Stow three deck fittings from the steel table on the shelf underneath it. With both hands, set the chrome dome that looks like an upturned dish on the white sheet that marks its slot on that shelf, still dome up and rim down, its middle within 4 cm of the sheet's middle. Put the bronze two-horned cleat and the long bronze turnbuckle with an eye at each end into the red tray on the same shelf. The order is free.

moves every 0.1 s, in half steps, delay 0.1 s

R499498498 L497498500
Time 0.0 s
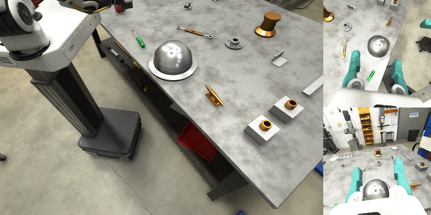C556 R489553401588507547548484414072e402510322 L478554450557573463433517428072e385525514

R511510495489502491500 L506520508516506499500e518502505
R532526487468502476500 L518554519542518497500e538490502
R550550484449502462500 L537590532567528495500e556460485
R562574484435502455500 L553610541584536495500e570428461
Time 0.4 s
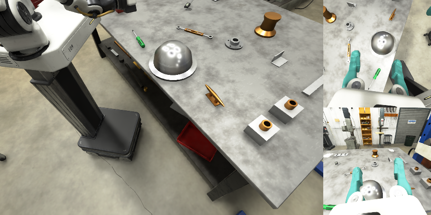C556 R493557399589504546545468417072e406510324 L481560452556578472428529437072e389524515

R557590487426500454500 L562614540592538492500e587404432
R548600491422498455500 L566610535595540490500e609400404
R533602494419494454500 L566602527596540484500e629420391
R522602500420488456500 L563590517594542478500e647470410
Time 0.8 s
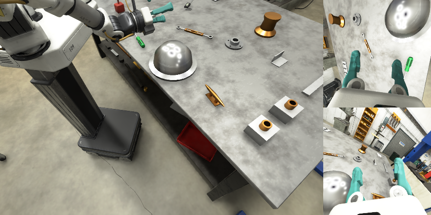C556 R504575398589498546527421445072e423517330 L494583460557582507420558486072e406508503

R514596502423482456500 L561582506592544475500e653520437
R509590506424476458500 L555578498590546471500e654564458
R505586504425472455500 L548578491588550468500e642590466
R503576500427466456500 L536574485582556467500e622602468
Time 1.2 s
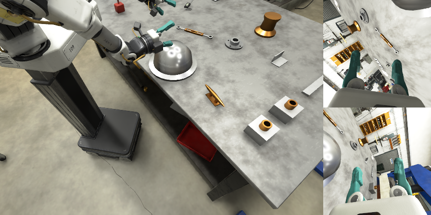C556 R507594398581499558502400497072e436527335 L506601461576557531435560547072e435510490

R504568495429462457500 L526570489579560467500e596598470
R506560491431460460500 L517564496576564469500e571588472
R511552485430456463500 L510556510574570473500
R517542479430454466500 L506546525570574478500
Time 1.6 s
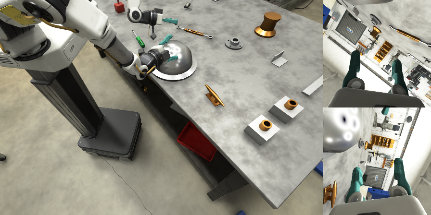C556 R509608397565510576467414539072e441533339 L512614460595524517476532592072e455528484

R519534475429452469500 L503534532566578486500
R516530477431448470500 L502524528563582493500
R512528479431446475500 L500512517558586503500
R506526481429444479500 L493506505552588515500
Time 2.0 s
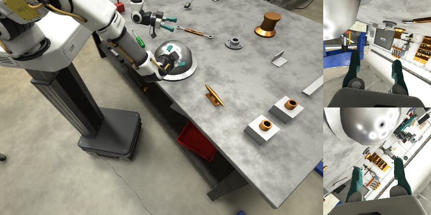C556 R512615393542537583435449555072e444532346 L514621465595517473529489595072e459534482

R502524482430442483500 L484504499549586529500
R499524484429442486500 L478506496550582540500
R496522483429442489500 L472506498554574550500
R494520485428444492500 L468506503559564556500
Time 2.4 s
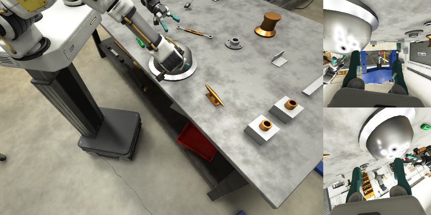C556 R513620389517571568410482541072e446530358 L511622465561549438579474556072e457526476

R494516485429444493500 L470506509566552559500
R492514486429444496500 L478506513575542558500
R494526487436452496500e500526595 L491514511579532547500
R495550493449464497500e503548588 L506530505577524534500
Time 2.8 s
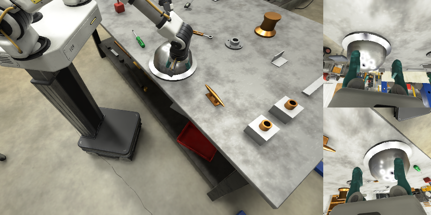C556 R513624386501595531400499507072e447530374 L506624467514589457598493517072e457519460

R494574499467478499500e507564566 L512556499559516518500
R494584502484490501500e511570534 L509580496532508507500
R494578502496498501500 L502586496511502502500
R494566502 L497576495
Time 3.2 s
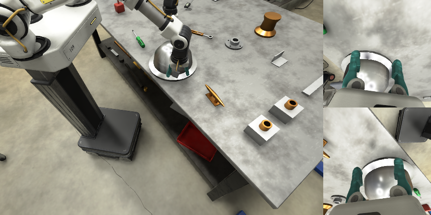C556 R513637385499599512400499493072e448540387 L508637468500599487600501506072e460527444

R493544500 L495548496
L495522496
R494504499
L498498497
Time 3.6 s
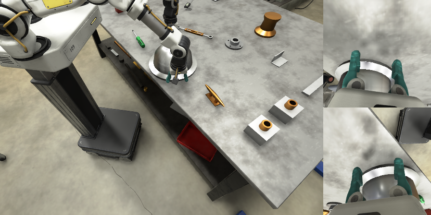C556 R513645386499599512400500493072e449547387 L507645468500599488600501506072e463535444

hold
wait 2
R496498498 L496496498
R493496497
hold
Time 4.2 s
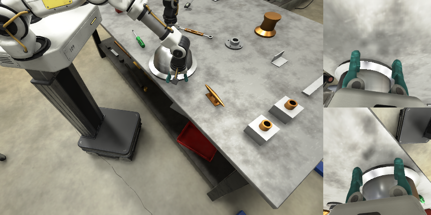C556 R513645386499599512400500494072e449547387 L507645467500599488600500506072e463535444

hold
hold
R497508510 L497506485
R494516519 L495512472
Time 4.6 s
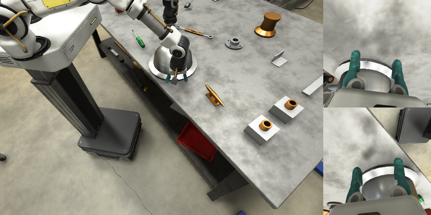C556 R512645386499599512400500494072e449547387 L507645467501599488600500506072e463535444

R491524526 L494520463
R492524520 L494522467
R493524515 L496524476
R496520508 L497522485
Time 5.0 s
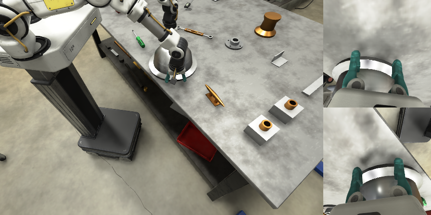C556 R511650390499599512400499494072e449550389 L507649461500599488600500506072e463537441

R498516504 L499518491
R498512501 L497514495
R497506500
hold
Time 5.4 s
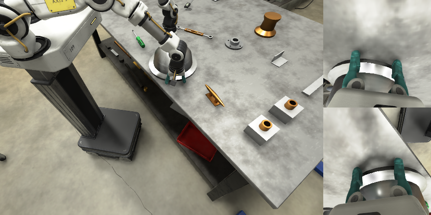C556 R511653391499599512400500494072e449553389 L507653459500599488600500506072e464540441

hold
L499498498
hold
L499500498
L497500500
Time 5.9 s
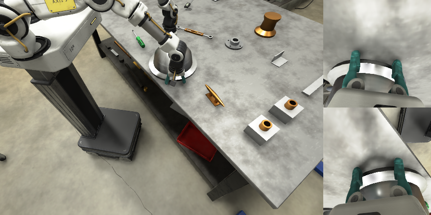C556 R511654391499599512400500494072e449553389 L507654459501599488600500506072e464540441

L497502500
L497498500
hold
hold
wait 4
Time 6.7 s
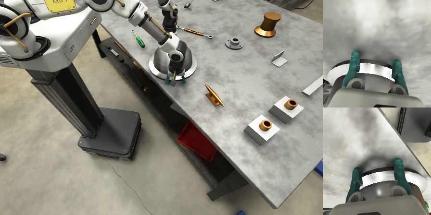C556 R511654391499599512400500494072e449553389 L507654459501599488600500506072e464540441

R497500500
R497502500
R497504500
R497498500
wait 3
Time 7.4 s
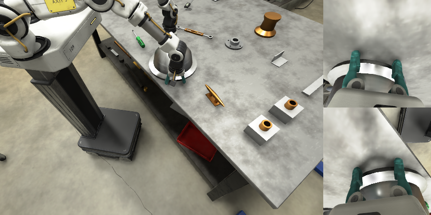C556 R511654391499599512400500494072e449554389 L507653459501599488600500506072e464540441

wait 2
R497498502 L497498495
R497498510 L499498488
R495498518 L499498481
R495498521 L500498476
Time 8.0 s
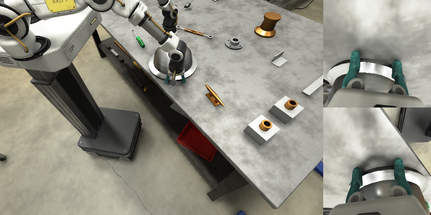C556 R511654392499599512400500494072e449554389 L507653459501599488600500507072e464540440

R497498527 L498498470
R496498529 L499498467
R497498531 L498498465
hold
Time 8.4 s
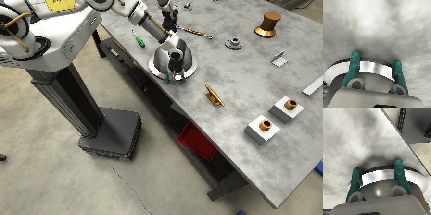C556 R511654392499599510400500494072e449554391 L507653458501600490600500509072e463540439

R496498529 L499498467
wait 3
L497500468493504500500
hold
L497498468493502500500
R496494529 L497494468
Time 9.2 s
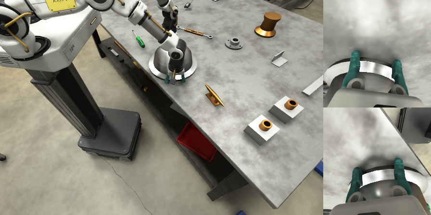C556 R511654392499600510400500494072e449554391 L507653458501600490600500510072e463540438

R496490529 L497490468
R496486529 L500486468
R496480529 L500482468
R496478529 L497480468
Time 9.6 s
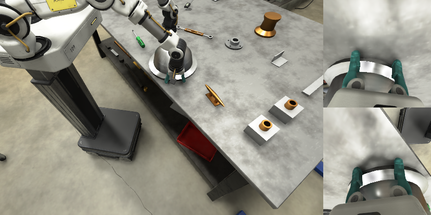C556 R511653392499600509400499494072e449553391 L507653458501600490600500510072e463540438

hold
R498488528
R498490528507500500500
hold
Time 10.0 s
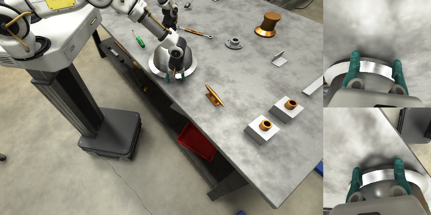C556 R511652392499600509400499493072e448552391 L507651458501600490599500510072e463538438

L500494468
hold
R496492529509500499500 L498494470492504499500
R496492529514500500500 L500494468486504498500
R496490529520500501500 L499494467480502499500
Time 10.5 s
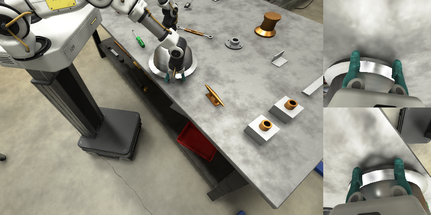C556 R511652392499599510400499493072e448552391 L507651458501599489600500510072e463538438

R497490531526500502500 L499494467474502498500
R497490531530500501500 L498492465470502499500
R496490532534500500500 L499492464467502499500
R496488532536500499500 L499492464464502498500
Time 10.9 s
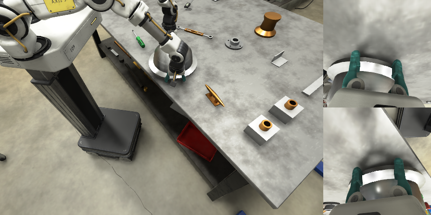C556 R511651393497597524400499493072e450551386 L507651458502597476599501510072e464538444

R495490535536500499500 L500492461463502496500
R496490537534500500500 L500490461464502498500
R496490537533500501500 L498492462467502499500
R495490535529498499500 L498494462470502499500
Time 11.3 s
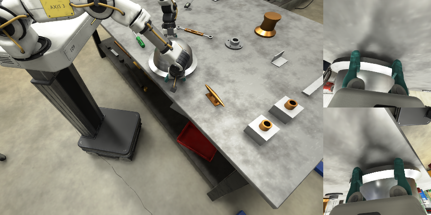C556 R511651393496591542400499493072e452552378 L507650458504591458600501510072e465539454

R495492535526500499500 L498494462474502498500
R494494533520500498500 L498494462480502499500
R496494532
R497492534510498498500
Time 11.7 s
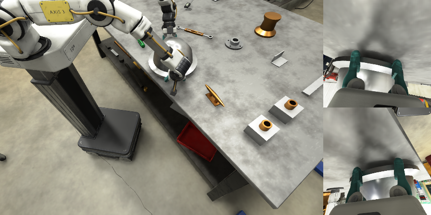C556 R511650393496585552400499493072e452555373 L507650457505585448600500510072e466541459

hold
L499496464
R496494532
R496492532 L499494464
R495484531 L500486461
R494472526 L499474457
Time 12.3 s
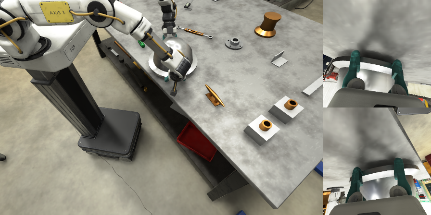C556 R511650393496585553400499493072e453555373 L507650457505585448600500510072e466541459

R494462516506500498500 L498464448
R492458506 L498458438491504501500
R490456490506502498500 L499458422491506501500
R487456478 L499458408
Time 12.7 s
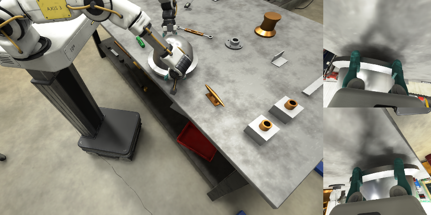C556 R511645391496585553400499494072e452550372 L507644455505585448600500509072e465536457

R479458463506502498500 L490458395494506502500
R469460459 L479458390
R460460457509500499500 L465460388494504502500
R456460458 L458460388
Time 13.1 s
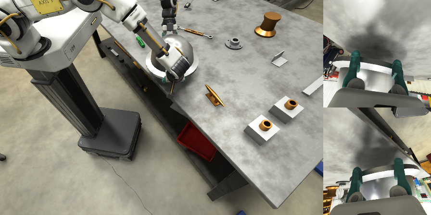C556 R507637378498585552400499497072e451541368 L506637442503585448600500507072e461529451

R451460458e484458470 L453460391
R451462461504498499500e482458471 L452460392
R449464462e483462475 L450462393
R449464462 L450462393
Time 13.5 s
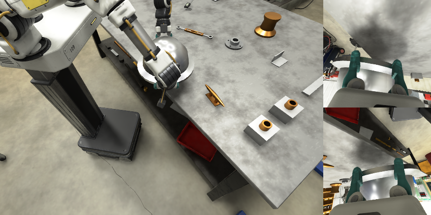C556 R499630363498585553400500497072e447532361 L498630428503585448600500506072e455519444

R448464463 L448462395
R448466463 L448460395
R445466463 L446460394
R446466465 L444460395
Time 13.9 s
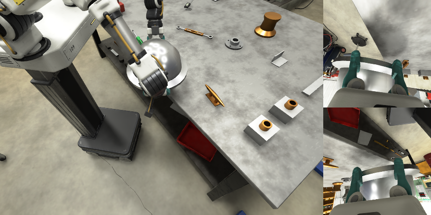C556 R489623349499585552400500498072e443525356 L488624413503585448600500506072e447511439

R447466466 L445462397
R449466465 L445460397
R447468466 L446460399
R447468466 L445460397
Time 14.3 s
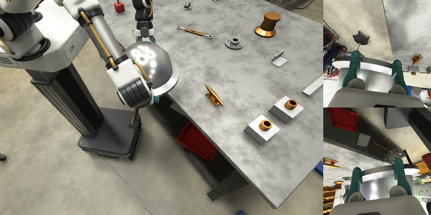C556 R479617335499585552400500498072e439520351 L478618399503585448600500506072e438505436

R448470468507496500500 L445460400
R448470471 L446460401
R507504517500500500500 L507504517500500500500
L528518544
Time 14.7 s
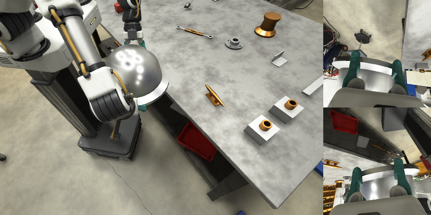C556 R469610321498585552400500497072e435517346 L468611385503585448600500506072e430500434

hold
hold
hold
R492496496 L492496496
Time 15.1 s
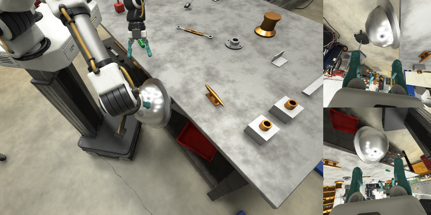C556 R474613327498585552400499497072e437518348 L473614391503585448600500506072e434502434

hold
hold
R501498504
hold
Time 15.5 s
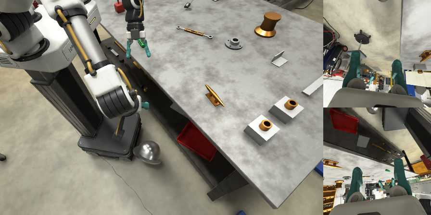C556 R473612326498585553400500497072e436518348 L472614390503585448600500506072e433502434

hold
hold
hold
hold
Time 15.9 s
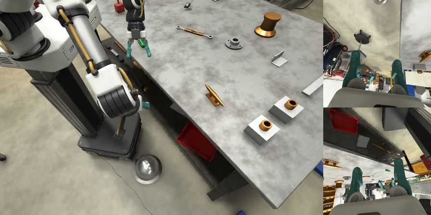C556 R473613326498585552400500497072e437518348 L472614391503585448600500506072e433502434

hold
R481508494500510497500 L491510491503508498500
R461520483500522493500 L481520479506516498500
R443530471500532490500 L473532468509522496500
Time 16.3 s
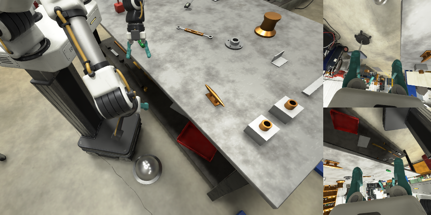C556 R471614326501585553400501502072e436518347 L471615389502586449600500502072e434502434

R435536467500536490500 L470536460511524495500
R431538468500538490500 L467542457511526495500
R431538468499540488500 L467542457512528496500
R431536468499540488500 L467542460514528495500
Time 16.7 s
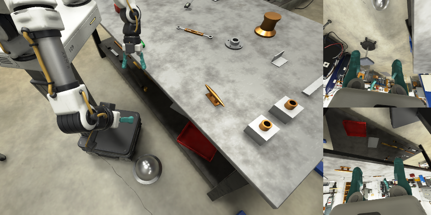C556 R459621319521584550404508526072e432517341 L465623381496590456599497485072e435507427

R430536466499540488500 L468540461513528494500
R431536468500538490500 L471538462511528495500
R435534470500536490500 L473534465509524496500
R446528475500530493500 L477530470509520496500
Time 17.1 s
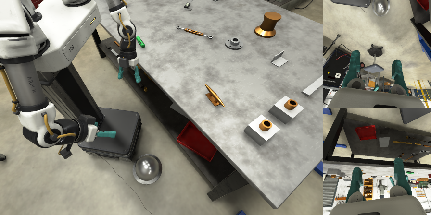C556 R445629312540581542415515551072e427518332 L460631373491593465594497466072e434514417

R455522478500526493500 L481524477508518497500
R472512488499516496500 L488514486
hold
R498498504 L497498502499500498500
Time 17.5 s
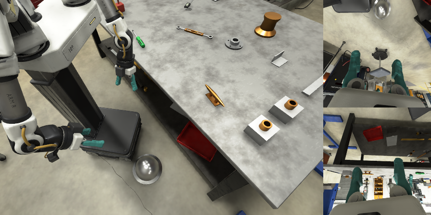C556 R438633308549579536425518563072e423522324 L456636368489595471590497457072e432519410

hold
hold
hold
hold
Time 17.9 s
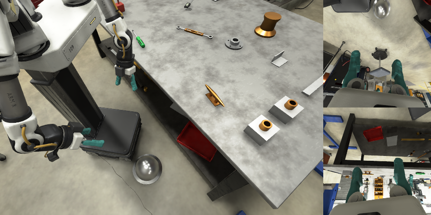C556 R438633308549580536425518563072e423522324 L456636368490595470590496457072e432519410

R500498503 L499498506
hold
hold
hold
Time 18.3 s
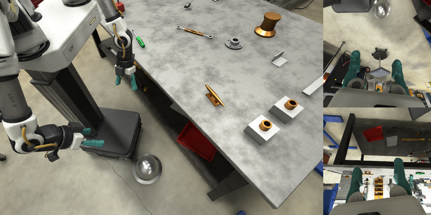C556 R438633308549580536424518563072e423522324 L457636369490595470590496457072e432519410

hold
L498500501
R500506503e495506496 L498506501e502510499
R500516503e495516496 L497516502e500518500
R497526502e496528498 L498526504e500528500
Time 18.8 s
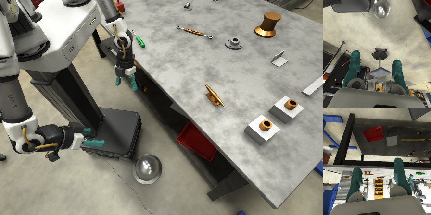C556 R438634308549580536425518563072e422522324 L457637368490595470590496457072e432519410

R497532502e500536500 L500534503e500538500
R498542501e502544499 L500542503e502544499
R500550503e502552496 L498550501e503552498
R498552501e502554496 L497554502e503554498
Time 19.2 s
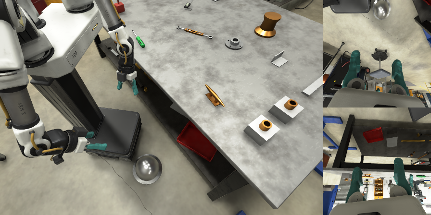C556 R438642308549580536424518563072e422529324 L456645369490595470590496457072e432526410

R497548502e500552497 L500550503e502552499
R497548502e500550497 L498548504e500550497
R498542504e500546500 L500542503e499546498
R500542503e500546500 L497542502e499546498
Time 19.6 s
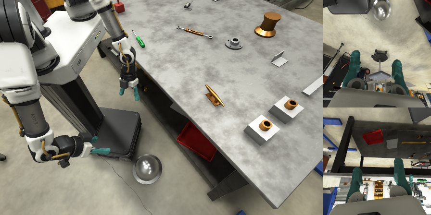C556 R438652308549580536424518563072e422539323 L456655369489595470590496457072e433536410

R500544503e500546500 L498544501e500546500
R498546501e500548497 L498546501e502548499
R498544501e502548499 L500546503e502548499
R498540501e500544500 L500540503e497544500
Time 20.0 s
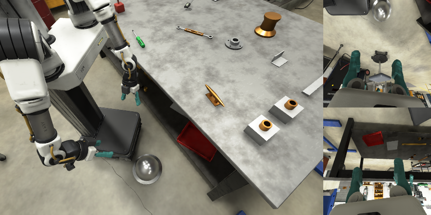C556 R438662308549580536424518563072e422548323 L456664369489595470590496457072e433545410

R498542504e500546500 L498542504e499546498
R498542504e500546500 L497542502e499546498
R498540501e500544500 L498542501e500544500
R498542501e500546500 L498544501e500546500
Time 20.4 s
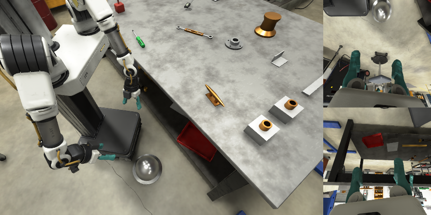C556 R438670308549580536425518563072e422557323 L456673369490595470590496457072e433554410

R498546501e502548499 L500546503e500548500
R500544503e500546500 L500544503e499546498
R500542503e500546500 L500542503e499546498
R498542501e500546500 L498542501e499546498
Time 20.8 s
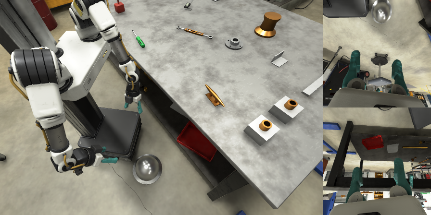C556 R438679308549580536424518563072e422566323 L457682369490595470590496457072e433563410

R498542501e500546500 L498542501e499546498
R498542501e500546500 L498544501e500546500
R500544503e500546500 L500544503e500546500
R500544503e500548500 L500546503e500548500
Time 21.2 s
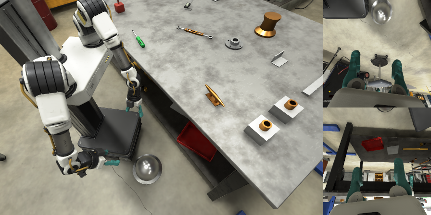C556 R438688308549580536425518563072e422575323 L456691369490595470590496457072e433572410

R498544501e500548500 L498544501e499548498
R498544501e500548500 L498546501e499548498
R498540501e500544500 L498540501e497544500
R500534503e498538504 L500534503e496538501
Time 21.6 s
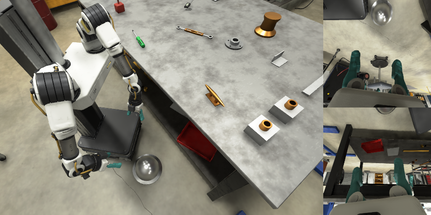C556 R438697308549580536424518563072e422584323 L456700369490595470590496457072e433581410

R497524502e498528504 L500522503e494528502
R498512501e500518503 L497512502e496518501
L498504501
hold
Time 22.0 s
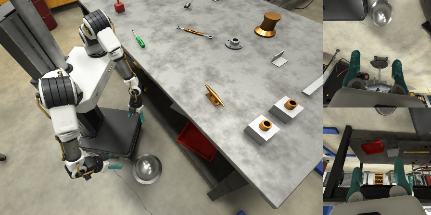C556 R438702308549580536425518563072e422590324 L456704369490595470590496457072e432587410

R500500503
hold
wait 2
R498502501 L497502502
R498508501e499512498 L498510501e500512500
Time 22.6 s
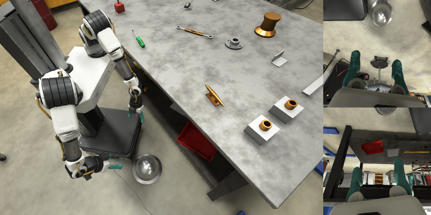C556 R438702308549580536425518563072e422590324 L457705369490595470590496457072e432588410

R498518501e500522500 L498520501e500522500
R500528503e500532500 L500528503e497532500
R500538503e500540500 L500536503e499538498
R500546503e500548497 L498546501e502548499
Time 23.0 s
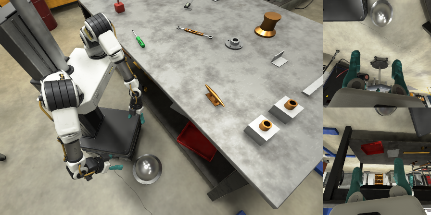C556 R438706308549580536424518563072e422594324 L456708369490595470590496457072e432591410

R498554501e502554496 L498554501e505554497
R498554501e503556493 L498554501e505554497
R498548501e502550496 L500548503e503550498
R498544501e502546499 L500544503e502546499
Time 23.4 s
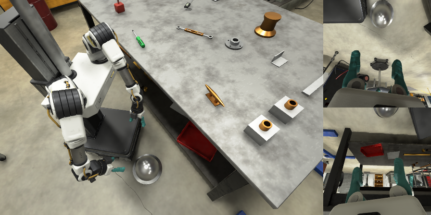C556 R438716308549580536424518563072e422604323 L456718369489595470590496457072e433601410

R498538501e500542500 L500540503e500544500
R498540501e500544500 L498542501e500544500
R498540501e500542500 L498540501e499544498
R498540501e500544500 L498540501e499542498
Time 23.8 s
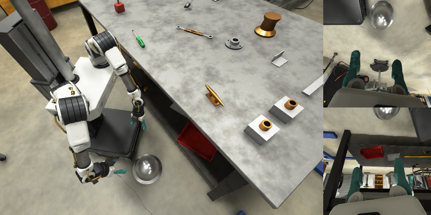C556 R438725308549580536425518563072e422613323 L456727369490595470590496457072e433610410

R498538501e500542500 L498538501e499542498
R500540503e500542500 L498540501e500544500
R500542503e500546500 L498544501e502546499
R498542501e500546500 L500544503e500546500
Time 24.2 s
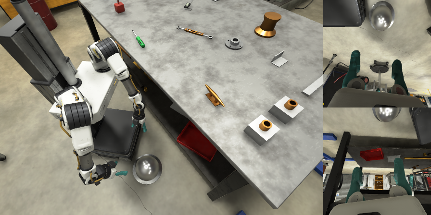C556 R438733308549580536424518563072e422621323 L456736369490595470590496457072e433618410

R498544501e500548500 L500546503e500548500
R498542501e500546500 L500542500e497546500
R500544503e500548500 L498544501e499548498
R500546500e499548498 L498544501e499548498
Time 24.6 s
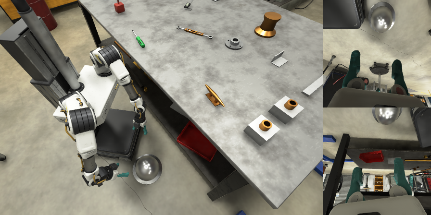C556 R438742308549580536425518563072e422630323 L456745369490595470590496457072e433627410

R500546500e500550497 L500546503e500548500
R498544501e502548499 L500546500e502548499
R500542503e500546500 L500544500e502546499
R500542503e500544500 L498542501e500544500
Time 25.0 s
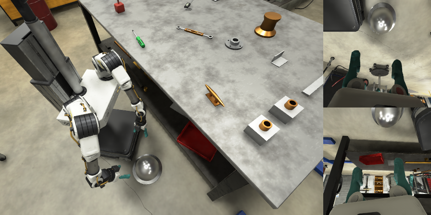C556 R438751308549580536424518563072e422639323 L456754369490595470590496457072e433636410

R500542500e500546500 L500542503e498544501
R498542501e500546500 L498542501e499546498
R498544501e500546500 L498544501e499546498
R498542501e500546500 L498542501e499546498
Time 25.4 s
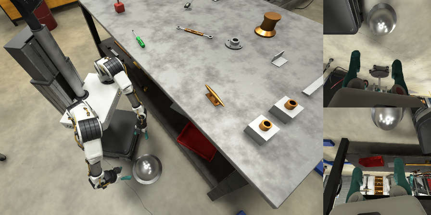C556 R438760308549580536424518563072e422648323 L456763369490595470590496457072e433645410

R500540500e500544500 L500540503e498544501
R500534500e498538504 L500534500e496540501
R498526501e498530504 L500526500e494532502
R498514501e500520503 L498516501e496522501
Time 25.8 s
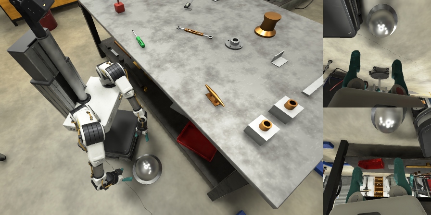C556 R438769308549580536424518563072e422657323 L456771369490595470590496457072e433654410

hold
R501502502
hold
hold
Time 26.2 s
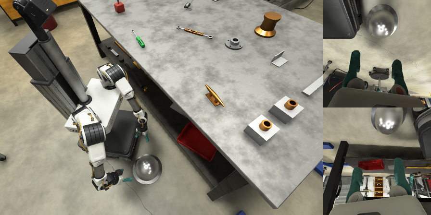C556 R438770308549580536425518563072e422659324 L456773369490595470590496457072e432656410

hold
L500500500
R498502501 L500504500
R498510501e500514500 L498512501e500514500
R498520501e500524500 L500522503e500524500
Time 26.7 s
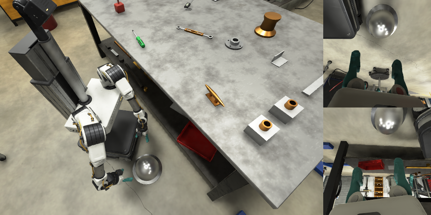C556 R438771308549580536424518563072e422659324 L456774369490595470590496457072e432656410

R498530501e498534501 L500530503e498534501
R500538500e500540500 L500538500e500540500
R500548500e500550497 L500548500e502550499
R501554502e501556494 L500556500e505554497
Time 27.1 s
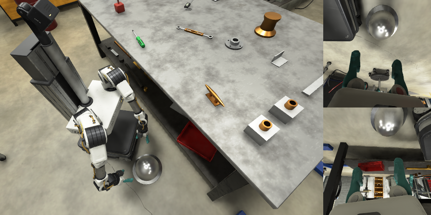C556 R438777308549580536424518563072e422665324 L456780369490595470590496457072e432662410

R500554503e501554494 L498554501e503552498
R498550501e502552496 L498550501e503550498
R498542501e500546500 L500542503e500544500
R498540501e500544500 L501540502e500544500
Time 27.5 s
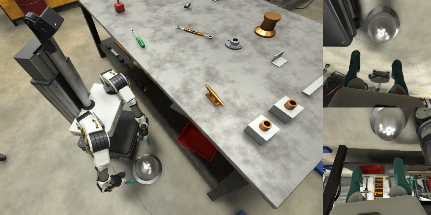C556 R438788308549580536424518563072e422676323 L456790369489595470590496457072e433673410

R498542501e500546500 L500542500e500546500
R500546500e502550499 L500546500e502548499
R500544500e500546500 L498544501e500546500
R498544501e500546500 L498544501e500546500
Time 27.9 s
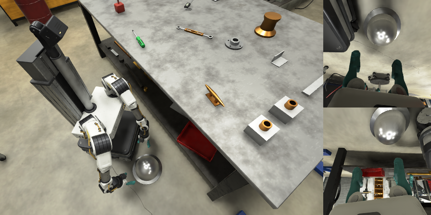C556 R438797308549580536424518563072e422685323 L456799369489595470590496457072e433682410

R498542501e500546500 L498544501e499546498
R500540500e500544500 L500542500e499544498
R500540500e500542500 L500540500e499544498
R498544501e499546498 L500544500e500546500
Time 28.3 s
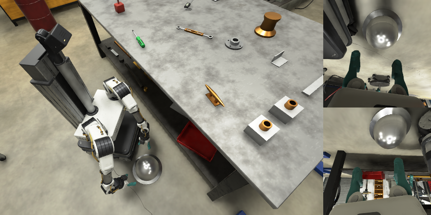C556 R438805308549580536424518563072e422693323 L456808369490595470590496457072e433691410

R498542501e500546500 L498544501e500546500
R500542500e500546500 L498544501e500546500
R500544500e502548499 L498544501e500546500
R500544500e500546500 L501542502e500546500
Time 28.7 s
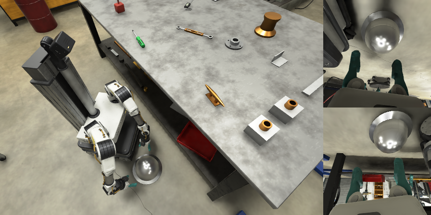C556 R438814308549580536425518563072e422702323 L456817369490595470590496457072e433699410

R498544501e500546500 L501544502e500546500
R500542503e500546500 L500544500e499546498
R500544503e502548499 L498546501e499548498
R500542500e500546500 L500542500e500544500
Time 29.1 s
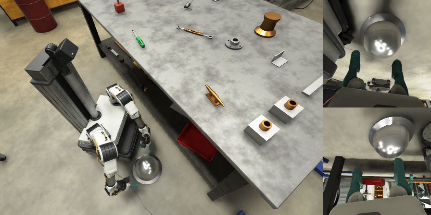C556 R438824308549580536425518563072e422711323 L456826369489595470590496457072e433709410

R500544500e500548500 L500544500e500546500
R500544500e500548500 L500544500e500546500
R500542500e500546500 L498542501e497544500
R500538500e498542501 L500538500e496542501
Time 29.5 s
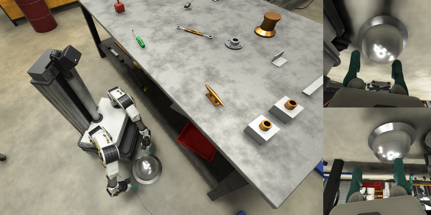C556 R438832308549580536424518563072e422720323 L456835369490595470590496457072e433718410

R500530500e496534505 L500530500e494536502
R498520501e498524504 L500520500e497526502
R500508500 L498510501e498512501
hold
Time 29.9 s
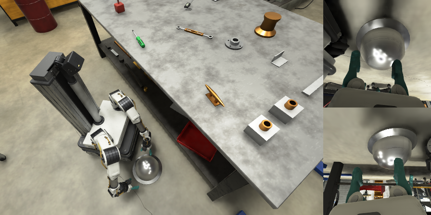C556 R438839308549580536425518563072e422727324 L456842369490595470590496457072e432725410

hold
hold
R500502500498500501500 L504500502
R498510501495496506500 L515508511504500499500
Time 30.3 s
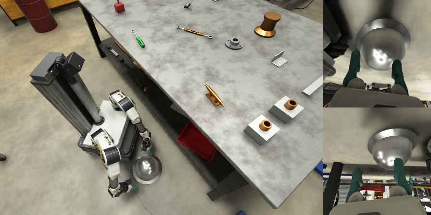C556 R438839308549580536425518563072e422728324 L456842369490595470590496457072e432725410

R500518503489492515500 L530520523506500498500
R500528503484490523500 L543530533510502498500
R500534503481488525500 L552538539512502496500
R500540503478486528500 L554546538515502497500
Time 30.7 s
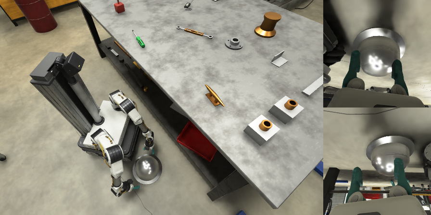C556 R438844309538587532420514558072e425728326 L463847374490596475590498456072e434728409

R500546503477486530500 L552554537514500495500
R498554504479488529500 L541560530512500496500
R499564506480490527500 L529562521509500496500
R501570504480492521500 L517560510508500494500
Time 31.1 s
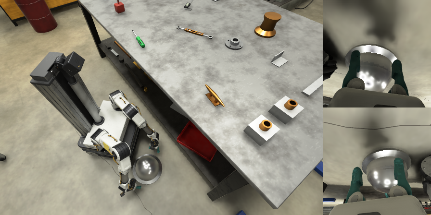C556 R438854309517596521413505549072e433733332 L472858380492598484589500455072e438739406

R502572506483494517500 L509554506507500495500
R501562504488496511500 L504544502505500497500
R501548504492498506500 L502534499
R501526504 L500518497500500497500
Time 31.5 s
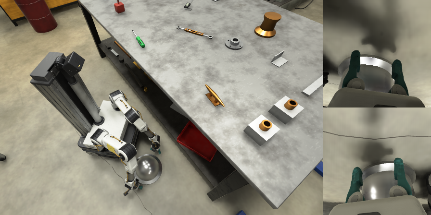C556 R438868310506599512411500545072e440743334 L474868381494599489589501455072e439749403

R500510503 L499506498
hold
hold
hold
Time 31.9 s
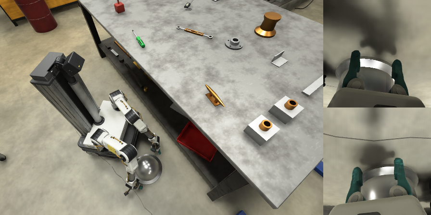C556 R438870311506599511411500545072e441746334 L474870381495599489589500455072e439751402

hold
hold
R502498499 L502500499
hold
R502498499
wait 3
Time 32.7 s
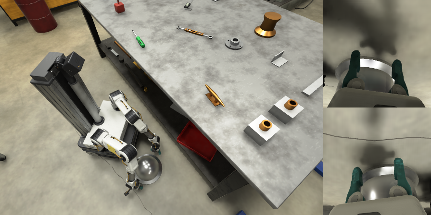C556 R438870310506599511411500545072e441746334 L474870381495599489589500455072e439752402

R506512513 L492512489
R510526525498500501500 L485526479
R511534526 L484534477
R507532517 L491532484e500530497
R505528511 L495528489
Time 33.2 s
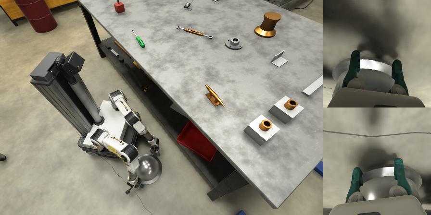C556 R440875314505599511411500545072e442749334 L472874378494599489589500455072e438756400

R502520503 L498520494
R501510502 L499510498
hold
hold
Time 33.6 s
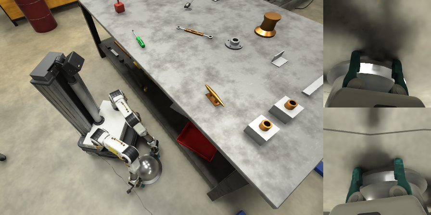C556 R440879315505599511411500545072e442753334 L471879376495599489589500455072e438760400

R501502504 L496502498
R505500511 L494500492
R508498519 L490498482
R512498524 L490498478
R512500524 L488498476
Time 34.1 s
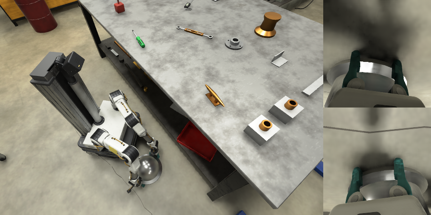C556 R441879316505599510411500545072e443752334 L471879375495599490589500455072e437760400

R513500525 L486498473
R513500525
hold
R513500525506492498500
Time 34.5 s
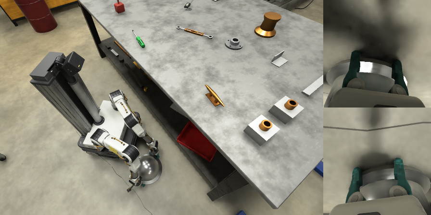C556 R441879316505600508412500548072e443752335 L471878375495599491589500455072e436760399

hold
hold
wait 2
R513500525505496497500
R513498525507498495500 L486498473
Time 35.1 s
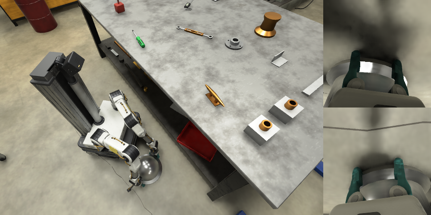C556 R441879316504600508413500549072e443752335 L471878375495600491589500455072e436760399

R513496525 L486496473
R513494525 L486492473
R513488525 L486488473
R514484524 L486482473
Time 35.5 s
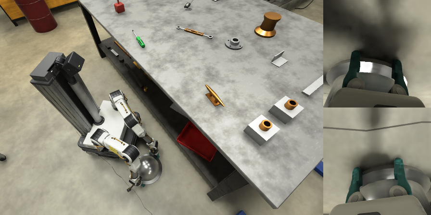C556 R441879317504600508413500549072e443752335 L471878375496600491589500455072e436760399

R514482524 L488478472
R513486525 L489480474
L489486474
R516494526
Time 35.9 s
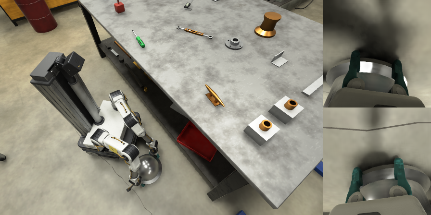C556 R441876316504600508413500549072e443750336 L470877375496600491589500455072e435758398

hold
hold
hold
L487490475493502505500
R514496524510496493500 L487490475492502506500
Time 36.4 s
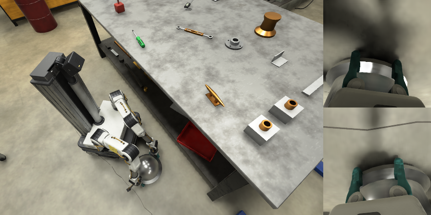C556 R441876317504600508413500549072e443749336 L471877375496600491589500455072e435758398

R514496524514496492500 L487490475487500506500
R514494524518496490500 L486490473482500510500
R513494525521498488500 L486490473479502512500
R513494525524498486500 L488490472476502512500
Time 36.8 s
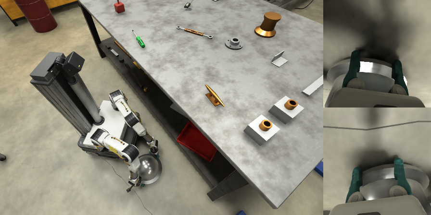C556 R441876317506599513413499549072e442750335 L470876375494599487589499455072e438757400

R516494526526498484500 L485488471473502514500
R517494527527498483500 L485488471471502515500
R515494529529498482500 L485488471473502517500
R515494529529496482500 L482490471473500517500
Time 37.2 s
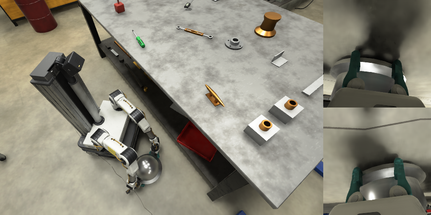C556 R441876317512596526413498550072e440752330 L471876375488596473589498455072e447756408

R515494529527496483500 L482488471473500517500
R515496529526496484500 L482488471474502516500
R515496529523496484500 L485488471478502513500
R515496529520496486500 L483492473480502514500
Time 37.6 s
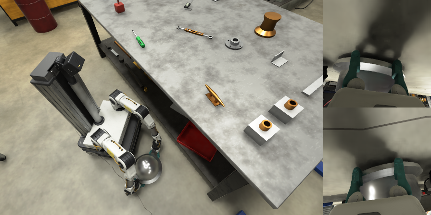C556 R441875317519590540413497550072e437755325 L471875374481590460589498455072e455758416

R515496529515496487500 L482492471484502511500
R512496528512496489500 L483492473487502509500
hold
hold
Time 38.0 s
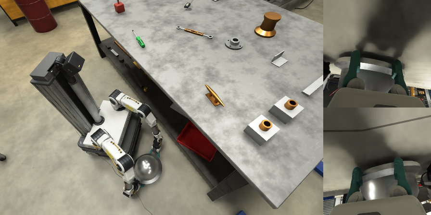C556 R441875317524585547414497550072e434758322 L471875374478585453589498455072e458760420

hold
R513498525 L484492470
R512498524505498494500 L485492469
R510498522 L486492466495504506500
R510496522504500495500 L488492465495506506500
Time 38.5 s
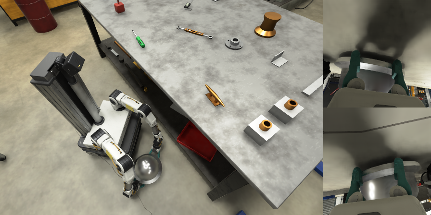C556 R441875317525585547414497551072e434758322 L471875374477585452589498454072e457760420

R509496520504500495500 L488492462496506505500
R508496519505500494500 L489492459496506505500
R507498517505502494500 L487494458496506505500
R507498517505502494500 L489494456495508506500
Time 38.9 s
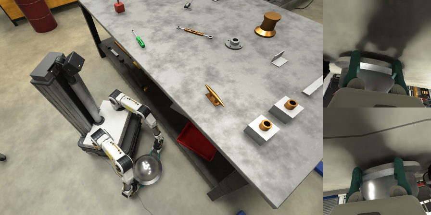C556 R440875316526585546416497554072e433758321 L472875372476585453587498451072e456761418

R510498518504502495500 L490494458496508505500
R510498518504502495500 L490492458496508505500
R510496518505502494500 L489492456496508505500
R509496516505502494500 L487492458495508506500
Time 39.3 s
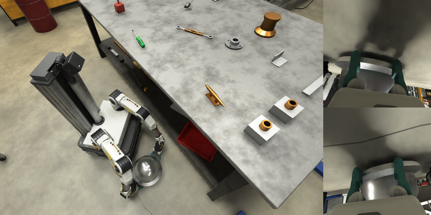C556 R439875314528585544418497558072e432758320 L473875368473585455585499447072e454764416

R510498518505500494500 L486494459
R511498519504500495500 L487494460495506503500
R511498519504500495500 L487494460495506503500
R513496518504500495500 L487492460495506503500
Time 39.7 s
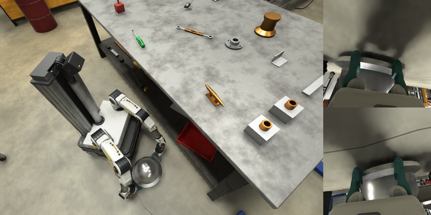C556 R438875313530585543421497561072e431758319 L474875365471585456582499443072e453767414

R514496520505500494500 L486492463496506505500
R514496520505500494500 L486492463
R514498520 L485496464496504505500
R514500520504498495500 L485496464495504503500
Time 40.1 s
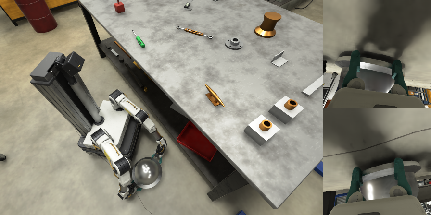C556 R437875312532585542424497564072e430758318 L475875363469585457580499440072e452769413

R514500520504498495500 L486494466495504503500
R515500521505498494500 L486494466496504505500
R515500521505498494500 L484496467496504505500
R514500520 L484496467
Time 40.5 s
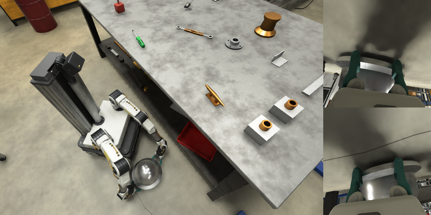C556 R436876311533585541425497567072e429759317 L476876361468585458578499438072e451772412

R514500520503498493500 L483498465493504505500
R515500519 L484496467
R517502520 L483498468496502505500
R518502522505496494500 L484496470496502505500
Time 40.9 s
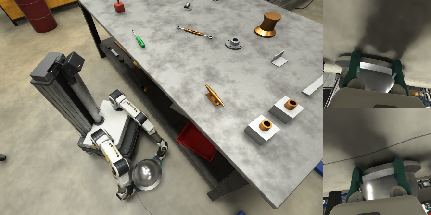C556 R435876310535585540427497569072e428759316 L477877359467585458577499436072e450776412

R516502523 L484498470
R518500522 L483496473496502505500
R518500522504494495500 L482496471
R518500522 L483496473
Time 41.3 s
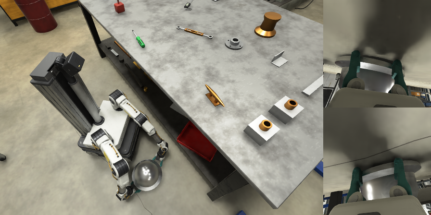C556 R435877309535585540428497570072e428760316 L477878358466585459576499435072e449779413

R517498525503494493500 L482496474
R519498523 L481496477495500503500
hold
hold
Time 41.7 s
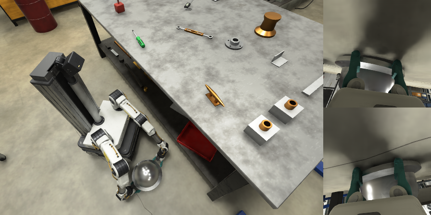C556 R435878309535585539429497570072e428760316 L477878357465585460575499434072e449780413

R509496513503488493500 L491494487496500505500
R503494500500482493500 L499492498499498506500
R505490489492474496500 L497488510506490498500
R512484479483470504500 L489482520516482491500
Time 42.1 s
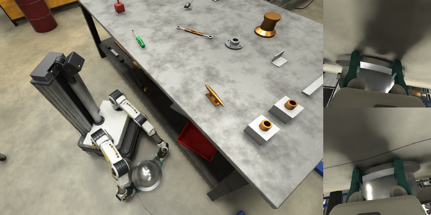C556 R435878309535584541426498568072e428761316 L477878357465584459575500434072e449780413

R519484475478470510500 L480482527522476487500
R526484477476470514500 L474484526524474486500
R527486479474470516500 L472486522526474484500
R531486481473472514500 L470486521527472486500
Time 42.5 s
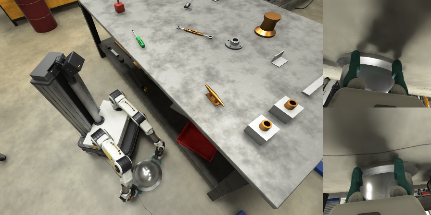C556 R438875305523591535415501552072e433758321 L474875361477591466584501446072e447766407

R529490482475474513500 L469488519525474487500
R531490485476474512500 L471488518524474488500
R527492486480478509500 L476490514522478490500
R523492491483482507500 L480492509519482492500
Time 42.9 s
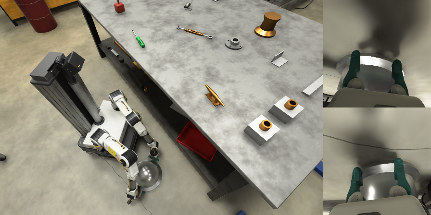C556 R444873301508597522406500535072e440756330 L468873365490597478593501462072e438757400

R513494494488490504500 L487496506511490495500
R506496498
hold
hold
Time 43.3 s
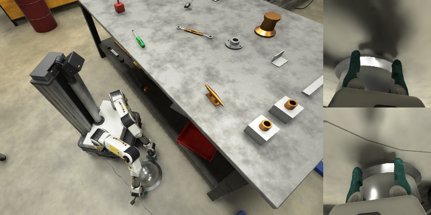C556 R447873299504599515404500527072e443755334 L465872366495599486595500470072e431755396

hold
R496508501498502501500 L502510499502500499500e503512500
R491520501496504501500 L505520497503500498500
R491526504496504501500 L505526497504500499500
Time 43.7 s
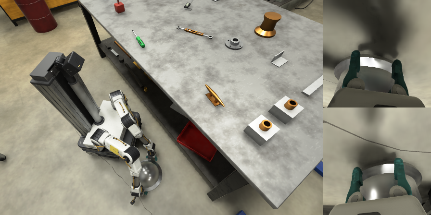C556 R447874300503599514404499528072e443756335 L465874366496599487595500470072e431756396

R495522503497504500500 L503522498
R498516501 L502518499502500499500
R500510500 L502512499
R500506500 L499506498
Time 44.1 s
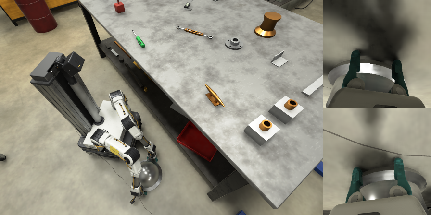C556 R446878300504599512405500530072e443759334 L466878366496599489595501470072e431762396

hold
hold
R500502503
R501500509 L497500492
R504498517 L494498485
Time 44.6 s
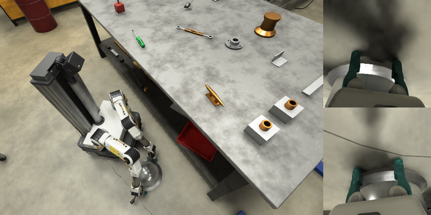C556 R446879300504599512405500530072e443760334 L466879366497599489596500470072e431762396

R507498524 L493498476
R507498524 L494498477
R509498528 L492498474
R511498529 L492498471
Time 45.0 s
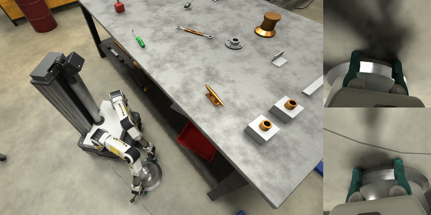C556 R446879301503599510405500532072e444759335 L466878365496599491595501470072e429763395

hold
hold
R509500528
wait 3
R509500528506498498500 L492498474493500500500
R509498528
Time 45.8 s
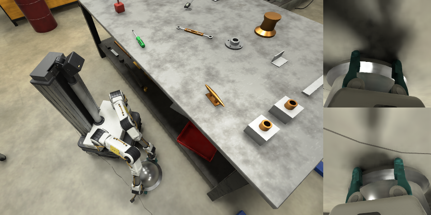C556 R446879301503600509405500532072e444758335 L466878365497600491595501470072e429764395

R509496528 L492496474
R509492528 L492492474
R509488528 L492488474
R509486528 L492482471
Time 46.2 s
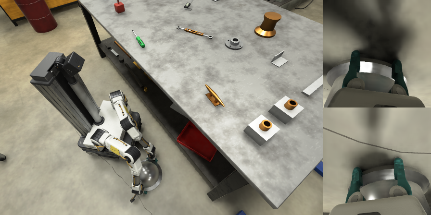C556 R446878301503600509405500532072e444758336 L466878365497600491595501470072e429763395

R508484526 L492478471
R508486526 L492478471
R509492528
hold
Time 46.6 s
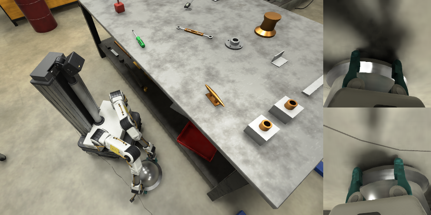C556 R446876302503600509405500532072e444756336 L466877365497600491595500470072e428762395

L492488471
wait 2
R508498526510498498500 L492488471491500501500
R510498525512498496500 L492488471490500502500
R510496525515498497500 L492488471485500503500
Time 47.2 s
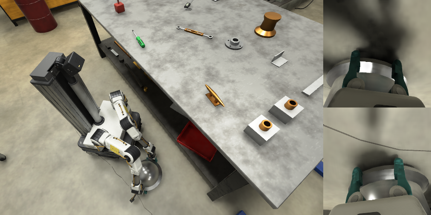C556 R446876302503599510405500532072e444756336 L466877365496600491595501470072e428762395

R511496526518498495500 L492486471481500504500
R509496528524498493500 L492486471476500504500
R509496528526498492500 L491486470473500507500
R511496529528500491500 L491486470471502508500
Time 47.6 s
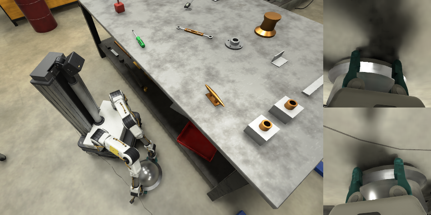C556 R446875302506598519405500532072e443757333 L466876364494598482595500470072e433759397

R509496530530500491500 L491484470470502509500
R510496532532500490500 L488484469468500510500
R511496529531498488500 L488484469468500510500
R511498529529498489500 L490482468471500511500
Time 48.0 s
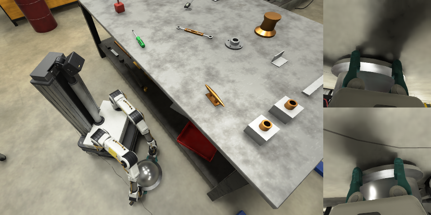C556 R446875302510593534405499532072e440760328 L466876364490593466595500470072e444757405

R511498529529498489500 L489484466472500509500
R509498530525498490500 L488486469475500510500
R509498530520498491500 L487486470477500509500
R511498529517498493500 L487488470483500507500
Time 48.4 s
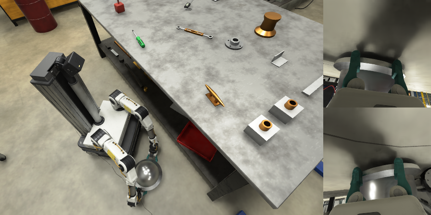C556 R446874302515587547405498532072e436764324 L466875364486587453595499469072e453758414

R509498528513498494500 L487488470487500506500
hold
hold
hold
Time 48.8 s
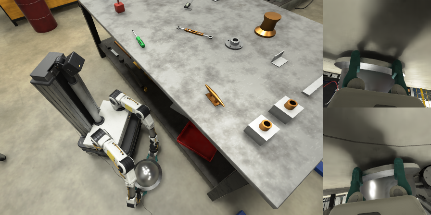C556 R446874302516585551405498533072e434766322 L466875364485585450595499469072e456759417

R514492527 L492484471
R517484527 L495476472
R518474526 L498466472493502505500
R519470528507498495500 L501460473
R522460528507500495500 L504452475493502505500
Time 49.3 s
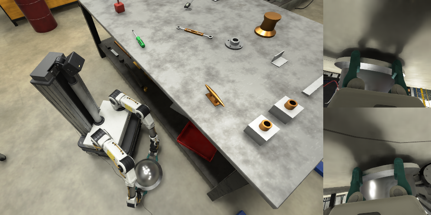C556 R447872303516585551406498533072e435764323 L467872364484585450595499469072e455757417

R525454529 L507446475495502503500
R528446527505500497500 L510440476495504503500
R531440527 L513434476495504503500
R532436529505500497500 L514432478
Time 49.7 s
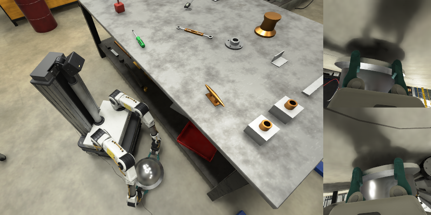C556 R450864303517584551406498535072e436757325 L471864364483585450595499467072e454750417

R532438531 L512432479495504503500
R533438533505500497500 L515432482
R533438533 L515432482495504503500
R534436535 L515432482494504502500
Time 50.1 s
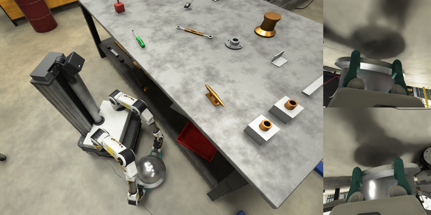C556 R454852305518584550407499536072e438747329 L476852365482585450594500466072e451742417

R532438536505498497500 L516434484
R535438539 L515434487494504502500e492472510
R535438539506498498500 L516434489495504503500e492474510
R536438541506498498500 L516434491495504503500e492476510
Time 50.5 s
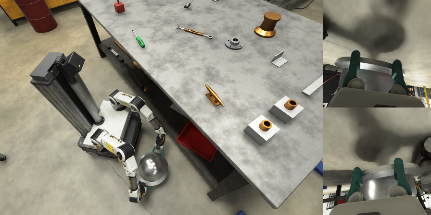C556 R459840307519585550407499537072e438738334 L481840367482585450593499464072e449735419

R537438542 L516434491
R537440545505498497500 L515438494
R536442548 L517438496496504501500
R537444550 L517440500
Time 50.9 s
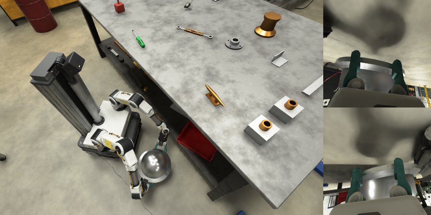C556 R464828310520585549408499539072e437730340 L487829370481585451593500463072e448729422

R538442551506498498500 L517438503495504503500
R538444554 L518442505
R537446557 L516446506
R536452555 L515450507
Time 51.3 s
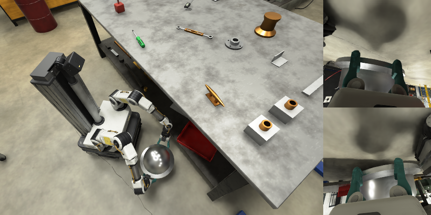C556 R469818316520585550408499540072e435723346 L493818376480585451593500462072e447725425

R533456555 L511454505
R531464551e488478521 L508462501
R527470549 L504468499
R524476544 L501474494
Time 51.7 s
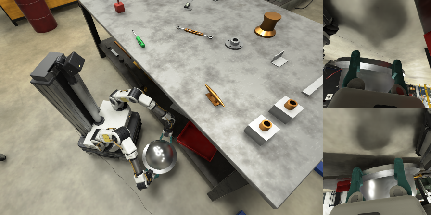C556 R474810322520584550408499540072e433718351 L498810381480585451593500462072e446722428

R519480541 L498478490
R514486534 L494484485
hold
R510496525
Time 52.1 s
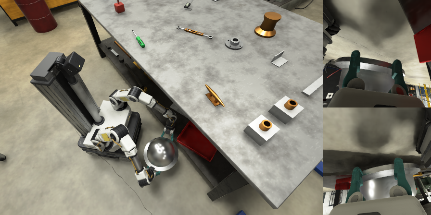C556 R476807325520584550408499540072e431716353 L500807384480585451593500462072e446722430

hold
hold
R512492531 L489488481
R516488537 L494484487
R519482545 L498478494
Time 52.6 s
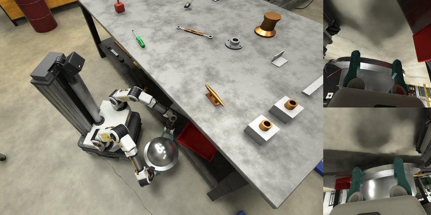C556 R476806325520584550408499540072e431716353 L501806385480585451593500462072e446721430

R523478550503496498500 L500478497
R527474557 L503474505
R529472563 L507472510
R534472569 L510470518
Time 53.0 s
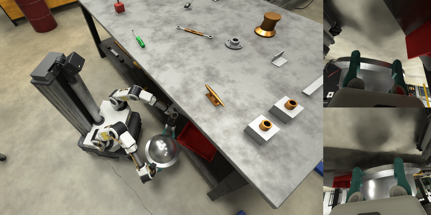C556 R479803330520585549408499539072e430714356 L503803390480585451593500462072e447721432

R537472577505494497500 L512470524494500502500
R537474581 L511472526
R536474582505494497500 L511476529494500502500
R535478585 L510478532
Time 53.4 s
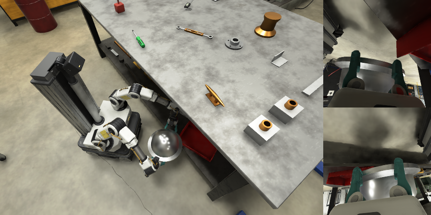C556 R485798340520585549408499539072e428711361 L508798400481585451593500463072e448720435

R536482587505494497500 L511482534496500501500
R535484588505494497500 L510484535496500501500
R534486586504492499500 L509488533494500502500e512504524
R532488588 L509490533494500502500
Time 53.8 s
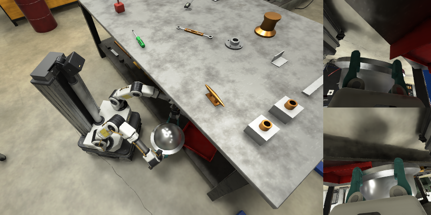C556 R490795352519584550407499537072e426710365 L512796412482585450594500465072e449720439

R532490588506494498500 L511490534494500502500
R531488590505494497500 L510488535496500501500
R531488590505492497500 L510490535496498501500
R530488589 L510492535
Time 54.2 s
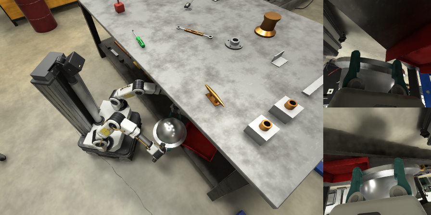C556 R495794363518585550406499535072e426710369 L516794424483585450594500467072e452721445

R529492590506492498500 L510494535494498502500
R529492590 L510494535
R529492590505492497500 L510494535494498502500
R529492590505492497500 L510494535
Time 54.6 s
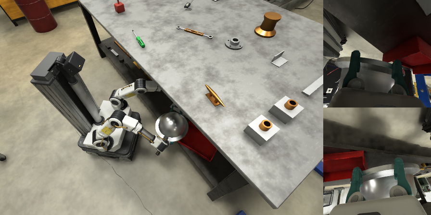C556 R500794375517585551406499533072e427710373 L520794437483585450595500469072e454723449

R528494593 L511496536496498501500
R528496593505492497500 L511498536496498501500
R527496591505492497500 L508500536496498501500
R524498590505492497500 L508500536493498500500
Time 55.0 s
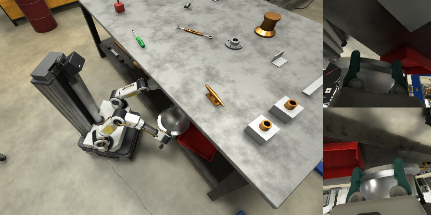C556 R505794387515585551405499530072e429712377 L523794449485585449596500471072e457727455

R524500593505492497500 L508502536493498500500
R523502592506492498500 L508506536496498501500
R523504592506490498500 L505508535496496501500
R520508591 L505512535496496501500
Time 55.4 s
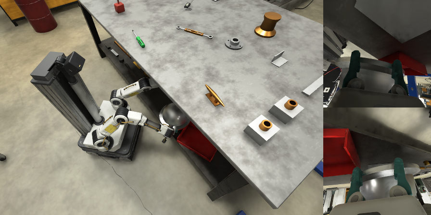C556 R509795399514584552404499527072e431716382 L526795462486585449597500474072e460732461

R517512591505490497500 L502514535494496499500
R515516587505490497500 L500520532494496499500
R514520586505490497500 L499524530494496499500
R511526585506490498500 L498528528494496499500
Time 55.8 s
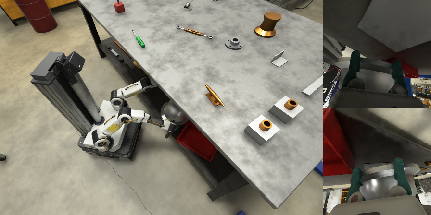C556 R513799411511585552403499523072e435721386 L526800474489585448598500479072e462737467

R510528584506490498500 L497530527494496499500
R508532582506490498500 L498534526494496499500
R508532578506492498500 L498536521494496499500
R506534571506492498500 L499538513
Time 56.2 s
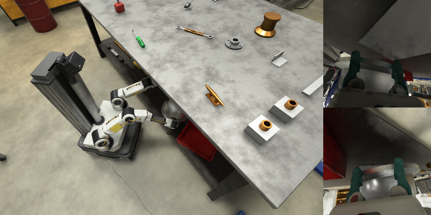C556 R515806421509585552402499519072e438728390 L526807484491585448599500483072e463744474

R505532563 L499536506494498499500
R501530553 L499534496
R500526546506496498500 L499530488494500499500
R499520540 L502524482
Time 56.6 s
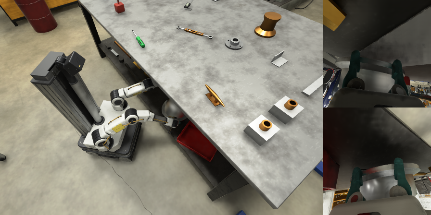C556 R516814426508585553401499517072e441734392 L526815490492585448599500485072e463751478

R498514536 L501518477
R497504534 L502508474
hold
hold
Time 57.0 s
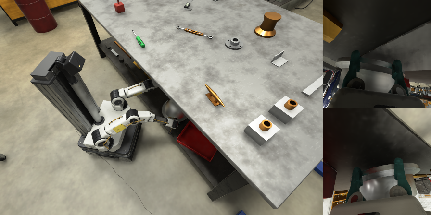C556 R517818427508585553401499517072e443737393 L526819491492585448599500485072e463754480

hold
R497494531 L501498473
R497498531 L501502473
R497500531 L502504472
R500500532 L503506473
R499502533 L502506474
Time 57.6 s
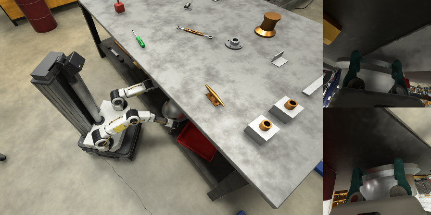C556 R516819427508585553401499517072e443738393 L526820491492585448599500485072e463755480

R497504531 L501508473
R497504531 L501506473
R497502531 L501506473
R497502531 L501506473
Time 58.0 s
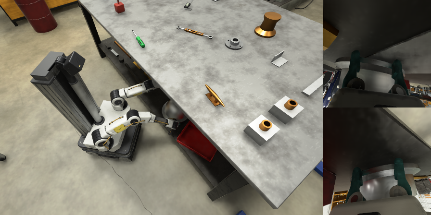C556 R517821427508585553401499517072e443740393 L526822491492585448599500485072e463757480

R500496500500500500500 L499496498500500500500
hold
R500492500
hold
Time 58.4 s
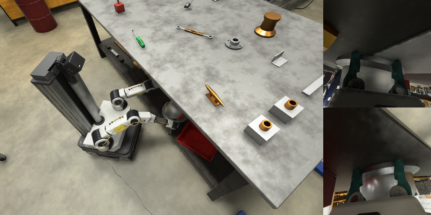C556 R517822427508585552401499517072e443740393 L526822491493585448599500485072e463757480

hold
hold
R498498494 L498498504
R498498490 L500498510
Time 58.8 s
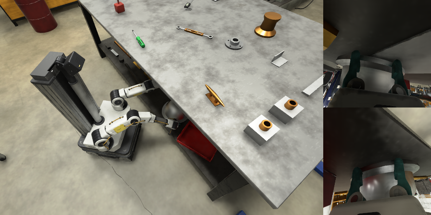C556 R517822427508585552401499517072e444740393 L526822491492585448599500485072e463757480

R498496487 L500498514
R498496487 L502496513
R497494485 L499494513504500499500
R497494485 L500494514509500499500
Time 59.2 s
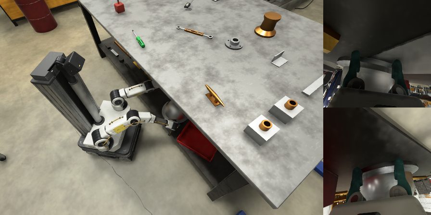C556 R516822425508585553401499517072e444739392 L526822493492585448599500485072e463761482

R497492482 L501488516515500497500
R497490482 L502484520522500497500
R497486482 L504472519528500495500
R497488485 L503468518531500495500
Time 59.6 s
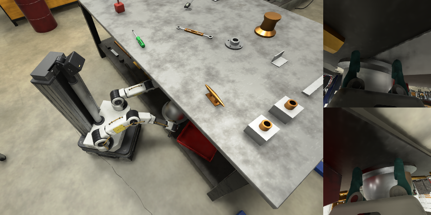C556 R516821422508585553401499517072e443737391 L527820497494589456599500485072e463757480

R498492490 L501474512522500497500
hold
hold
L499498498502500499500
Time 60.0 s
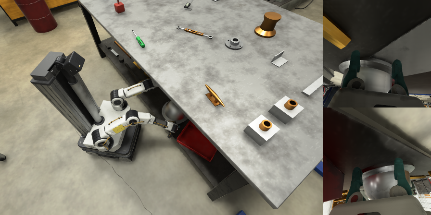C556 R516819420508585553401499517072e443736390 L527816499496595469599500485072e464749475

hold
hold
hold
R481500504500512500500 L497472500
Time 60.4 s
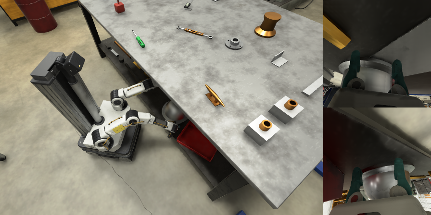C556 R516819420508585552401499517072e443736390 L527816499496595470599500485072e464748474

R462500509500526497500 L494448499
R445500516500536497500 L493428500
R445504519499540498500 L488428501498498501500
R444506525498542501500 L483426500496494501500
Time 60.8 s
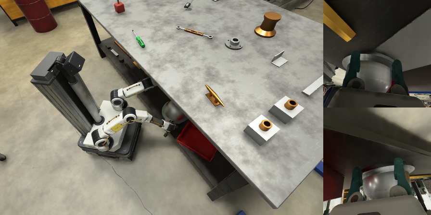C556 R510820422517584551405500531072e438729392 L526808499496595470599499486072e463743473

R449504528498540501500 L476430497491490501500
R455504534500540500500 L467434494488486501500
R462506536500540500500 L461438493487482502500
R469506539500536500500 L455442492484480501500e468442496
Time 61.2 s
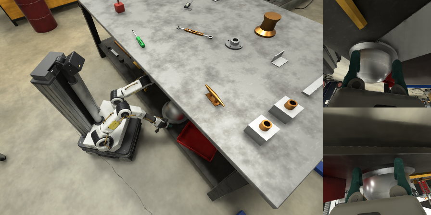C556 R500821427530585544417500556072e430721396 L522795499498594465600499492072e459734472

R482504537500530500500 L458450493484480501500e468450500
R496502532500518500500 L462458495487482502500
R509500523 L469466495490486502500
R518498519 L481478497
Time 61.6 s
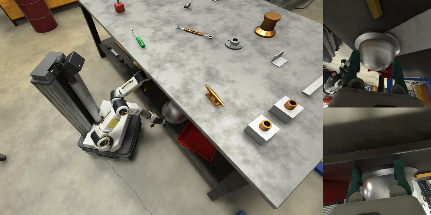C556 R496822434538585537431500572072e426720400 L514785498503590456600499505072e453723471

R521498520
R524498524 L498498501498500501500
R529498531
R534498535
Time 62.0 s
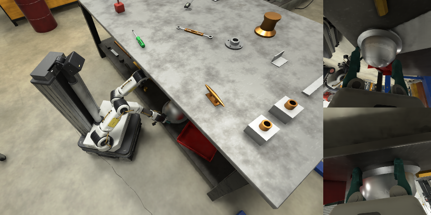C556 R500822438538585536431500572072e426723404 L512783497504588453600500509072e451721470

R539498539 L499498498
R543498541
R543500543
R545502544
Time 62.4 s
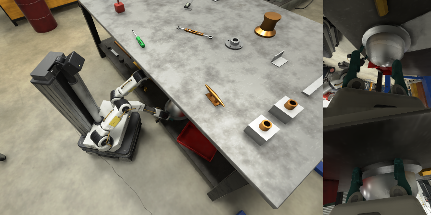C556 R507822445538585537431500572072e428730409 L512783498504588453600500509072e451721471

R547502546
R544498542
R543494541
R538492537
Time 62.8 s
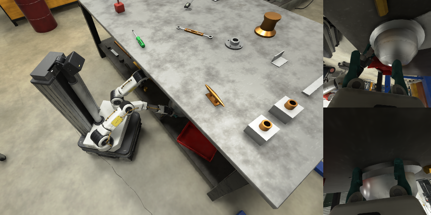C556 R516822454538585537431500572072e430741414 L512783498504588453600501509072e451721471

R533492530
R527496525
R521498520
R515498514
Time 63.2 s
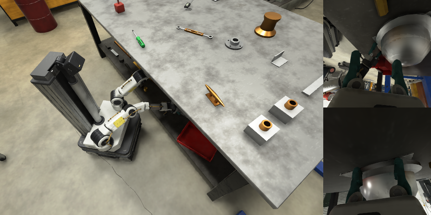C556 R523821460538585537431500572072e434752414 L512783498504588453600501509072e451721471

R510498510
hold
hold
hold
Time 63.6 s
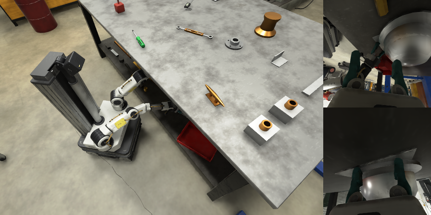C556 R525821463538585537431500572072e436757412 L512783498504588453600501509072e451721471

R494480487499500498500 L495498482504506495500
R485464471497498500500 L488500462505514489500
R481452445492490499500 L482500439507524483500
R483458419484482499500 L480502429509530481500
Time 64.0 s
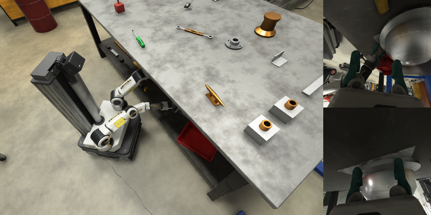C556 R524818460539585536430501572072e434751413 L511783494505589454600497505072e450718468

R490464402479476498500e496432473 L477502418511532480500
R496474393477472499500 L479504417511534480500
R500478388474470498500 L478506416510534479500
R499480386474470498500 L478506416510534479500
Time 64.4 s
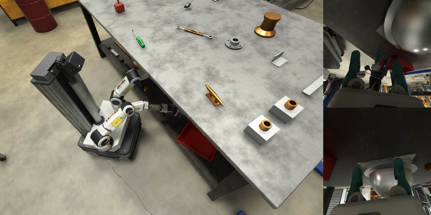C556 R522811443535588532421510560072e433737409 L507784479508591459597484483072e441709459

R500480388474470498500 L477504418510534479500
R500480388474470498500 L478504423511534480500
R499480391474470498500 L477504426510534479500
R500480395473470497500 L478502427510534479500
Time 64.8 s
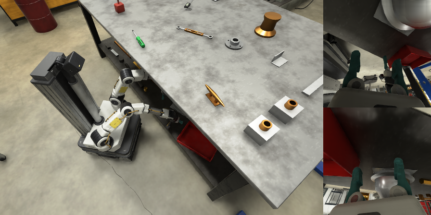C556 R522808421531592523411520540072e433731403 L502786463512592463587472460072e431703454

R499482401474470498500 L480502429510534479500
R499482401474470498500 L480504429511534480500
R500482402474470498500e505484469 L481504431510534479500
R500482405473470497500 L480504429510534479500
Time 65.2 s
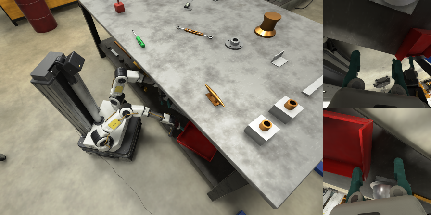C556 R522804401529595513405527517072e434727398 L498787449517592466570464439072e423699453

R498482406473472497500 L481502431510534479500
R498482406474472498500 L478502430510534479500
R498482406474472498500 L478502430508534480500
R500482405474472498500 L478504430508534480500
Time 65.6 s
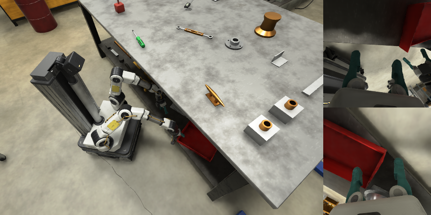C556 R522801383529596502405529493072e434724393 L494788435523592467548460422072e417698452

R499482408474472498500e502496486 L480504429508534480500
R498484406473472497500e502496486 L478504427510534479500
R498482406473472497500e503498490 L476502427510536479500
R497482405473472497500e505498487 L476502427508536480500
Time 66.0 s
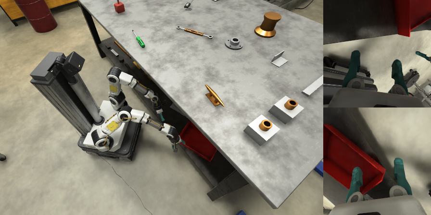C556 R522798364531595492409527469072e435722389 L490789421528590467522461411072e414697451

R497482405474472498500e505498482 L474502425508536480500
R494484404474472498500e505500482 L473504423508534480500
R493482403473472497500 L472502422508534480500
R492484401472472498500 L470502419506536481500
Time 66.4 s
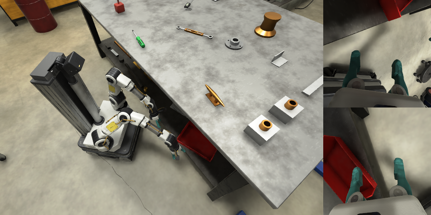C556 R522795345535592482417521448072e436722386 L486790406532588465495465406072e412697449

R491484399472474498500 L466502416507536483500
R488486403472476498500 L463502416506536484500
R481488413473482497500e500492478 L464500420505534487500
R473494431476486497500e497494492 L464498430503530490500
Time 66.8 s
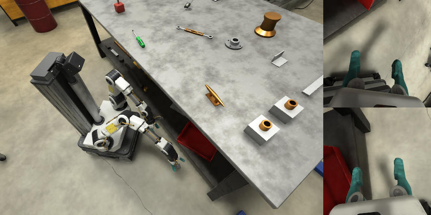C556 R520792326540587472429510430072e436720379 L479791389533586462468472409072e413697445

R468502464482496498500e492494510 L462494446502524496500
R468508496489506498500 L465494464500518500500
R479506508 L477494482
L490498492498504501500
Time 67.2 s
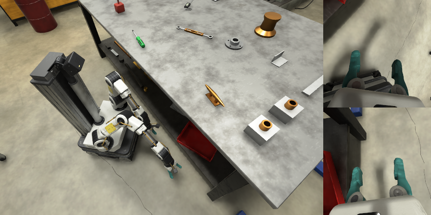C556 R514792317543582463432502426072e435719380 L472791378530586458452476416072e412698443

hold
hold
hold
R498498501
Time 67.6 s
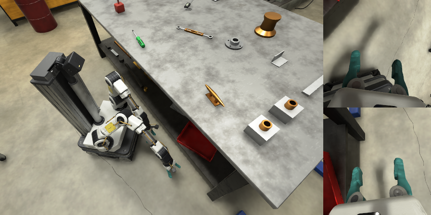C556 R513793317542582462431502428072e434719381 L471791377529586457450475417072e412698443

hold
R498494501 L500494500e495496493
R500486500e501490502 L500486500e495488493
R500476500e501480502 L500476500e499478496
R500468503e501470502 L501468502e502470499
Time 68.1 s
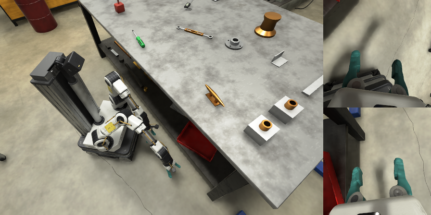C556 R513792317542582462431502428072e434718381 L471790377529586457450475417072e412697442

R500460503e500462500 L498460501e502462499
R498452501e500456500 L497452500e500456500
R500444500e500452500 L498444501e498452501
R500440500e498450501 L500440500e497452502
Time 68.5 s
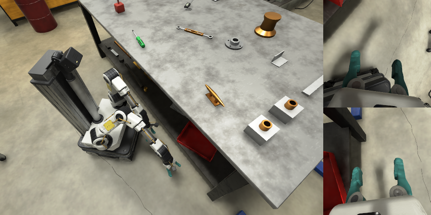C556 R513785317542582462431502428072e434711382 L471782377529586457450475417072e412690442

R500444500e498452501 L500444500e498452501
R500450500e500454500 L500450500e502454499
R500450500e500454500 L500450500e500454500
R498454501e500456500 L498454501e502456499
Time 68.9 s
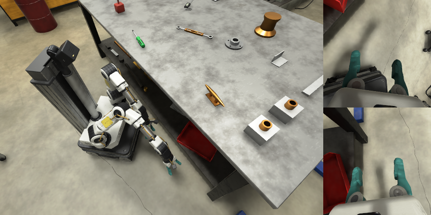C556 R513774317542582462431502427072e434701382 L471771377529586457450475417072e411680443

R498452501e500456500 L498454501e500456500
R498454501e502456499 L498456501e502456499
R500450500e500456500 L499452498e502454499
R499454498e502456499 L500454500e502456499
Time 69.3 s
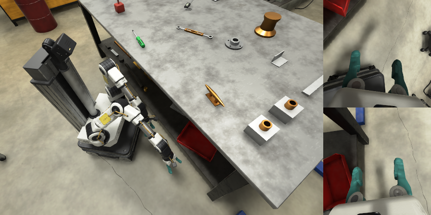C556 R513765317542582462431502428072e434692382 L471762377529586457450475417072e411671443

R500456500e502458499 L498454501e502456499
R498454501e500456500 L498452501e500454500
R498452501e500456500 L498454501e502456499
R498454501e500456500 L500456500e500456497
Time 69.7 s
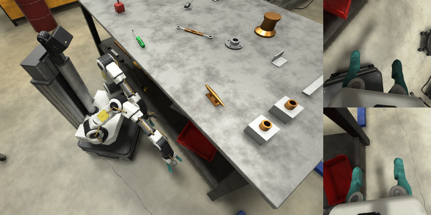C556 R513756317542582462431502428072e434683382 L471753377529586457450475417072e411662443

R500456500e502458499 L500456500e502456496
R500454500e502456499 L499452498e502456499
R500452500e502456499 L498454501e502454499
R498452501e500454500 L498454501e502454499
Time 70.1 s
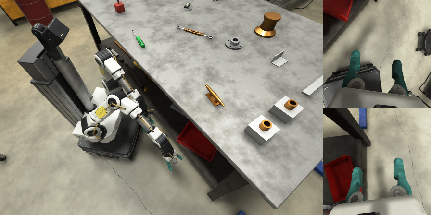C556 R513747317542582462431502428072e434674382 L471745377529586457450475417072e411653443

R498454501e501456502 L498454501e502454499
R498450501e500454500 L498450501e500454500
R498452501e500456500 L498452501e500454500
R498450501e500456500 L498452501e500456500
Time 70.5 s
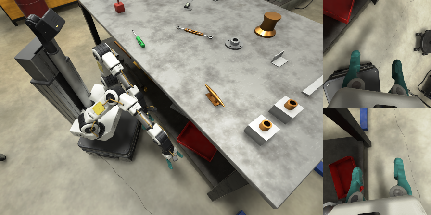C556 R513738317542582462431502428072e434665382 L471736377529586457450475417072e411644443

R500456500e502458499 L500456500e502456499
R500454500e502456499 L500454500e502456499
R498454501e502456499 L500454500e502456499
R498454501e501456502 L498454501e502456499
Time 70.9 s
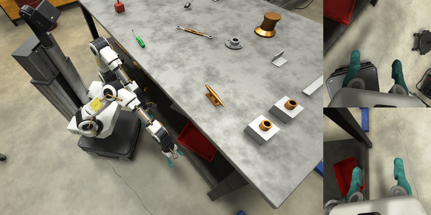C556 R513729317542582462431502428072e434656382 L471727377529586457450475417072e411635443

R498456501e503456500 L497456500e502456496
R500462500e504458499 L498462501e505456494
R498470501e503464498 L498470501e505464494
R498478501e502476499 L498480501e504476495
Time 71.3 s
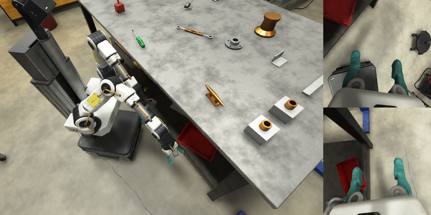C556 R513721317542582462431502428072e434647382 L471718377529586457450475417072e411626443

Re500490500 L498488501e502490499
hold
hold
hold
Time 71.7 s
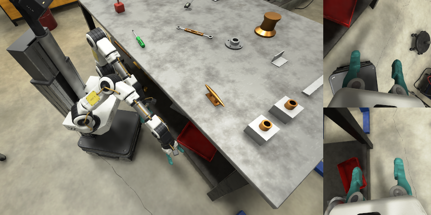C556 R513718317542582462431502428072e434644381 L471716377529586457450475417072e412623442

hold
R498494501 L498494501
R498486501e500492500 L498488501e502492499
R498478501e502482499 L498480501e500482497
R500470500e502472499 L499470498e502470496
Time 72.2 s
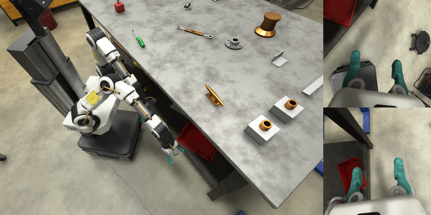C556 R513717317542582462431502428072e434643382 L471715377529586457450475417072e412623443

R500462500e502464499 L497464500e503464498
R498454501e500458500 L498454501e502458499
R498446501e498454501 L498446501e498454501
R498442501e498454501 L498442501e497454502
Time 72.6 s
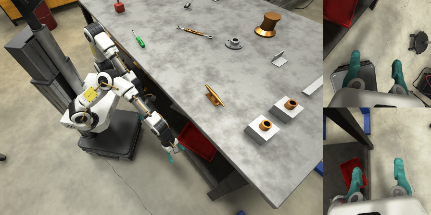C556 R513709317542582462431502428072e434636381 L471707377529586457450475417072e412616442

R498444501e498454501 L498444501e500454503
R498450501e500456500 L498450501e500454500
R498454501e502456499 L500454500e503456498
R500454500e502456499 L500454500e502456496
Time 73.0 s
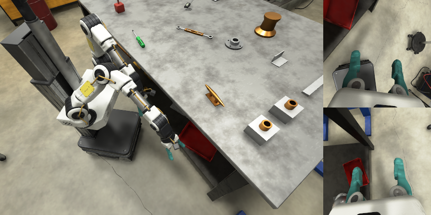C556 R513699317542582462431502428072e434627382 L471697377529586457450475417072e411606443

R500450500e502454499 L498452501e502454499
R498450501e500454500 L497450500e500454500
R498452501e500456500 L498452501e502456499
R498454501e503458500 L498454501e502456499
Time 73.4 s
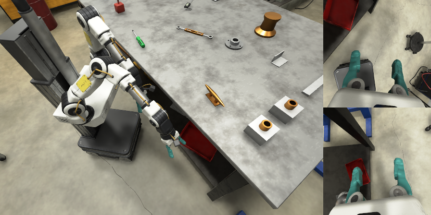C556 R513690317542582462431502428072e434618382 L471688377529586457450475417072e411597443

R498452501e503456500 L498454501e502454499
R498450501e500454500 L498450501e502454499
R498452501e502454499 L498452501e502454499
R498450501e502454499 L498450501e502454499
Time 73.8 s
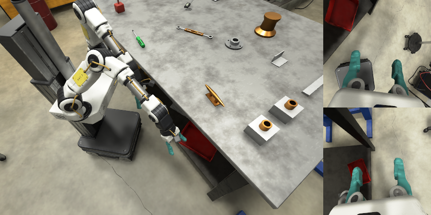C556 R513681317542582462431502428072e434609382 L471678377529586457450475417072e411588443

R498452501e502456499 L498454501e502454496
R498452501e502454499 L498452501e500454497
R497452500e502454499 L498452501e502454499
R498450501e500454500 L498450501e500454500
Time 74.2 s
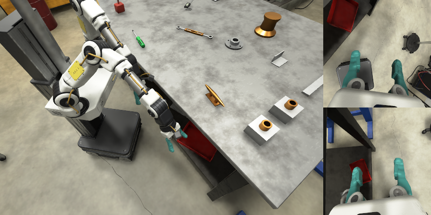C556 R513671317542582462431502428072e434599382 L471669377529586457450475417072e411579443

R498452501e503456500 L498454501e502456499
R498450501e501456502 L497450500e502454499
R498452501e502456499 L498452501e502454499
R498452501e502456499 L498452501e502454499
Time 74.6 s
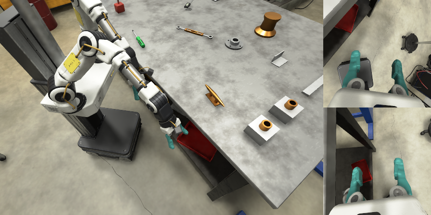C556 R513662317542582462431502428072e434590382 L471660377529586457450475417072e411570443

R498452501e502454499 L498454501e502454499
R498452501e502454499 L498452501e502454499
R498452501e502456499 L498452501e500454497
R498452501e502456499 L498452501e500454497
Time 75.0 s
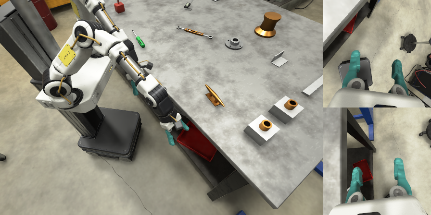C556 R513653317542582462431502428072e434581382 L471651377529586457450475417072e411560443

R498456501e502456499 L497456500e503456498
R498462501e503460498 L498462501e507458495
R498470501e504466499 L498470501e505464494
R498478501e503478500 L498480501e504476495
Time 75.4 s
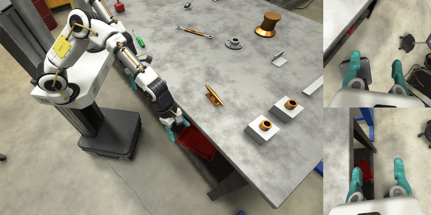C556 R513645317542582462431502428072e434572381 L471643377529586457450475417072e411551443

Re502490499 Le503490498
hold
L498496501
hold
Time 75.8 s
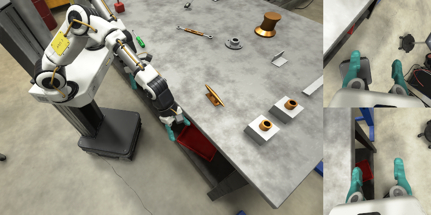C556 R513644317542582462431502428072e434569381 L471641377529586457450475417072e412548442

hold
hold
R490500507497502500500 L512494528504500495500
R485504513494504499500 L528492558508500490500
R492500527494506499500 L542488585510502486500
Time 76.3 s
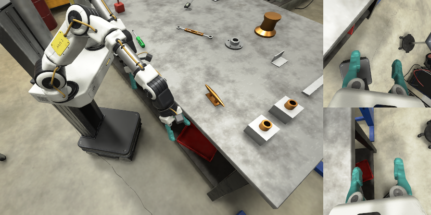C556 R513644317542582461431502428072e434569382 L472641378529586458450476417072e412548443

R508492539494506499500 L550486597511502485500
R520484547495504496500 L555484603510500483500
R527482549495504496500 L556486605509500484500
R530480550495504496500e504534551 L555486603505500487500
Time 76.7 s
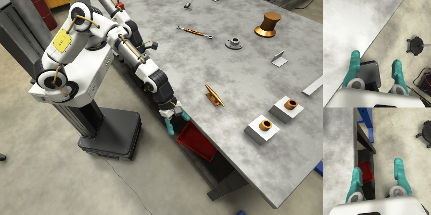C556 R514643324542580457428500430072e433571389 L482639396538585463447487416072e410547449

R530480550495504496500 L553486604506500488500
R533480550495502496500 L553486604505500489500
R532480549495502496500 L553486604505498489500
R530480547495502496500 L552488603503498490500
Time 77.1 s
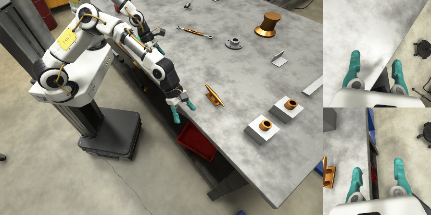C556 R520639334543577453427500432072e434577398 L493636417545583466446494416072e409546453

R532478546495502496500 L551488604504500492500
R532480546497502495500 L551488604503500493500
R533480548497502495500 L549488602501500494500
R533480548497502495500 L551486604500498493500
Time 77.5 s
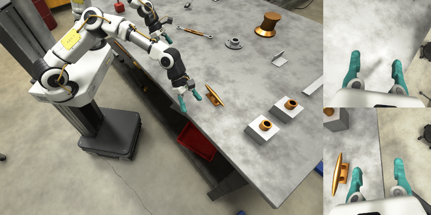C556 R527636343544575450426499433072e434583403 L503634437549581467446499416072e413547454

R534480545495502496500 L549486602
R534480545495502496500 L549488605499498496500
R537482545495502496500e516540501 L548490603
R537486545497502495500e518542497 L549490605499500496500
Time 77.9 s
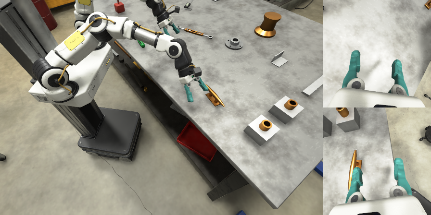C556 R534632353545572447425499434072e436589405 L513632458551579467447500415072e423549455

R535490544497502495500 L549492602499500496500
R533490540497502495500 L551494601499498496500
R532494536497502495500 L551496601499498496500
R531500530 L552500598498498497500
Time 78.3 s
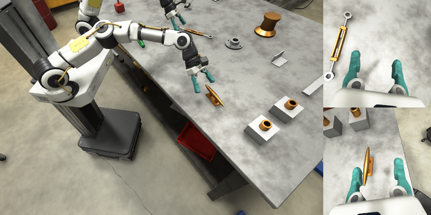C556 R541630362546569444423499436072e440596404 L524631479553578467447500415072e436556459

R530504525498500497500 L552506595497498495500
R524510517498500497500 L550514582
R520516511 L543522565
R513518501499500498500 L535528544
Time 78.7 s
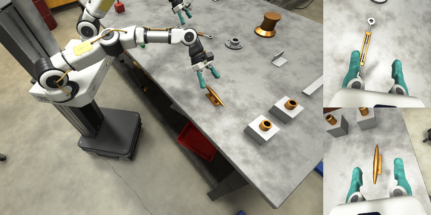C556 R548631368547567443423499437072e444601398 L534632498554577465447499415072e448567468

R508518497 L525530522499498496500
R502512496 L515520507
hold
L498498497
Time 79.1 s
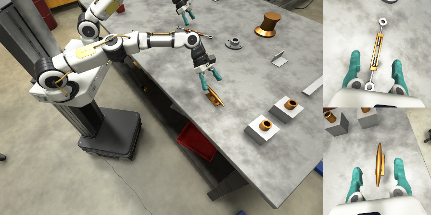C556 R550635368547567442423499437072e447605394 L540638504555576465447499415072e454576473

hold
hold
hold
R495498496
R492496496 L498496497
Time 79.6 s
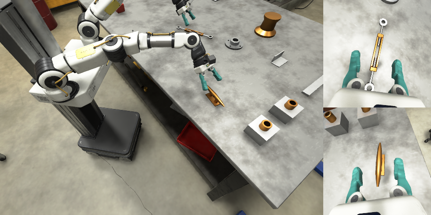C556 R550635368547567442423500437072e447605394 L540638504556575466448500415072e454575473

hold
hold
hold
R505512489499496498500 L504510492
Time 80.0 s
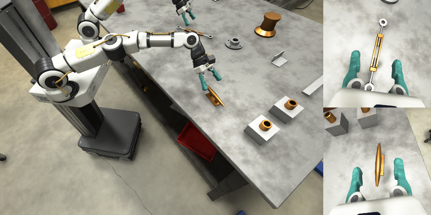C556 R550634368547567442423500436072e446604395 L540638504556575466448500415072e453575473

R511524480499492498500 L512524486
R516536474499490498500 L517538483
R516538477498490497500 L519540485502502499500
R510540483498492497500 L512540489
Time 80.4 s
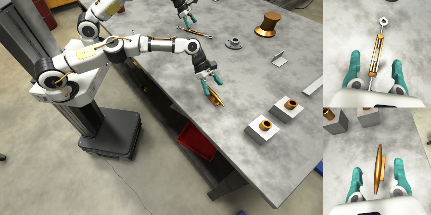C556 R553640364550566444426499433072e447606394 L543644502556576466448500415072e455578473

R503536490 L507536493
R499530496 L500530497
R498522497502498499500 L498522497
R496512498 L496510498
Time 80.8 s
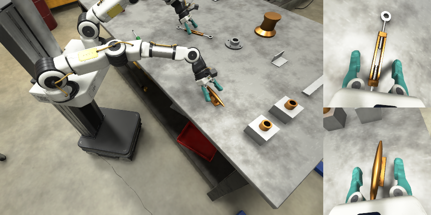C556 R554647363552565445428500431072e448610393 L545651501556576465447500415072e458582473

hold
R496498501500500500500
hold
hold
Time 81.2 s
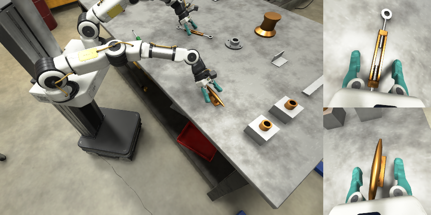C556 R554648363553565445428500430072e448611394 L545652501556575465447500415072e458583473

hold
R496498498500500500460 L499498498500500500460
R496498498500500500460 L497498500500500500460
R496498498500500500460 L497498500500500500460
L497498500500500500460
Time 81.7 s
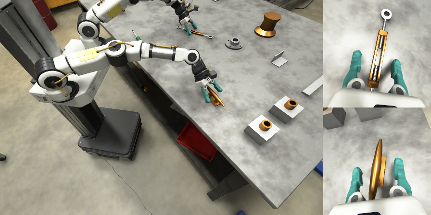C556 R554648363553565445428500430072e448611394 L545652500556575465447500415058e458583474

R497498500500500500460 L499500498500500500460
R498498497500500500460 L499500498501500502490
R498498497500500500468 L498500497501500502468
L498500497
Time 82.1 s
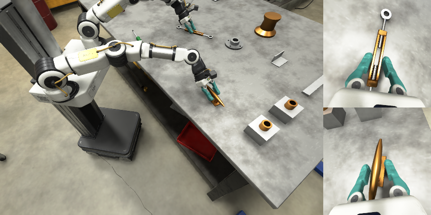C556 R554648363553565445428500430029e448611394 L545652501555576465447500415021e458583474

hold
hold
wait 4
R496480498 L498482497
R496462498 L498464497
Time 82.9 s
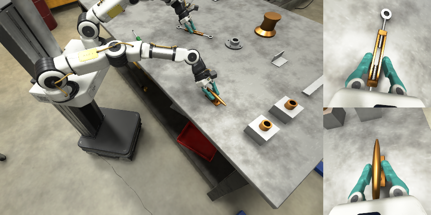C556 R554648363553565445428500430019e448611393 L545652501555576465447500415021e458583473

R494444499 L498444497
R494442499 L496442498
R494460499 L496458498
R496482498
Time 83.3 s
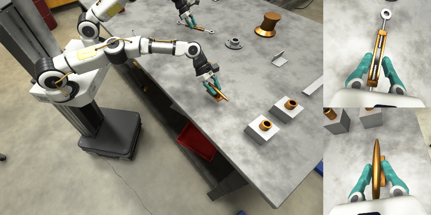C556 R554639363553565445428500430019e448607393 L545643501555576466447500415021e457580472

R496496498
hold
hold
hold
hold
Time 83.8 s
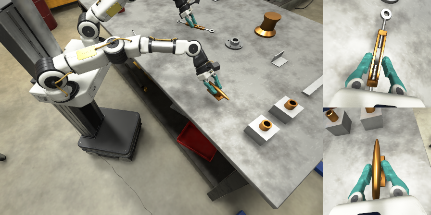C556 R554638363553565445428500430019e448606393 L545642501555576465447500415021e456579472

hold
L494496499
R493496497
hold
R494496499
hold
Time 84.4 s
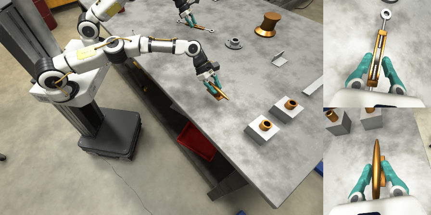C556 R554638363553565445428500430019e447606393 L545642501555576465447500415021e456579472

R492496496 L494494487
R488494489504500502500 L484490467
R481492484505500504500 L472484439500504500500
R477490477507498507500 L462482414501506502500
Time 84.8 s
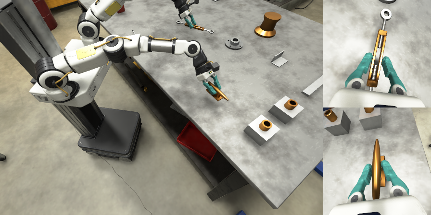C556 R553638362552566446428500430019e447605394 L543642497555576466447500415021e455577470

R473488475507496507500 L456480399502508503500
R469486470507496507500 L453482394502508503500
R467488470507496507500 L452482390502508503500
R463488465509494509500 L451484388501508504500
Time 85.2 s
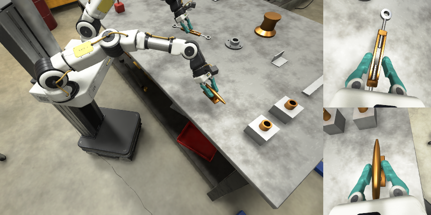C556 R549636357550571451430500429019e445600396 L535639478553577464443501418021e448566460

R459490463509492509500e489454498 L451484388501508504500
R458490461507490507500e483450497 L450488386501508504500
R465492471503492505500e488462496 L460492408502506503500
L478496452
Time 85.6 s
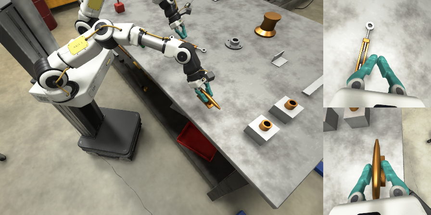C556 R541635349549576458434500425019e442591397 L526636456550578463439501421000e437557453

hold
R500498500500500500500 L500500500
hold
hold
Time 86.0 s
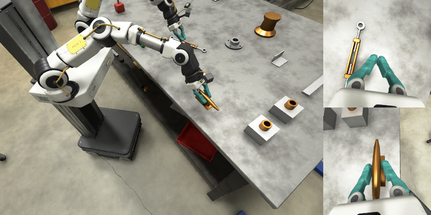C556 R540635349549577458435500424019e441589397 L525636453549579463439501421000e434555451

hold
L504500517499500498540
L515502536498498497540
L523504550497498495540
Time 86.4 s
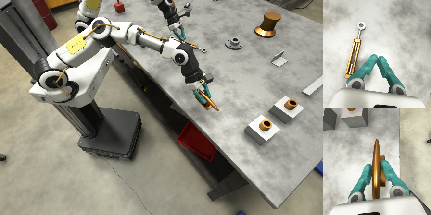C556 R540635348549577458435500424019e441588397 L526636455549579462439500421000e435556451

L526504555495498493540
L526512555494498492540
L526520550495498493531
L521536530
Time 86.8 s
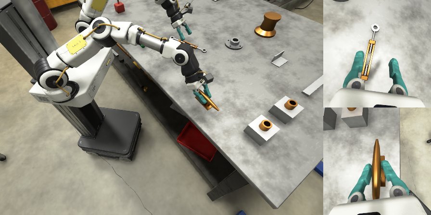C556 R540635348549577458435500424019e441588397 L531639465552575461440500420068e441560455

L515546511
L508550497499500498500
L504544495
L499534496
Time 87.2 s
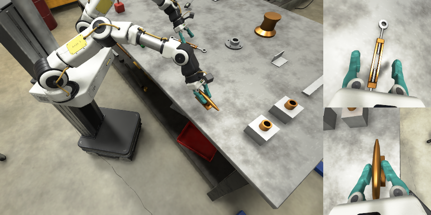C556 R540635348549577458435500424019e441588397 L535648468553575459440500420072e448566458

L496524498
L496512498
hold
hold
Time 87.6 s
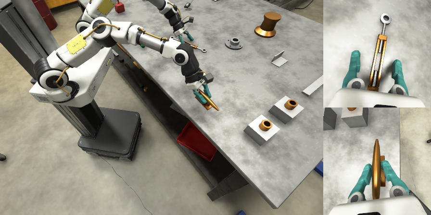C556 R540635348549577458435500424019e441588397 L535652468553574460440500420072e450568458

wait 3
L499498498
hold
hold
L499498498500500500460
L499498498500500500460
L499498498500500500460
L497498500500500500460
L495502493500500500460
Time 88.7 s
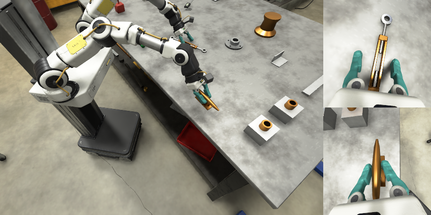C556 R540635348549577458435500424019e441588397 L535652468554574460440500420054e450568458

L495502493500500500467
hold
hold
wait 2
R494498495500498500500 L497482495
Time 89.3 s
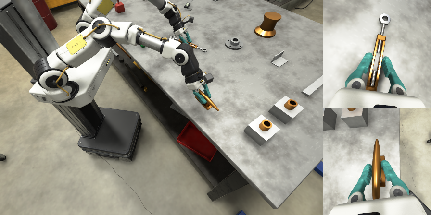C556 R540635348549577458435500424019e441588397 L535652468554574460440500420021e450568458

R489500491501496502500 L495462489
R484498484501494502500 L485442471500502500500
R480498482501492502500 L472438449501504502500
R477500477501490502500 L462450424502504503500
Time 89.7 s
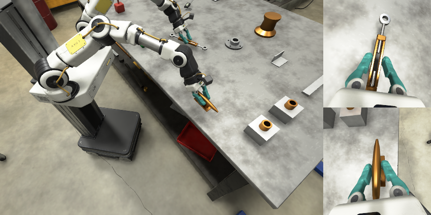C556 R539635346549577460437499422019e440587397 L533645464553575460440500420021e447565457

R477500474501488502500 L456470406502506503500
R476502473501488502500 L452482397502508503500
R477502474502488503500 L451486398503508505500
R477502477502488503500 L452486404503506505500
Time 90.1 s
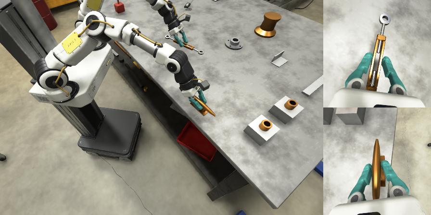C556 R535636342551578465444499417019e439582394 L525640447550576459437500423021e437557451

R477500477501490502500 L457488411502506503500
R481498479501492502500 L463490423
R484498484501492502500 L469492439501504502500
R489498491 L480492465
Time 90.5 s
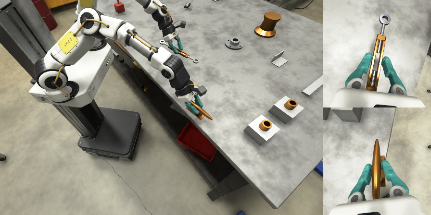C556 R531637337552580469449499414019e437577391 L517638430547578459434500425021e429553448

hold
L497496500
hold
hold
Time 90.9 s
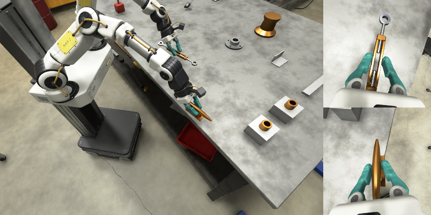C556 R530637337552580470451499413019e437575390 L516637427546579459434500425021e427552447

hold
hold
hold
R500498500
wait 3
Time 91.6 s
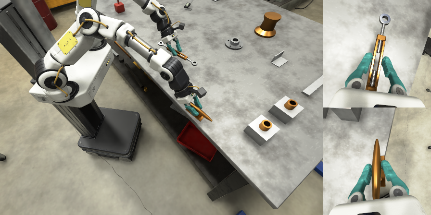C556 R531637337552580470451499413019e437576390 L516637427546579459434500425021e427552447

R490494497502498499500 L487494482501502502500
R485494493502494499500 L478490462
R481496487502492499500 L465490436503504500500
R482498481501492502500 L461490423503504500500
R481500479501492502500 L458492412502504503500
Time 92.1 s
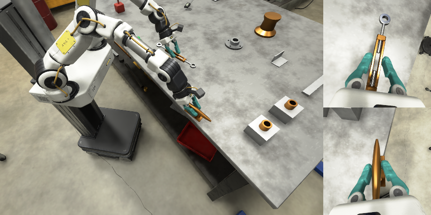C556 R529637335553580472454500411019e436573388 L513637421545579459433500426021e424551446

R480500478501490502500 L456492409502504503500
R477500477501488502500 L455494407502506503500
R476498476501488502500 L452494407
R477498474501488502500 L454494406501504502500
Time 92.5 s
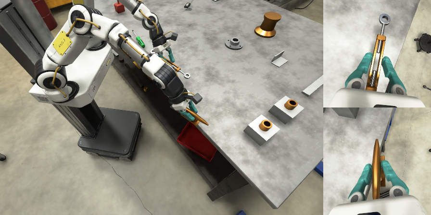C556 R525638331554581476460500408019e434570383 L504636403543581459431500428021e419550443

R478500476501490502500 L453496408
R480498478501490502500 L456498409501504502500
R481498484500490500500 L456500413
R484496484500490500500 L458500419
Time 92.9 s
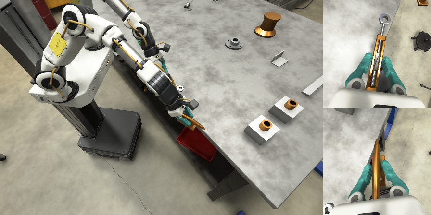C556 R521638326555582481466500406019e433567378 L496636384541582459429500429021e416551437

R484498484500492500500 L462500429
R486496488501494502500 L470500443e484512460
R489496491500494500500 L476500456e484512463
R491496494 L486498476
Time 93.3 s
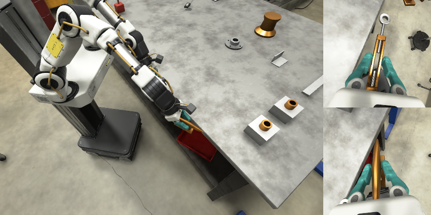C556 R519638323555582484472501404019e431565374 L489636369540582459429500430021e413553430

R494496499
L497496502
hold
hold
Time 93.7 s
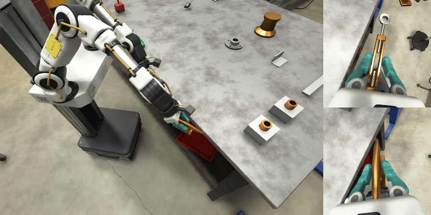C556 R518638322556582485474500404019e431564373 L487637366540582459429500430021e412553427

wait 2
R498496504 L499498506
hold
R498496504
hold
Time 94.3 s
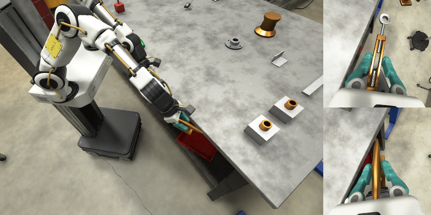C556 R518638322556582485474500404019e431564373 L487637366540582459429500430021e412553427

hold
R498498504 L497498502
R498504504e500508497 L497504502e500508500
R497512502e500518497 L498514504e500518500
R497520500e500528497 L500522503e500528500
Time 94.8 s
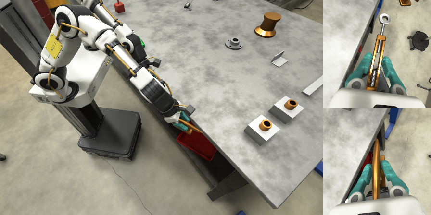C556 R518639322556582485474501404019e431565373 L487638366540582459429500430021e412554427

R498528501e502536499 L498530501e500536500
R498538501e502544499 L497538502e502544499
R497546502e502548499 L497546502e503546498
R497552502e506550498 L498554504e507548495
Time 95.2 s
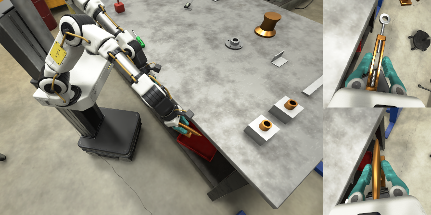C556 R518647322556582485474501404019e431571372 L487645366540582459429500430021e412560427

R497548502e504548499 L500550503e505546497
R498544501e503548498 L498544501e503546498
R497540502e502546499 L498540501e500546500
R498542504e502546499 L497542502e500546500
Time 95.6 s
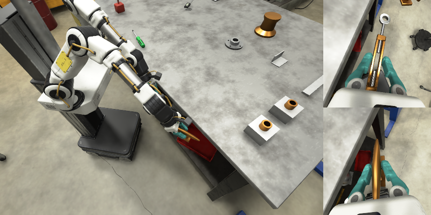C556 R518657322556582485474500404019e431580372 L487655366540582459429500430021e413570427

R498538504e500546500 L497540502e500544500
R500540503e503546500 L497540502e500546500
R497538502e501546502 L498540501e500546500
R497542502e503548500 L500542503e502546499
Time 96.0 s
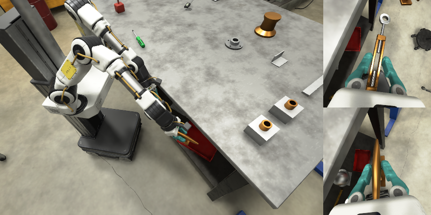C556 R518666322556582485474500404019e431589372 L487664366540582459429500430021e412579427

R497542502e502546499 L500542503e502546499
R498540501e502546499 L497540502e501544502
R498540501e502546499 L497542502e502546499
R498540501e502546499 L497540502e502546499
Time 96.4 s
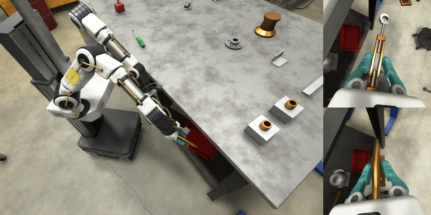C556 R518675322556582485474500404019e431598372 L487673366540582459428500430021e413588427

R497540502e500546500 L498540501e502546499
R497542502e501548502 L498542501e502546499
R498540504e501546502 L500542503e502546499
R500542503e502546499 L498542504e502546499
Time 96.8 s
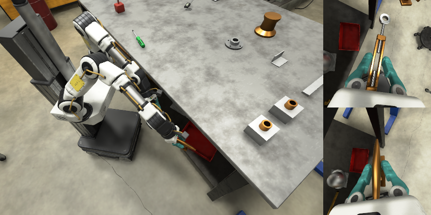C556 R518684322556582485474501404019e431607372 L487682366540582459429500430021e412597427

R498542501e502546499 L498542501e502546499
R498538501e500546500 L498540501e500544500
R497542502e503548500 L498542501e502546499
R498540501e502546499 L497542502e500546500
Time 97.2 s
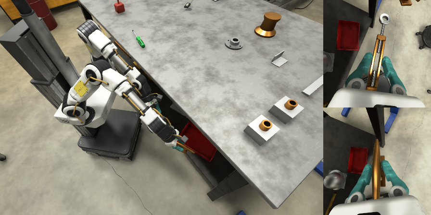C556 R518693322556582485474500404019e431616372 L487691366540582459429500430021e413605427

R498542501e502546499 L497542502e502546499
R498538501e500546500 L498540501e500544500
R497540502e501546502 L500540503e501546502
R497542502e501548502 L500542503e502546499
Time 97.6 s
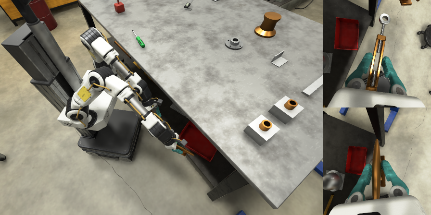C556 R518701322556582485474500404019e431625372 L487700366540582459429500430021e412614427

R498542501e502548499 L498542501e502546499
R498538501e500546500 L498538501e500544500
R498530501e498544501 L498532501e497544502
R498522504e497536502 L497522502e497536502
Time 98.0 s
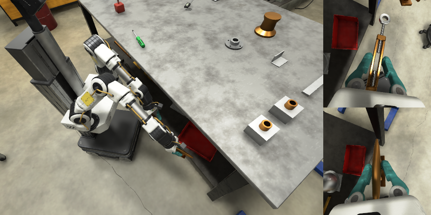C556 R518710322556582485474501404019e431634372 L487709367540582459429500430021e412623427

R498512501e500524500 L497514502e498522501
hold
hold
hold
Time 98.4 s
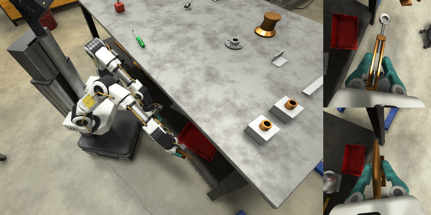C556 R518713322556582485474501404018e431639373 L487711367540582459429500430021e412628428

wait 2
R498500501 L498502501
R498508501e500514500 L498508501e502514499
R498518501e500524500 L498518501e500524500
R498528504e500534500 L500526503e500534500
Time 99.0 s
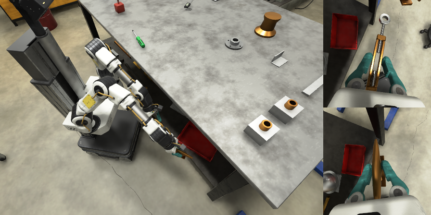C556 R518714322556582485474500404018e431640372 L487712367540582459429500430021e412629427

R500534503e500540500 L498534501e502538499
R498542501e502546499 L498544501e503544498
R498550501e503550498 L498552501e505548497
R497550502e503548498 L500552503e505548497
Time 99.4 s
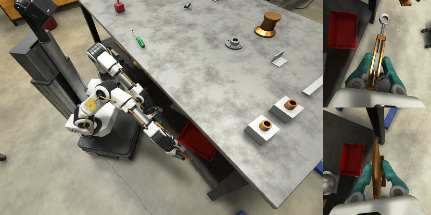C556 R518721322556582485474500404018e431647372 L487720366540582459429500430021e412636427

R497548502e503548500 L498548501e503546498
R498542501e503546500 L498542501e502544499
R498538501e502546499 L498538501e500544500
R498538501e500546500 L498540501e500544500
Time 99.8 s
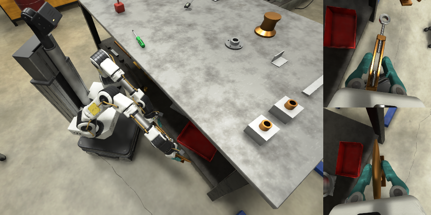C556 R518732322556582485474500404018e432656372 L487730366540582459429500430021e413646427

R500542503e500546500 L498542501e500546500
R500544503e502548499 L498544501e502546499
R498542501e502546499 L500542503e500546500
R497542502e500546500 L498542501e502546499
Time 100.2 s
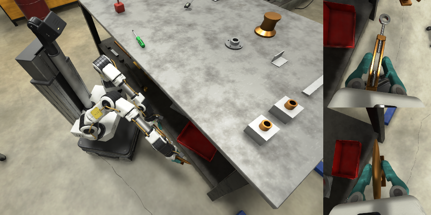C556 R518741322556582485474500404018e432665372 L487739366540582459429500430021e413655427

R498540501e500546500 L498542501e500546500
R498542501e503548500 L498544501e502546499
R498540501e503546500 L498542501e500546500
R498542501e500546500 L498542501e500546500
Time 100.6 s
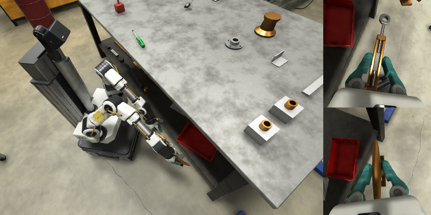C556 R518750322556582485474500404018e431674372 L487748366540582459429500430021e413664427

R498542501e502546499 L500542503e501546502
R498540501e500546500 L500540503e501544502
R500540503e500546500 L498542501e500546500
R498542501e500548500 L498542501e500548500
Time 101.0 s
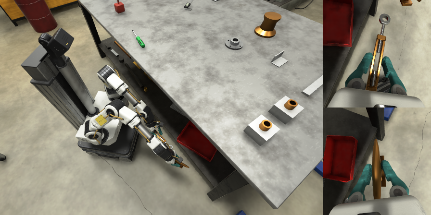C556 R518759322556582485474500404018e431683372 L487757367540582459429500430021e413673427

R498544501e500548500 L498544501e500548500
R498542501e501548502 L498542501e500546500
R498540501e500546500 L498542501e500546500
R498542501e500548500 L498542501e502546499
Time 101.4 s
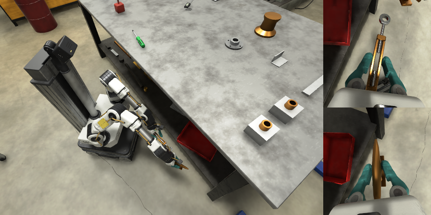C556 R518768322556582485474500404018e431693372 L487766367540582459429500430021e412682427

R498540501e502546499 L498542501e502546499
R498542501e502546499 L498542501e502546499
R498540501e502546499 L498542501e502546499
R498542501e502548499 L500542500e502546499
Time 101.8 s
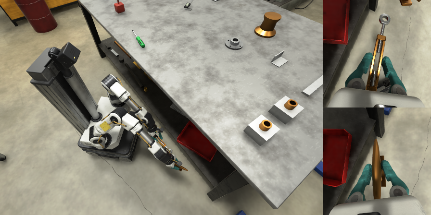C556 R518777322556582485474501404018e431702372 L487775367540582459429500430021e412691427

R498538501e501546502 L500540500e500546500
R500534500e498544501 L500534503e497544502
R500524500e498538501 L498524501e495538503
R498514501e500526500 L498516501e498526501
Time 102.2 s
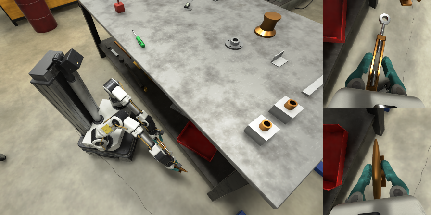C556 R518785322556582485474501404018e431711372 L487784367540582459429500430021e412700427

R498504501
hold
hold
hold
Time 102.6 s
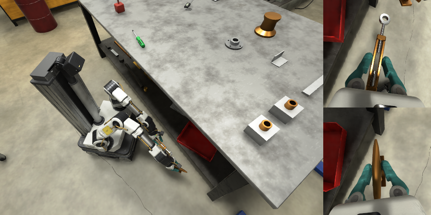C556 R518788322556582485474501404018e431714373 L487786367540582459429500430021e412703427

hold
R505496504500498500500 L522500507
R513494508499494498500 L547502511500498500500
R518496512498492494500 L574506519499494498500
R519496513499490491500 L588508524499490498500
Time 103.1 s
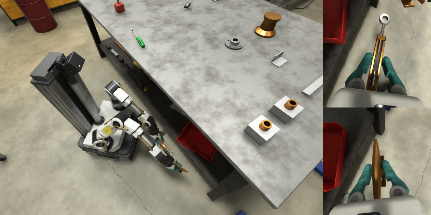C556 R519788323556582486475500403018e431714372 L491787368540582459429500430021e414704426

R523496516499488491500 L598508529498486497500
R526494516498486490500 L602506531497482495500
R526494516499484488500 L603504533497478495500
R526494516500484486500 L603502533498474494500
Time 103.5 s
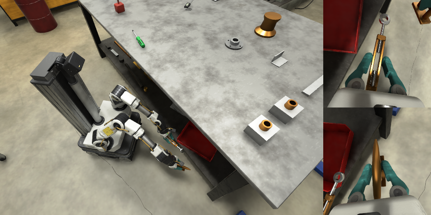C556 R524788326562578490483500401018e432715370 L510789372544581462435500424021e424710422

R529494517500484486500 L603500533497472492500
R530494518498486487500 L605498534497468492500
R530496518499486488500 L604496537495468493500
R528496519499486488500 L603496535497466492500
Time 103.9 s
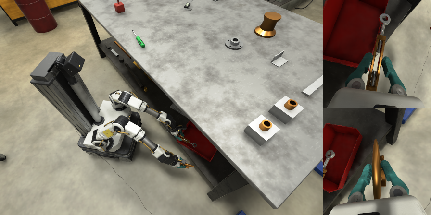C556 R530787329569572496494501400018e433715366 L531790379553579470450501413021e434720417

R528498519499488488500 L602500534496468491500
R528496522499490491500 L599506533496468491500
R525498522500492493500 L591514532497472492500
R524498520499494496500 L576520525497476492500
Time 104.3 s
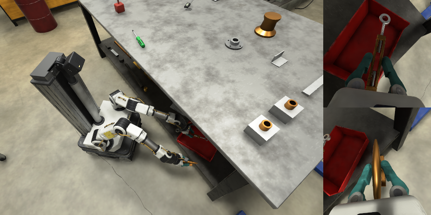C556 R536787332574567502502500400018e435717364 L551791385561577482471501404021e445735414

R519500516499496496500 L553528517498482494500
R515500514 L532530511498488497500
R507498510 L515520504
L504506502
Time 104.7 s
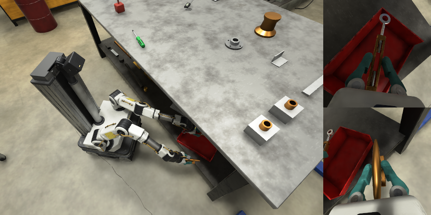C556 R540788336576565504505500400018e437720364 L563797389565575490484500401021e454750417

hold
L498496501
hold
hold
hold
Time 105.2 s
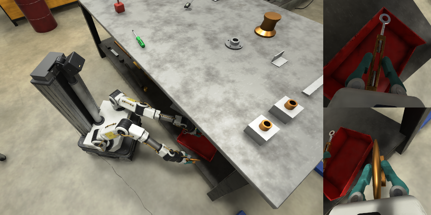C556 R540788336576565504505500400018e437720364 L564798389566575490484500401021e455751418

R500496500
R502496499
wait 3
L500514503499500498500
L502534506
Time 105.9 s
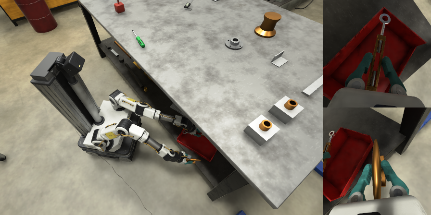C556 R541788336576565504505500400018e437720364 L564798389566575490484500401021e455751418

L503556505500498497500
L502560503
L498560501
L498554501
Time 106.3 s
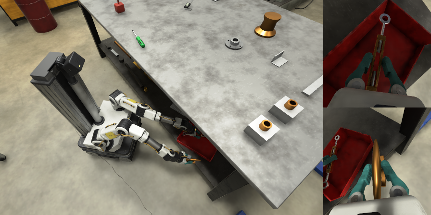C556 R541788336576565504505500400018e437720364 L564808390567574490485500401021e456757418

L498546501
L498538501
L498526501
L498518501
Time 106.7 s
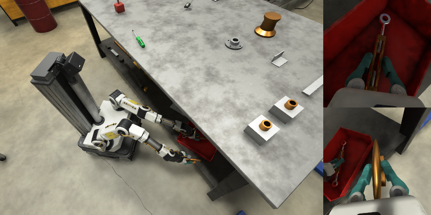C556 R541788336576565504505500400018e437720364 L564818390567574490485500401021e457763419

hold
hold
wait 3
L499496498
hold
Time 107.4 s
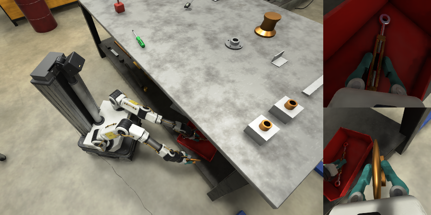C556 R541788336576565504505500400018e437720364 L564821390567574490485500401021e457765419

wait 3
L498498501
L498500501
L498502501
L498496501
hold
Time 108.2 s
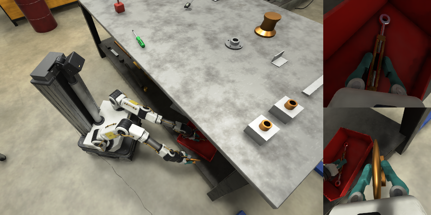C556 R541788336576565504505500400018e437720364 L564821390567574490485500401021e457765420

hold
hold
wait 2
L498498501500500500523
hold
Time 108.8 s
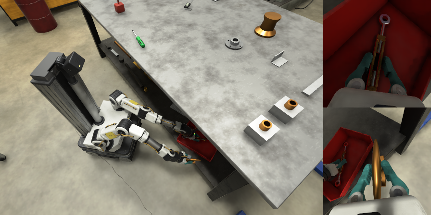C556 R541788336576565504505500400018e437720364 L565821390567574490485500401021e457765420

hold
hold
hold
hold
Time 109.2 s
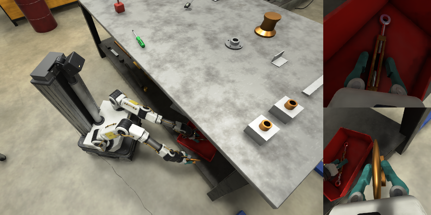C556 R541788336576565504505500400018e437720364 L565821390567574490485500401044e457765420

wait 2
L497476500
L496450501
L492420503
R500496503 L488408511
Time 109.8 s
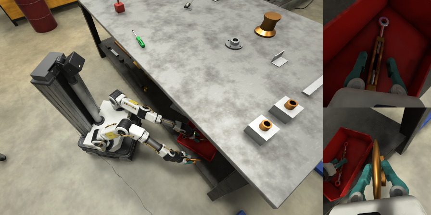C556 R541788336576565504505500400018e437720364 L564817390567574490485500401044e456762418

R505498518 L474406526500500503500
R515500539 L458414541501500504500
R524502559 L442432560500500507500
R530504571 L432450570500500507500
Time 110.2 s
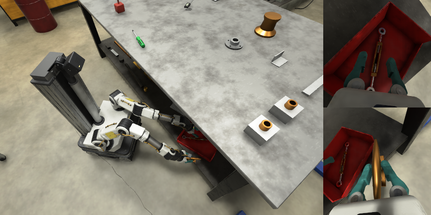C556 R542788339576565504505500400018e438721366 L560800394566575490485500401044e450744414

R535504581 L426462576501502509500
R537504584 L425464577503502508500
R538504586 L427464578502500510500e455418541
R536506587499498498500 L431466575502500510500e458428544
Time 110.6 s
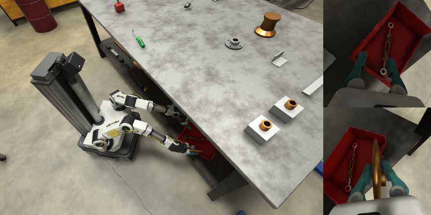C556 R549790354575566504505500400018e441725373 L546791408562577489483499401044e440724418

R536514587 L434468570501500509500e458440541
R533524579 L442472560502500506500
R529544565 L452476550502500506500
R520562549 L463480541502500506500
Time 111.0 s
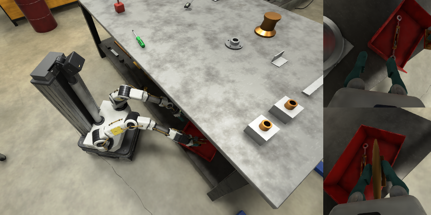C556 R556794371575566504506499400018e444734382 L533785421559580489483499401044e431710426

R512572531502500499500 L478488525
R506572515
R503564505
R501554502
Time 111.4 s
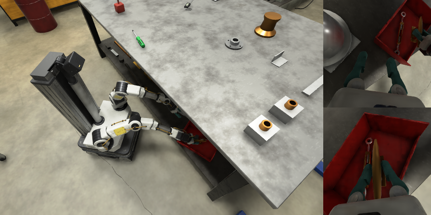C556 R560807378575565505506500400018e448744385 L528783427557582490483499401044e427707430

R497538500 L498496501
R497524500
R497512500
hold
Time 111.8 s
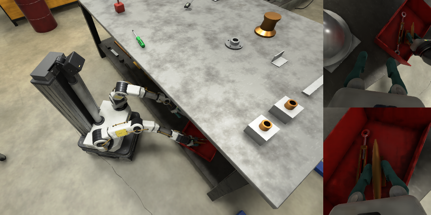C556 R560817379576565505506500400018e450749383 L528782427556582490483500401044e427707430

hold
hold
hold
R498498501
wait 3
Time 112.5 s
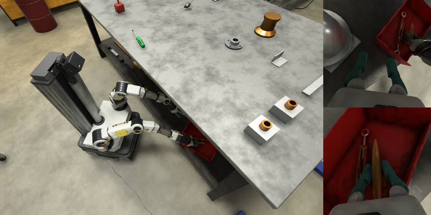C556 R560817379576565504506500400018e450750383 L528782427556582490483500401044e427707430

hold
R497496500
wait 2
R500496500
R500498500500500500525
hold
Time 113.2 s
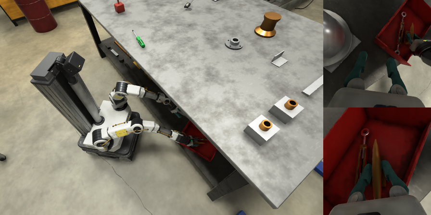C556 R560817379576565505506500400018e450749383 L528783427556582490483500401044e427707430

hold
hold
hold
hold
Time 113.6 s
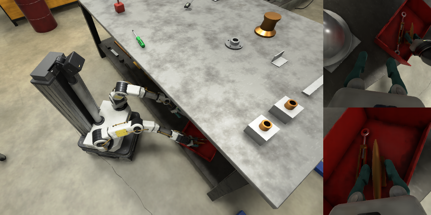C556 R560817379576565505506500400042e450750383 L528782427556582490483500401044e427707430

hold
hold
R499476498
R497450495
R488420494
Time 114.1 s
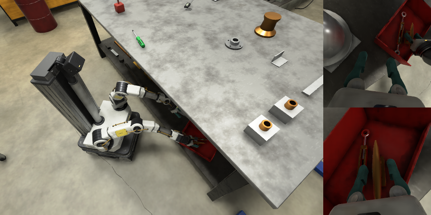C556 R560814378576565505506500400043e449749383 L528783427556582490483500401044e427707430

R476410490500500503500
R453414474500502507500
R428428460499504513500
R410444448500506517500
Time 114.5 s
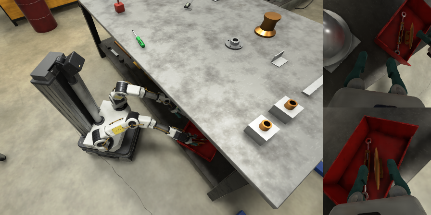C556 R553798375574567504505500400043e444736385 L528783427556582490483500401044e427707430

R405452447500506517500
R410460448500504517500
R419464454500504517500
R433472464500504514500
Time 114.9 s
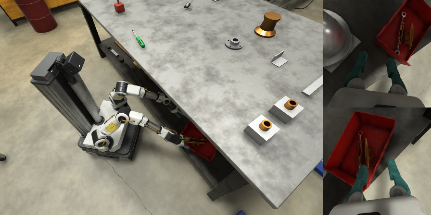C556 R536789365567574502502500400043e433719385 L528782427556582490483500401044e427707430

R447478469499504513500
R469488483
hold
R497498500
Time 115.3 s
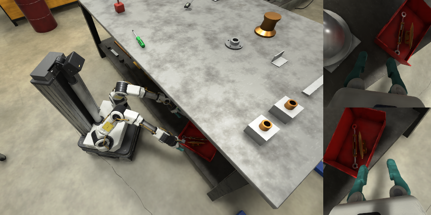C556 R527785360562578500500500400043e427713384 L528782427556582490483500401044e427707430

hold
hold
hold
hold
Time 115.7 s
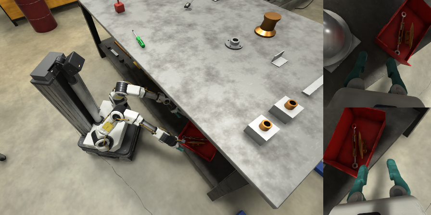C556 R527785360562579500500500400043e427713385 L528782427556582490483500401044e427707430

hold
hold
hold
hold
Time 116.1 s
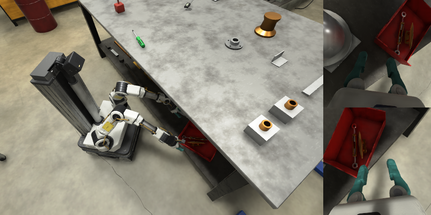C556 R527785360562579500500500400043e427713385 L528782427556582490483500401044e427707430

done
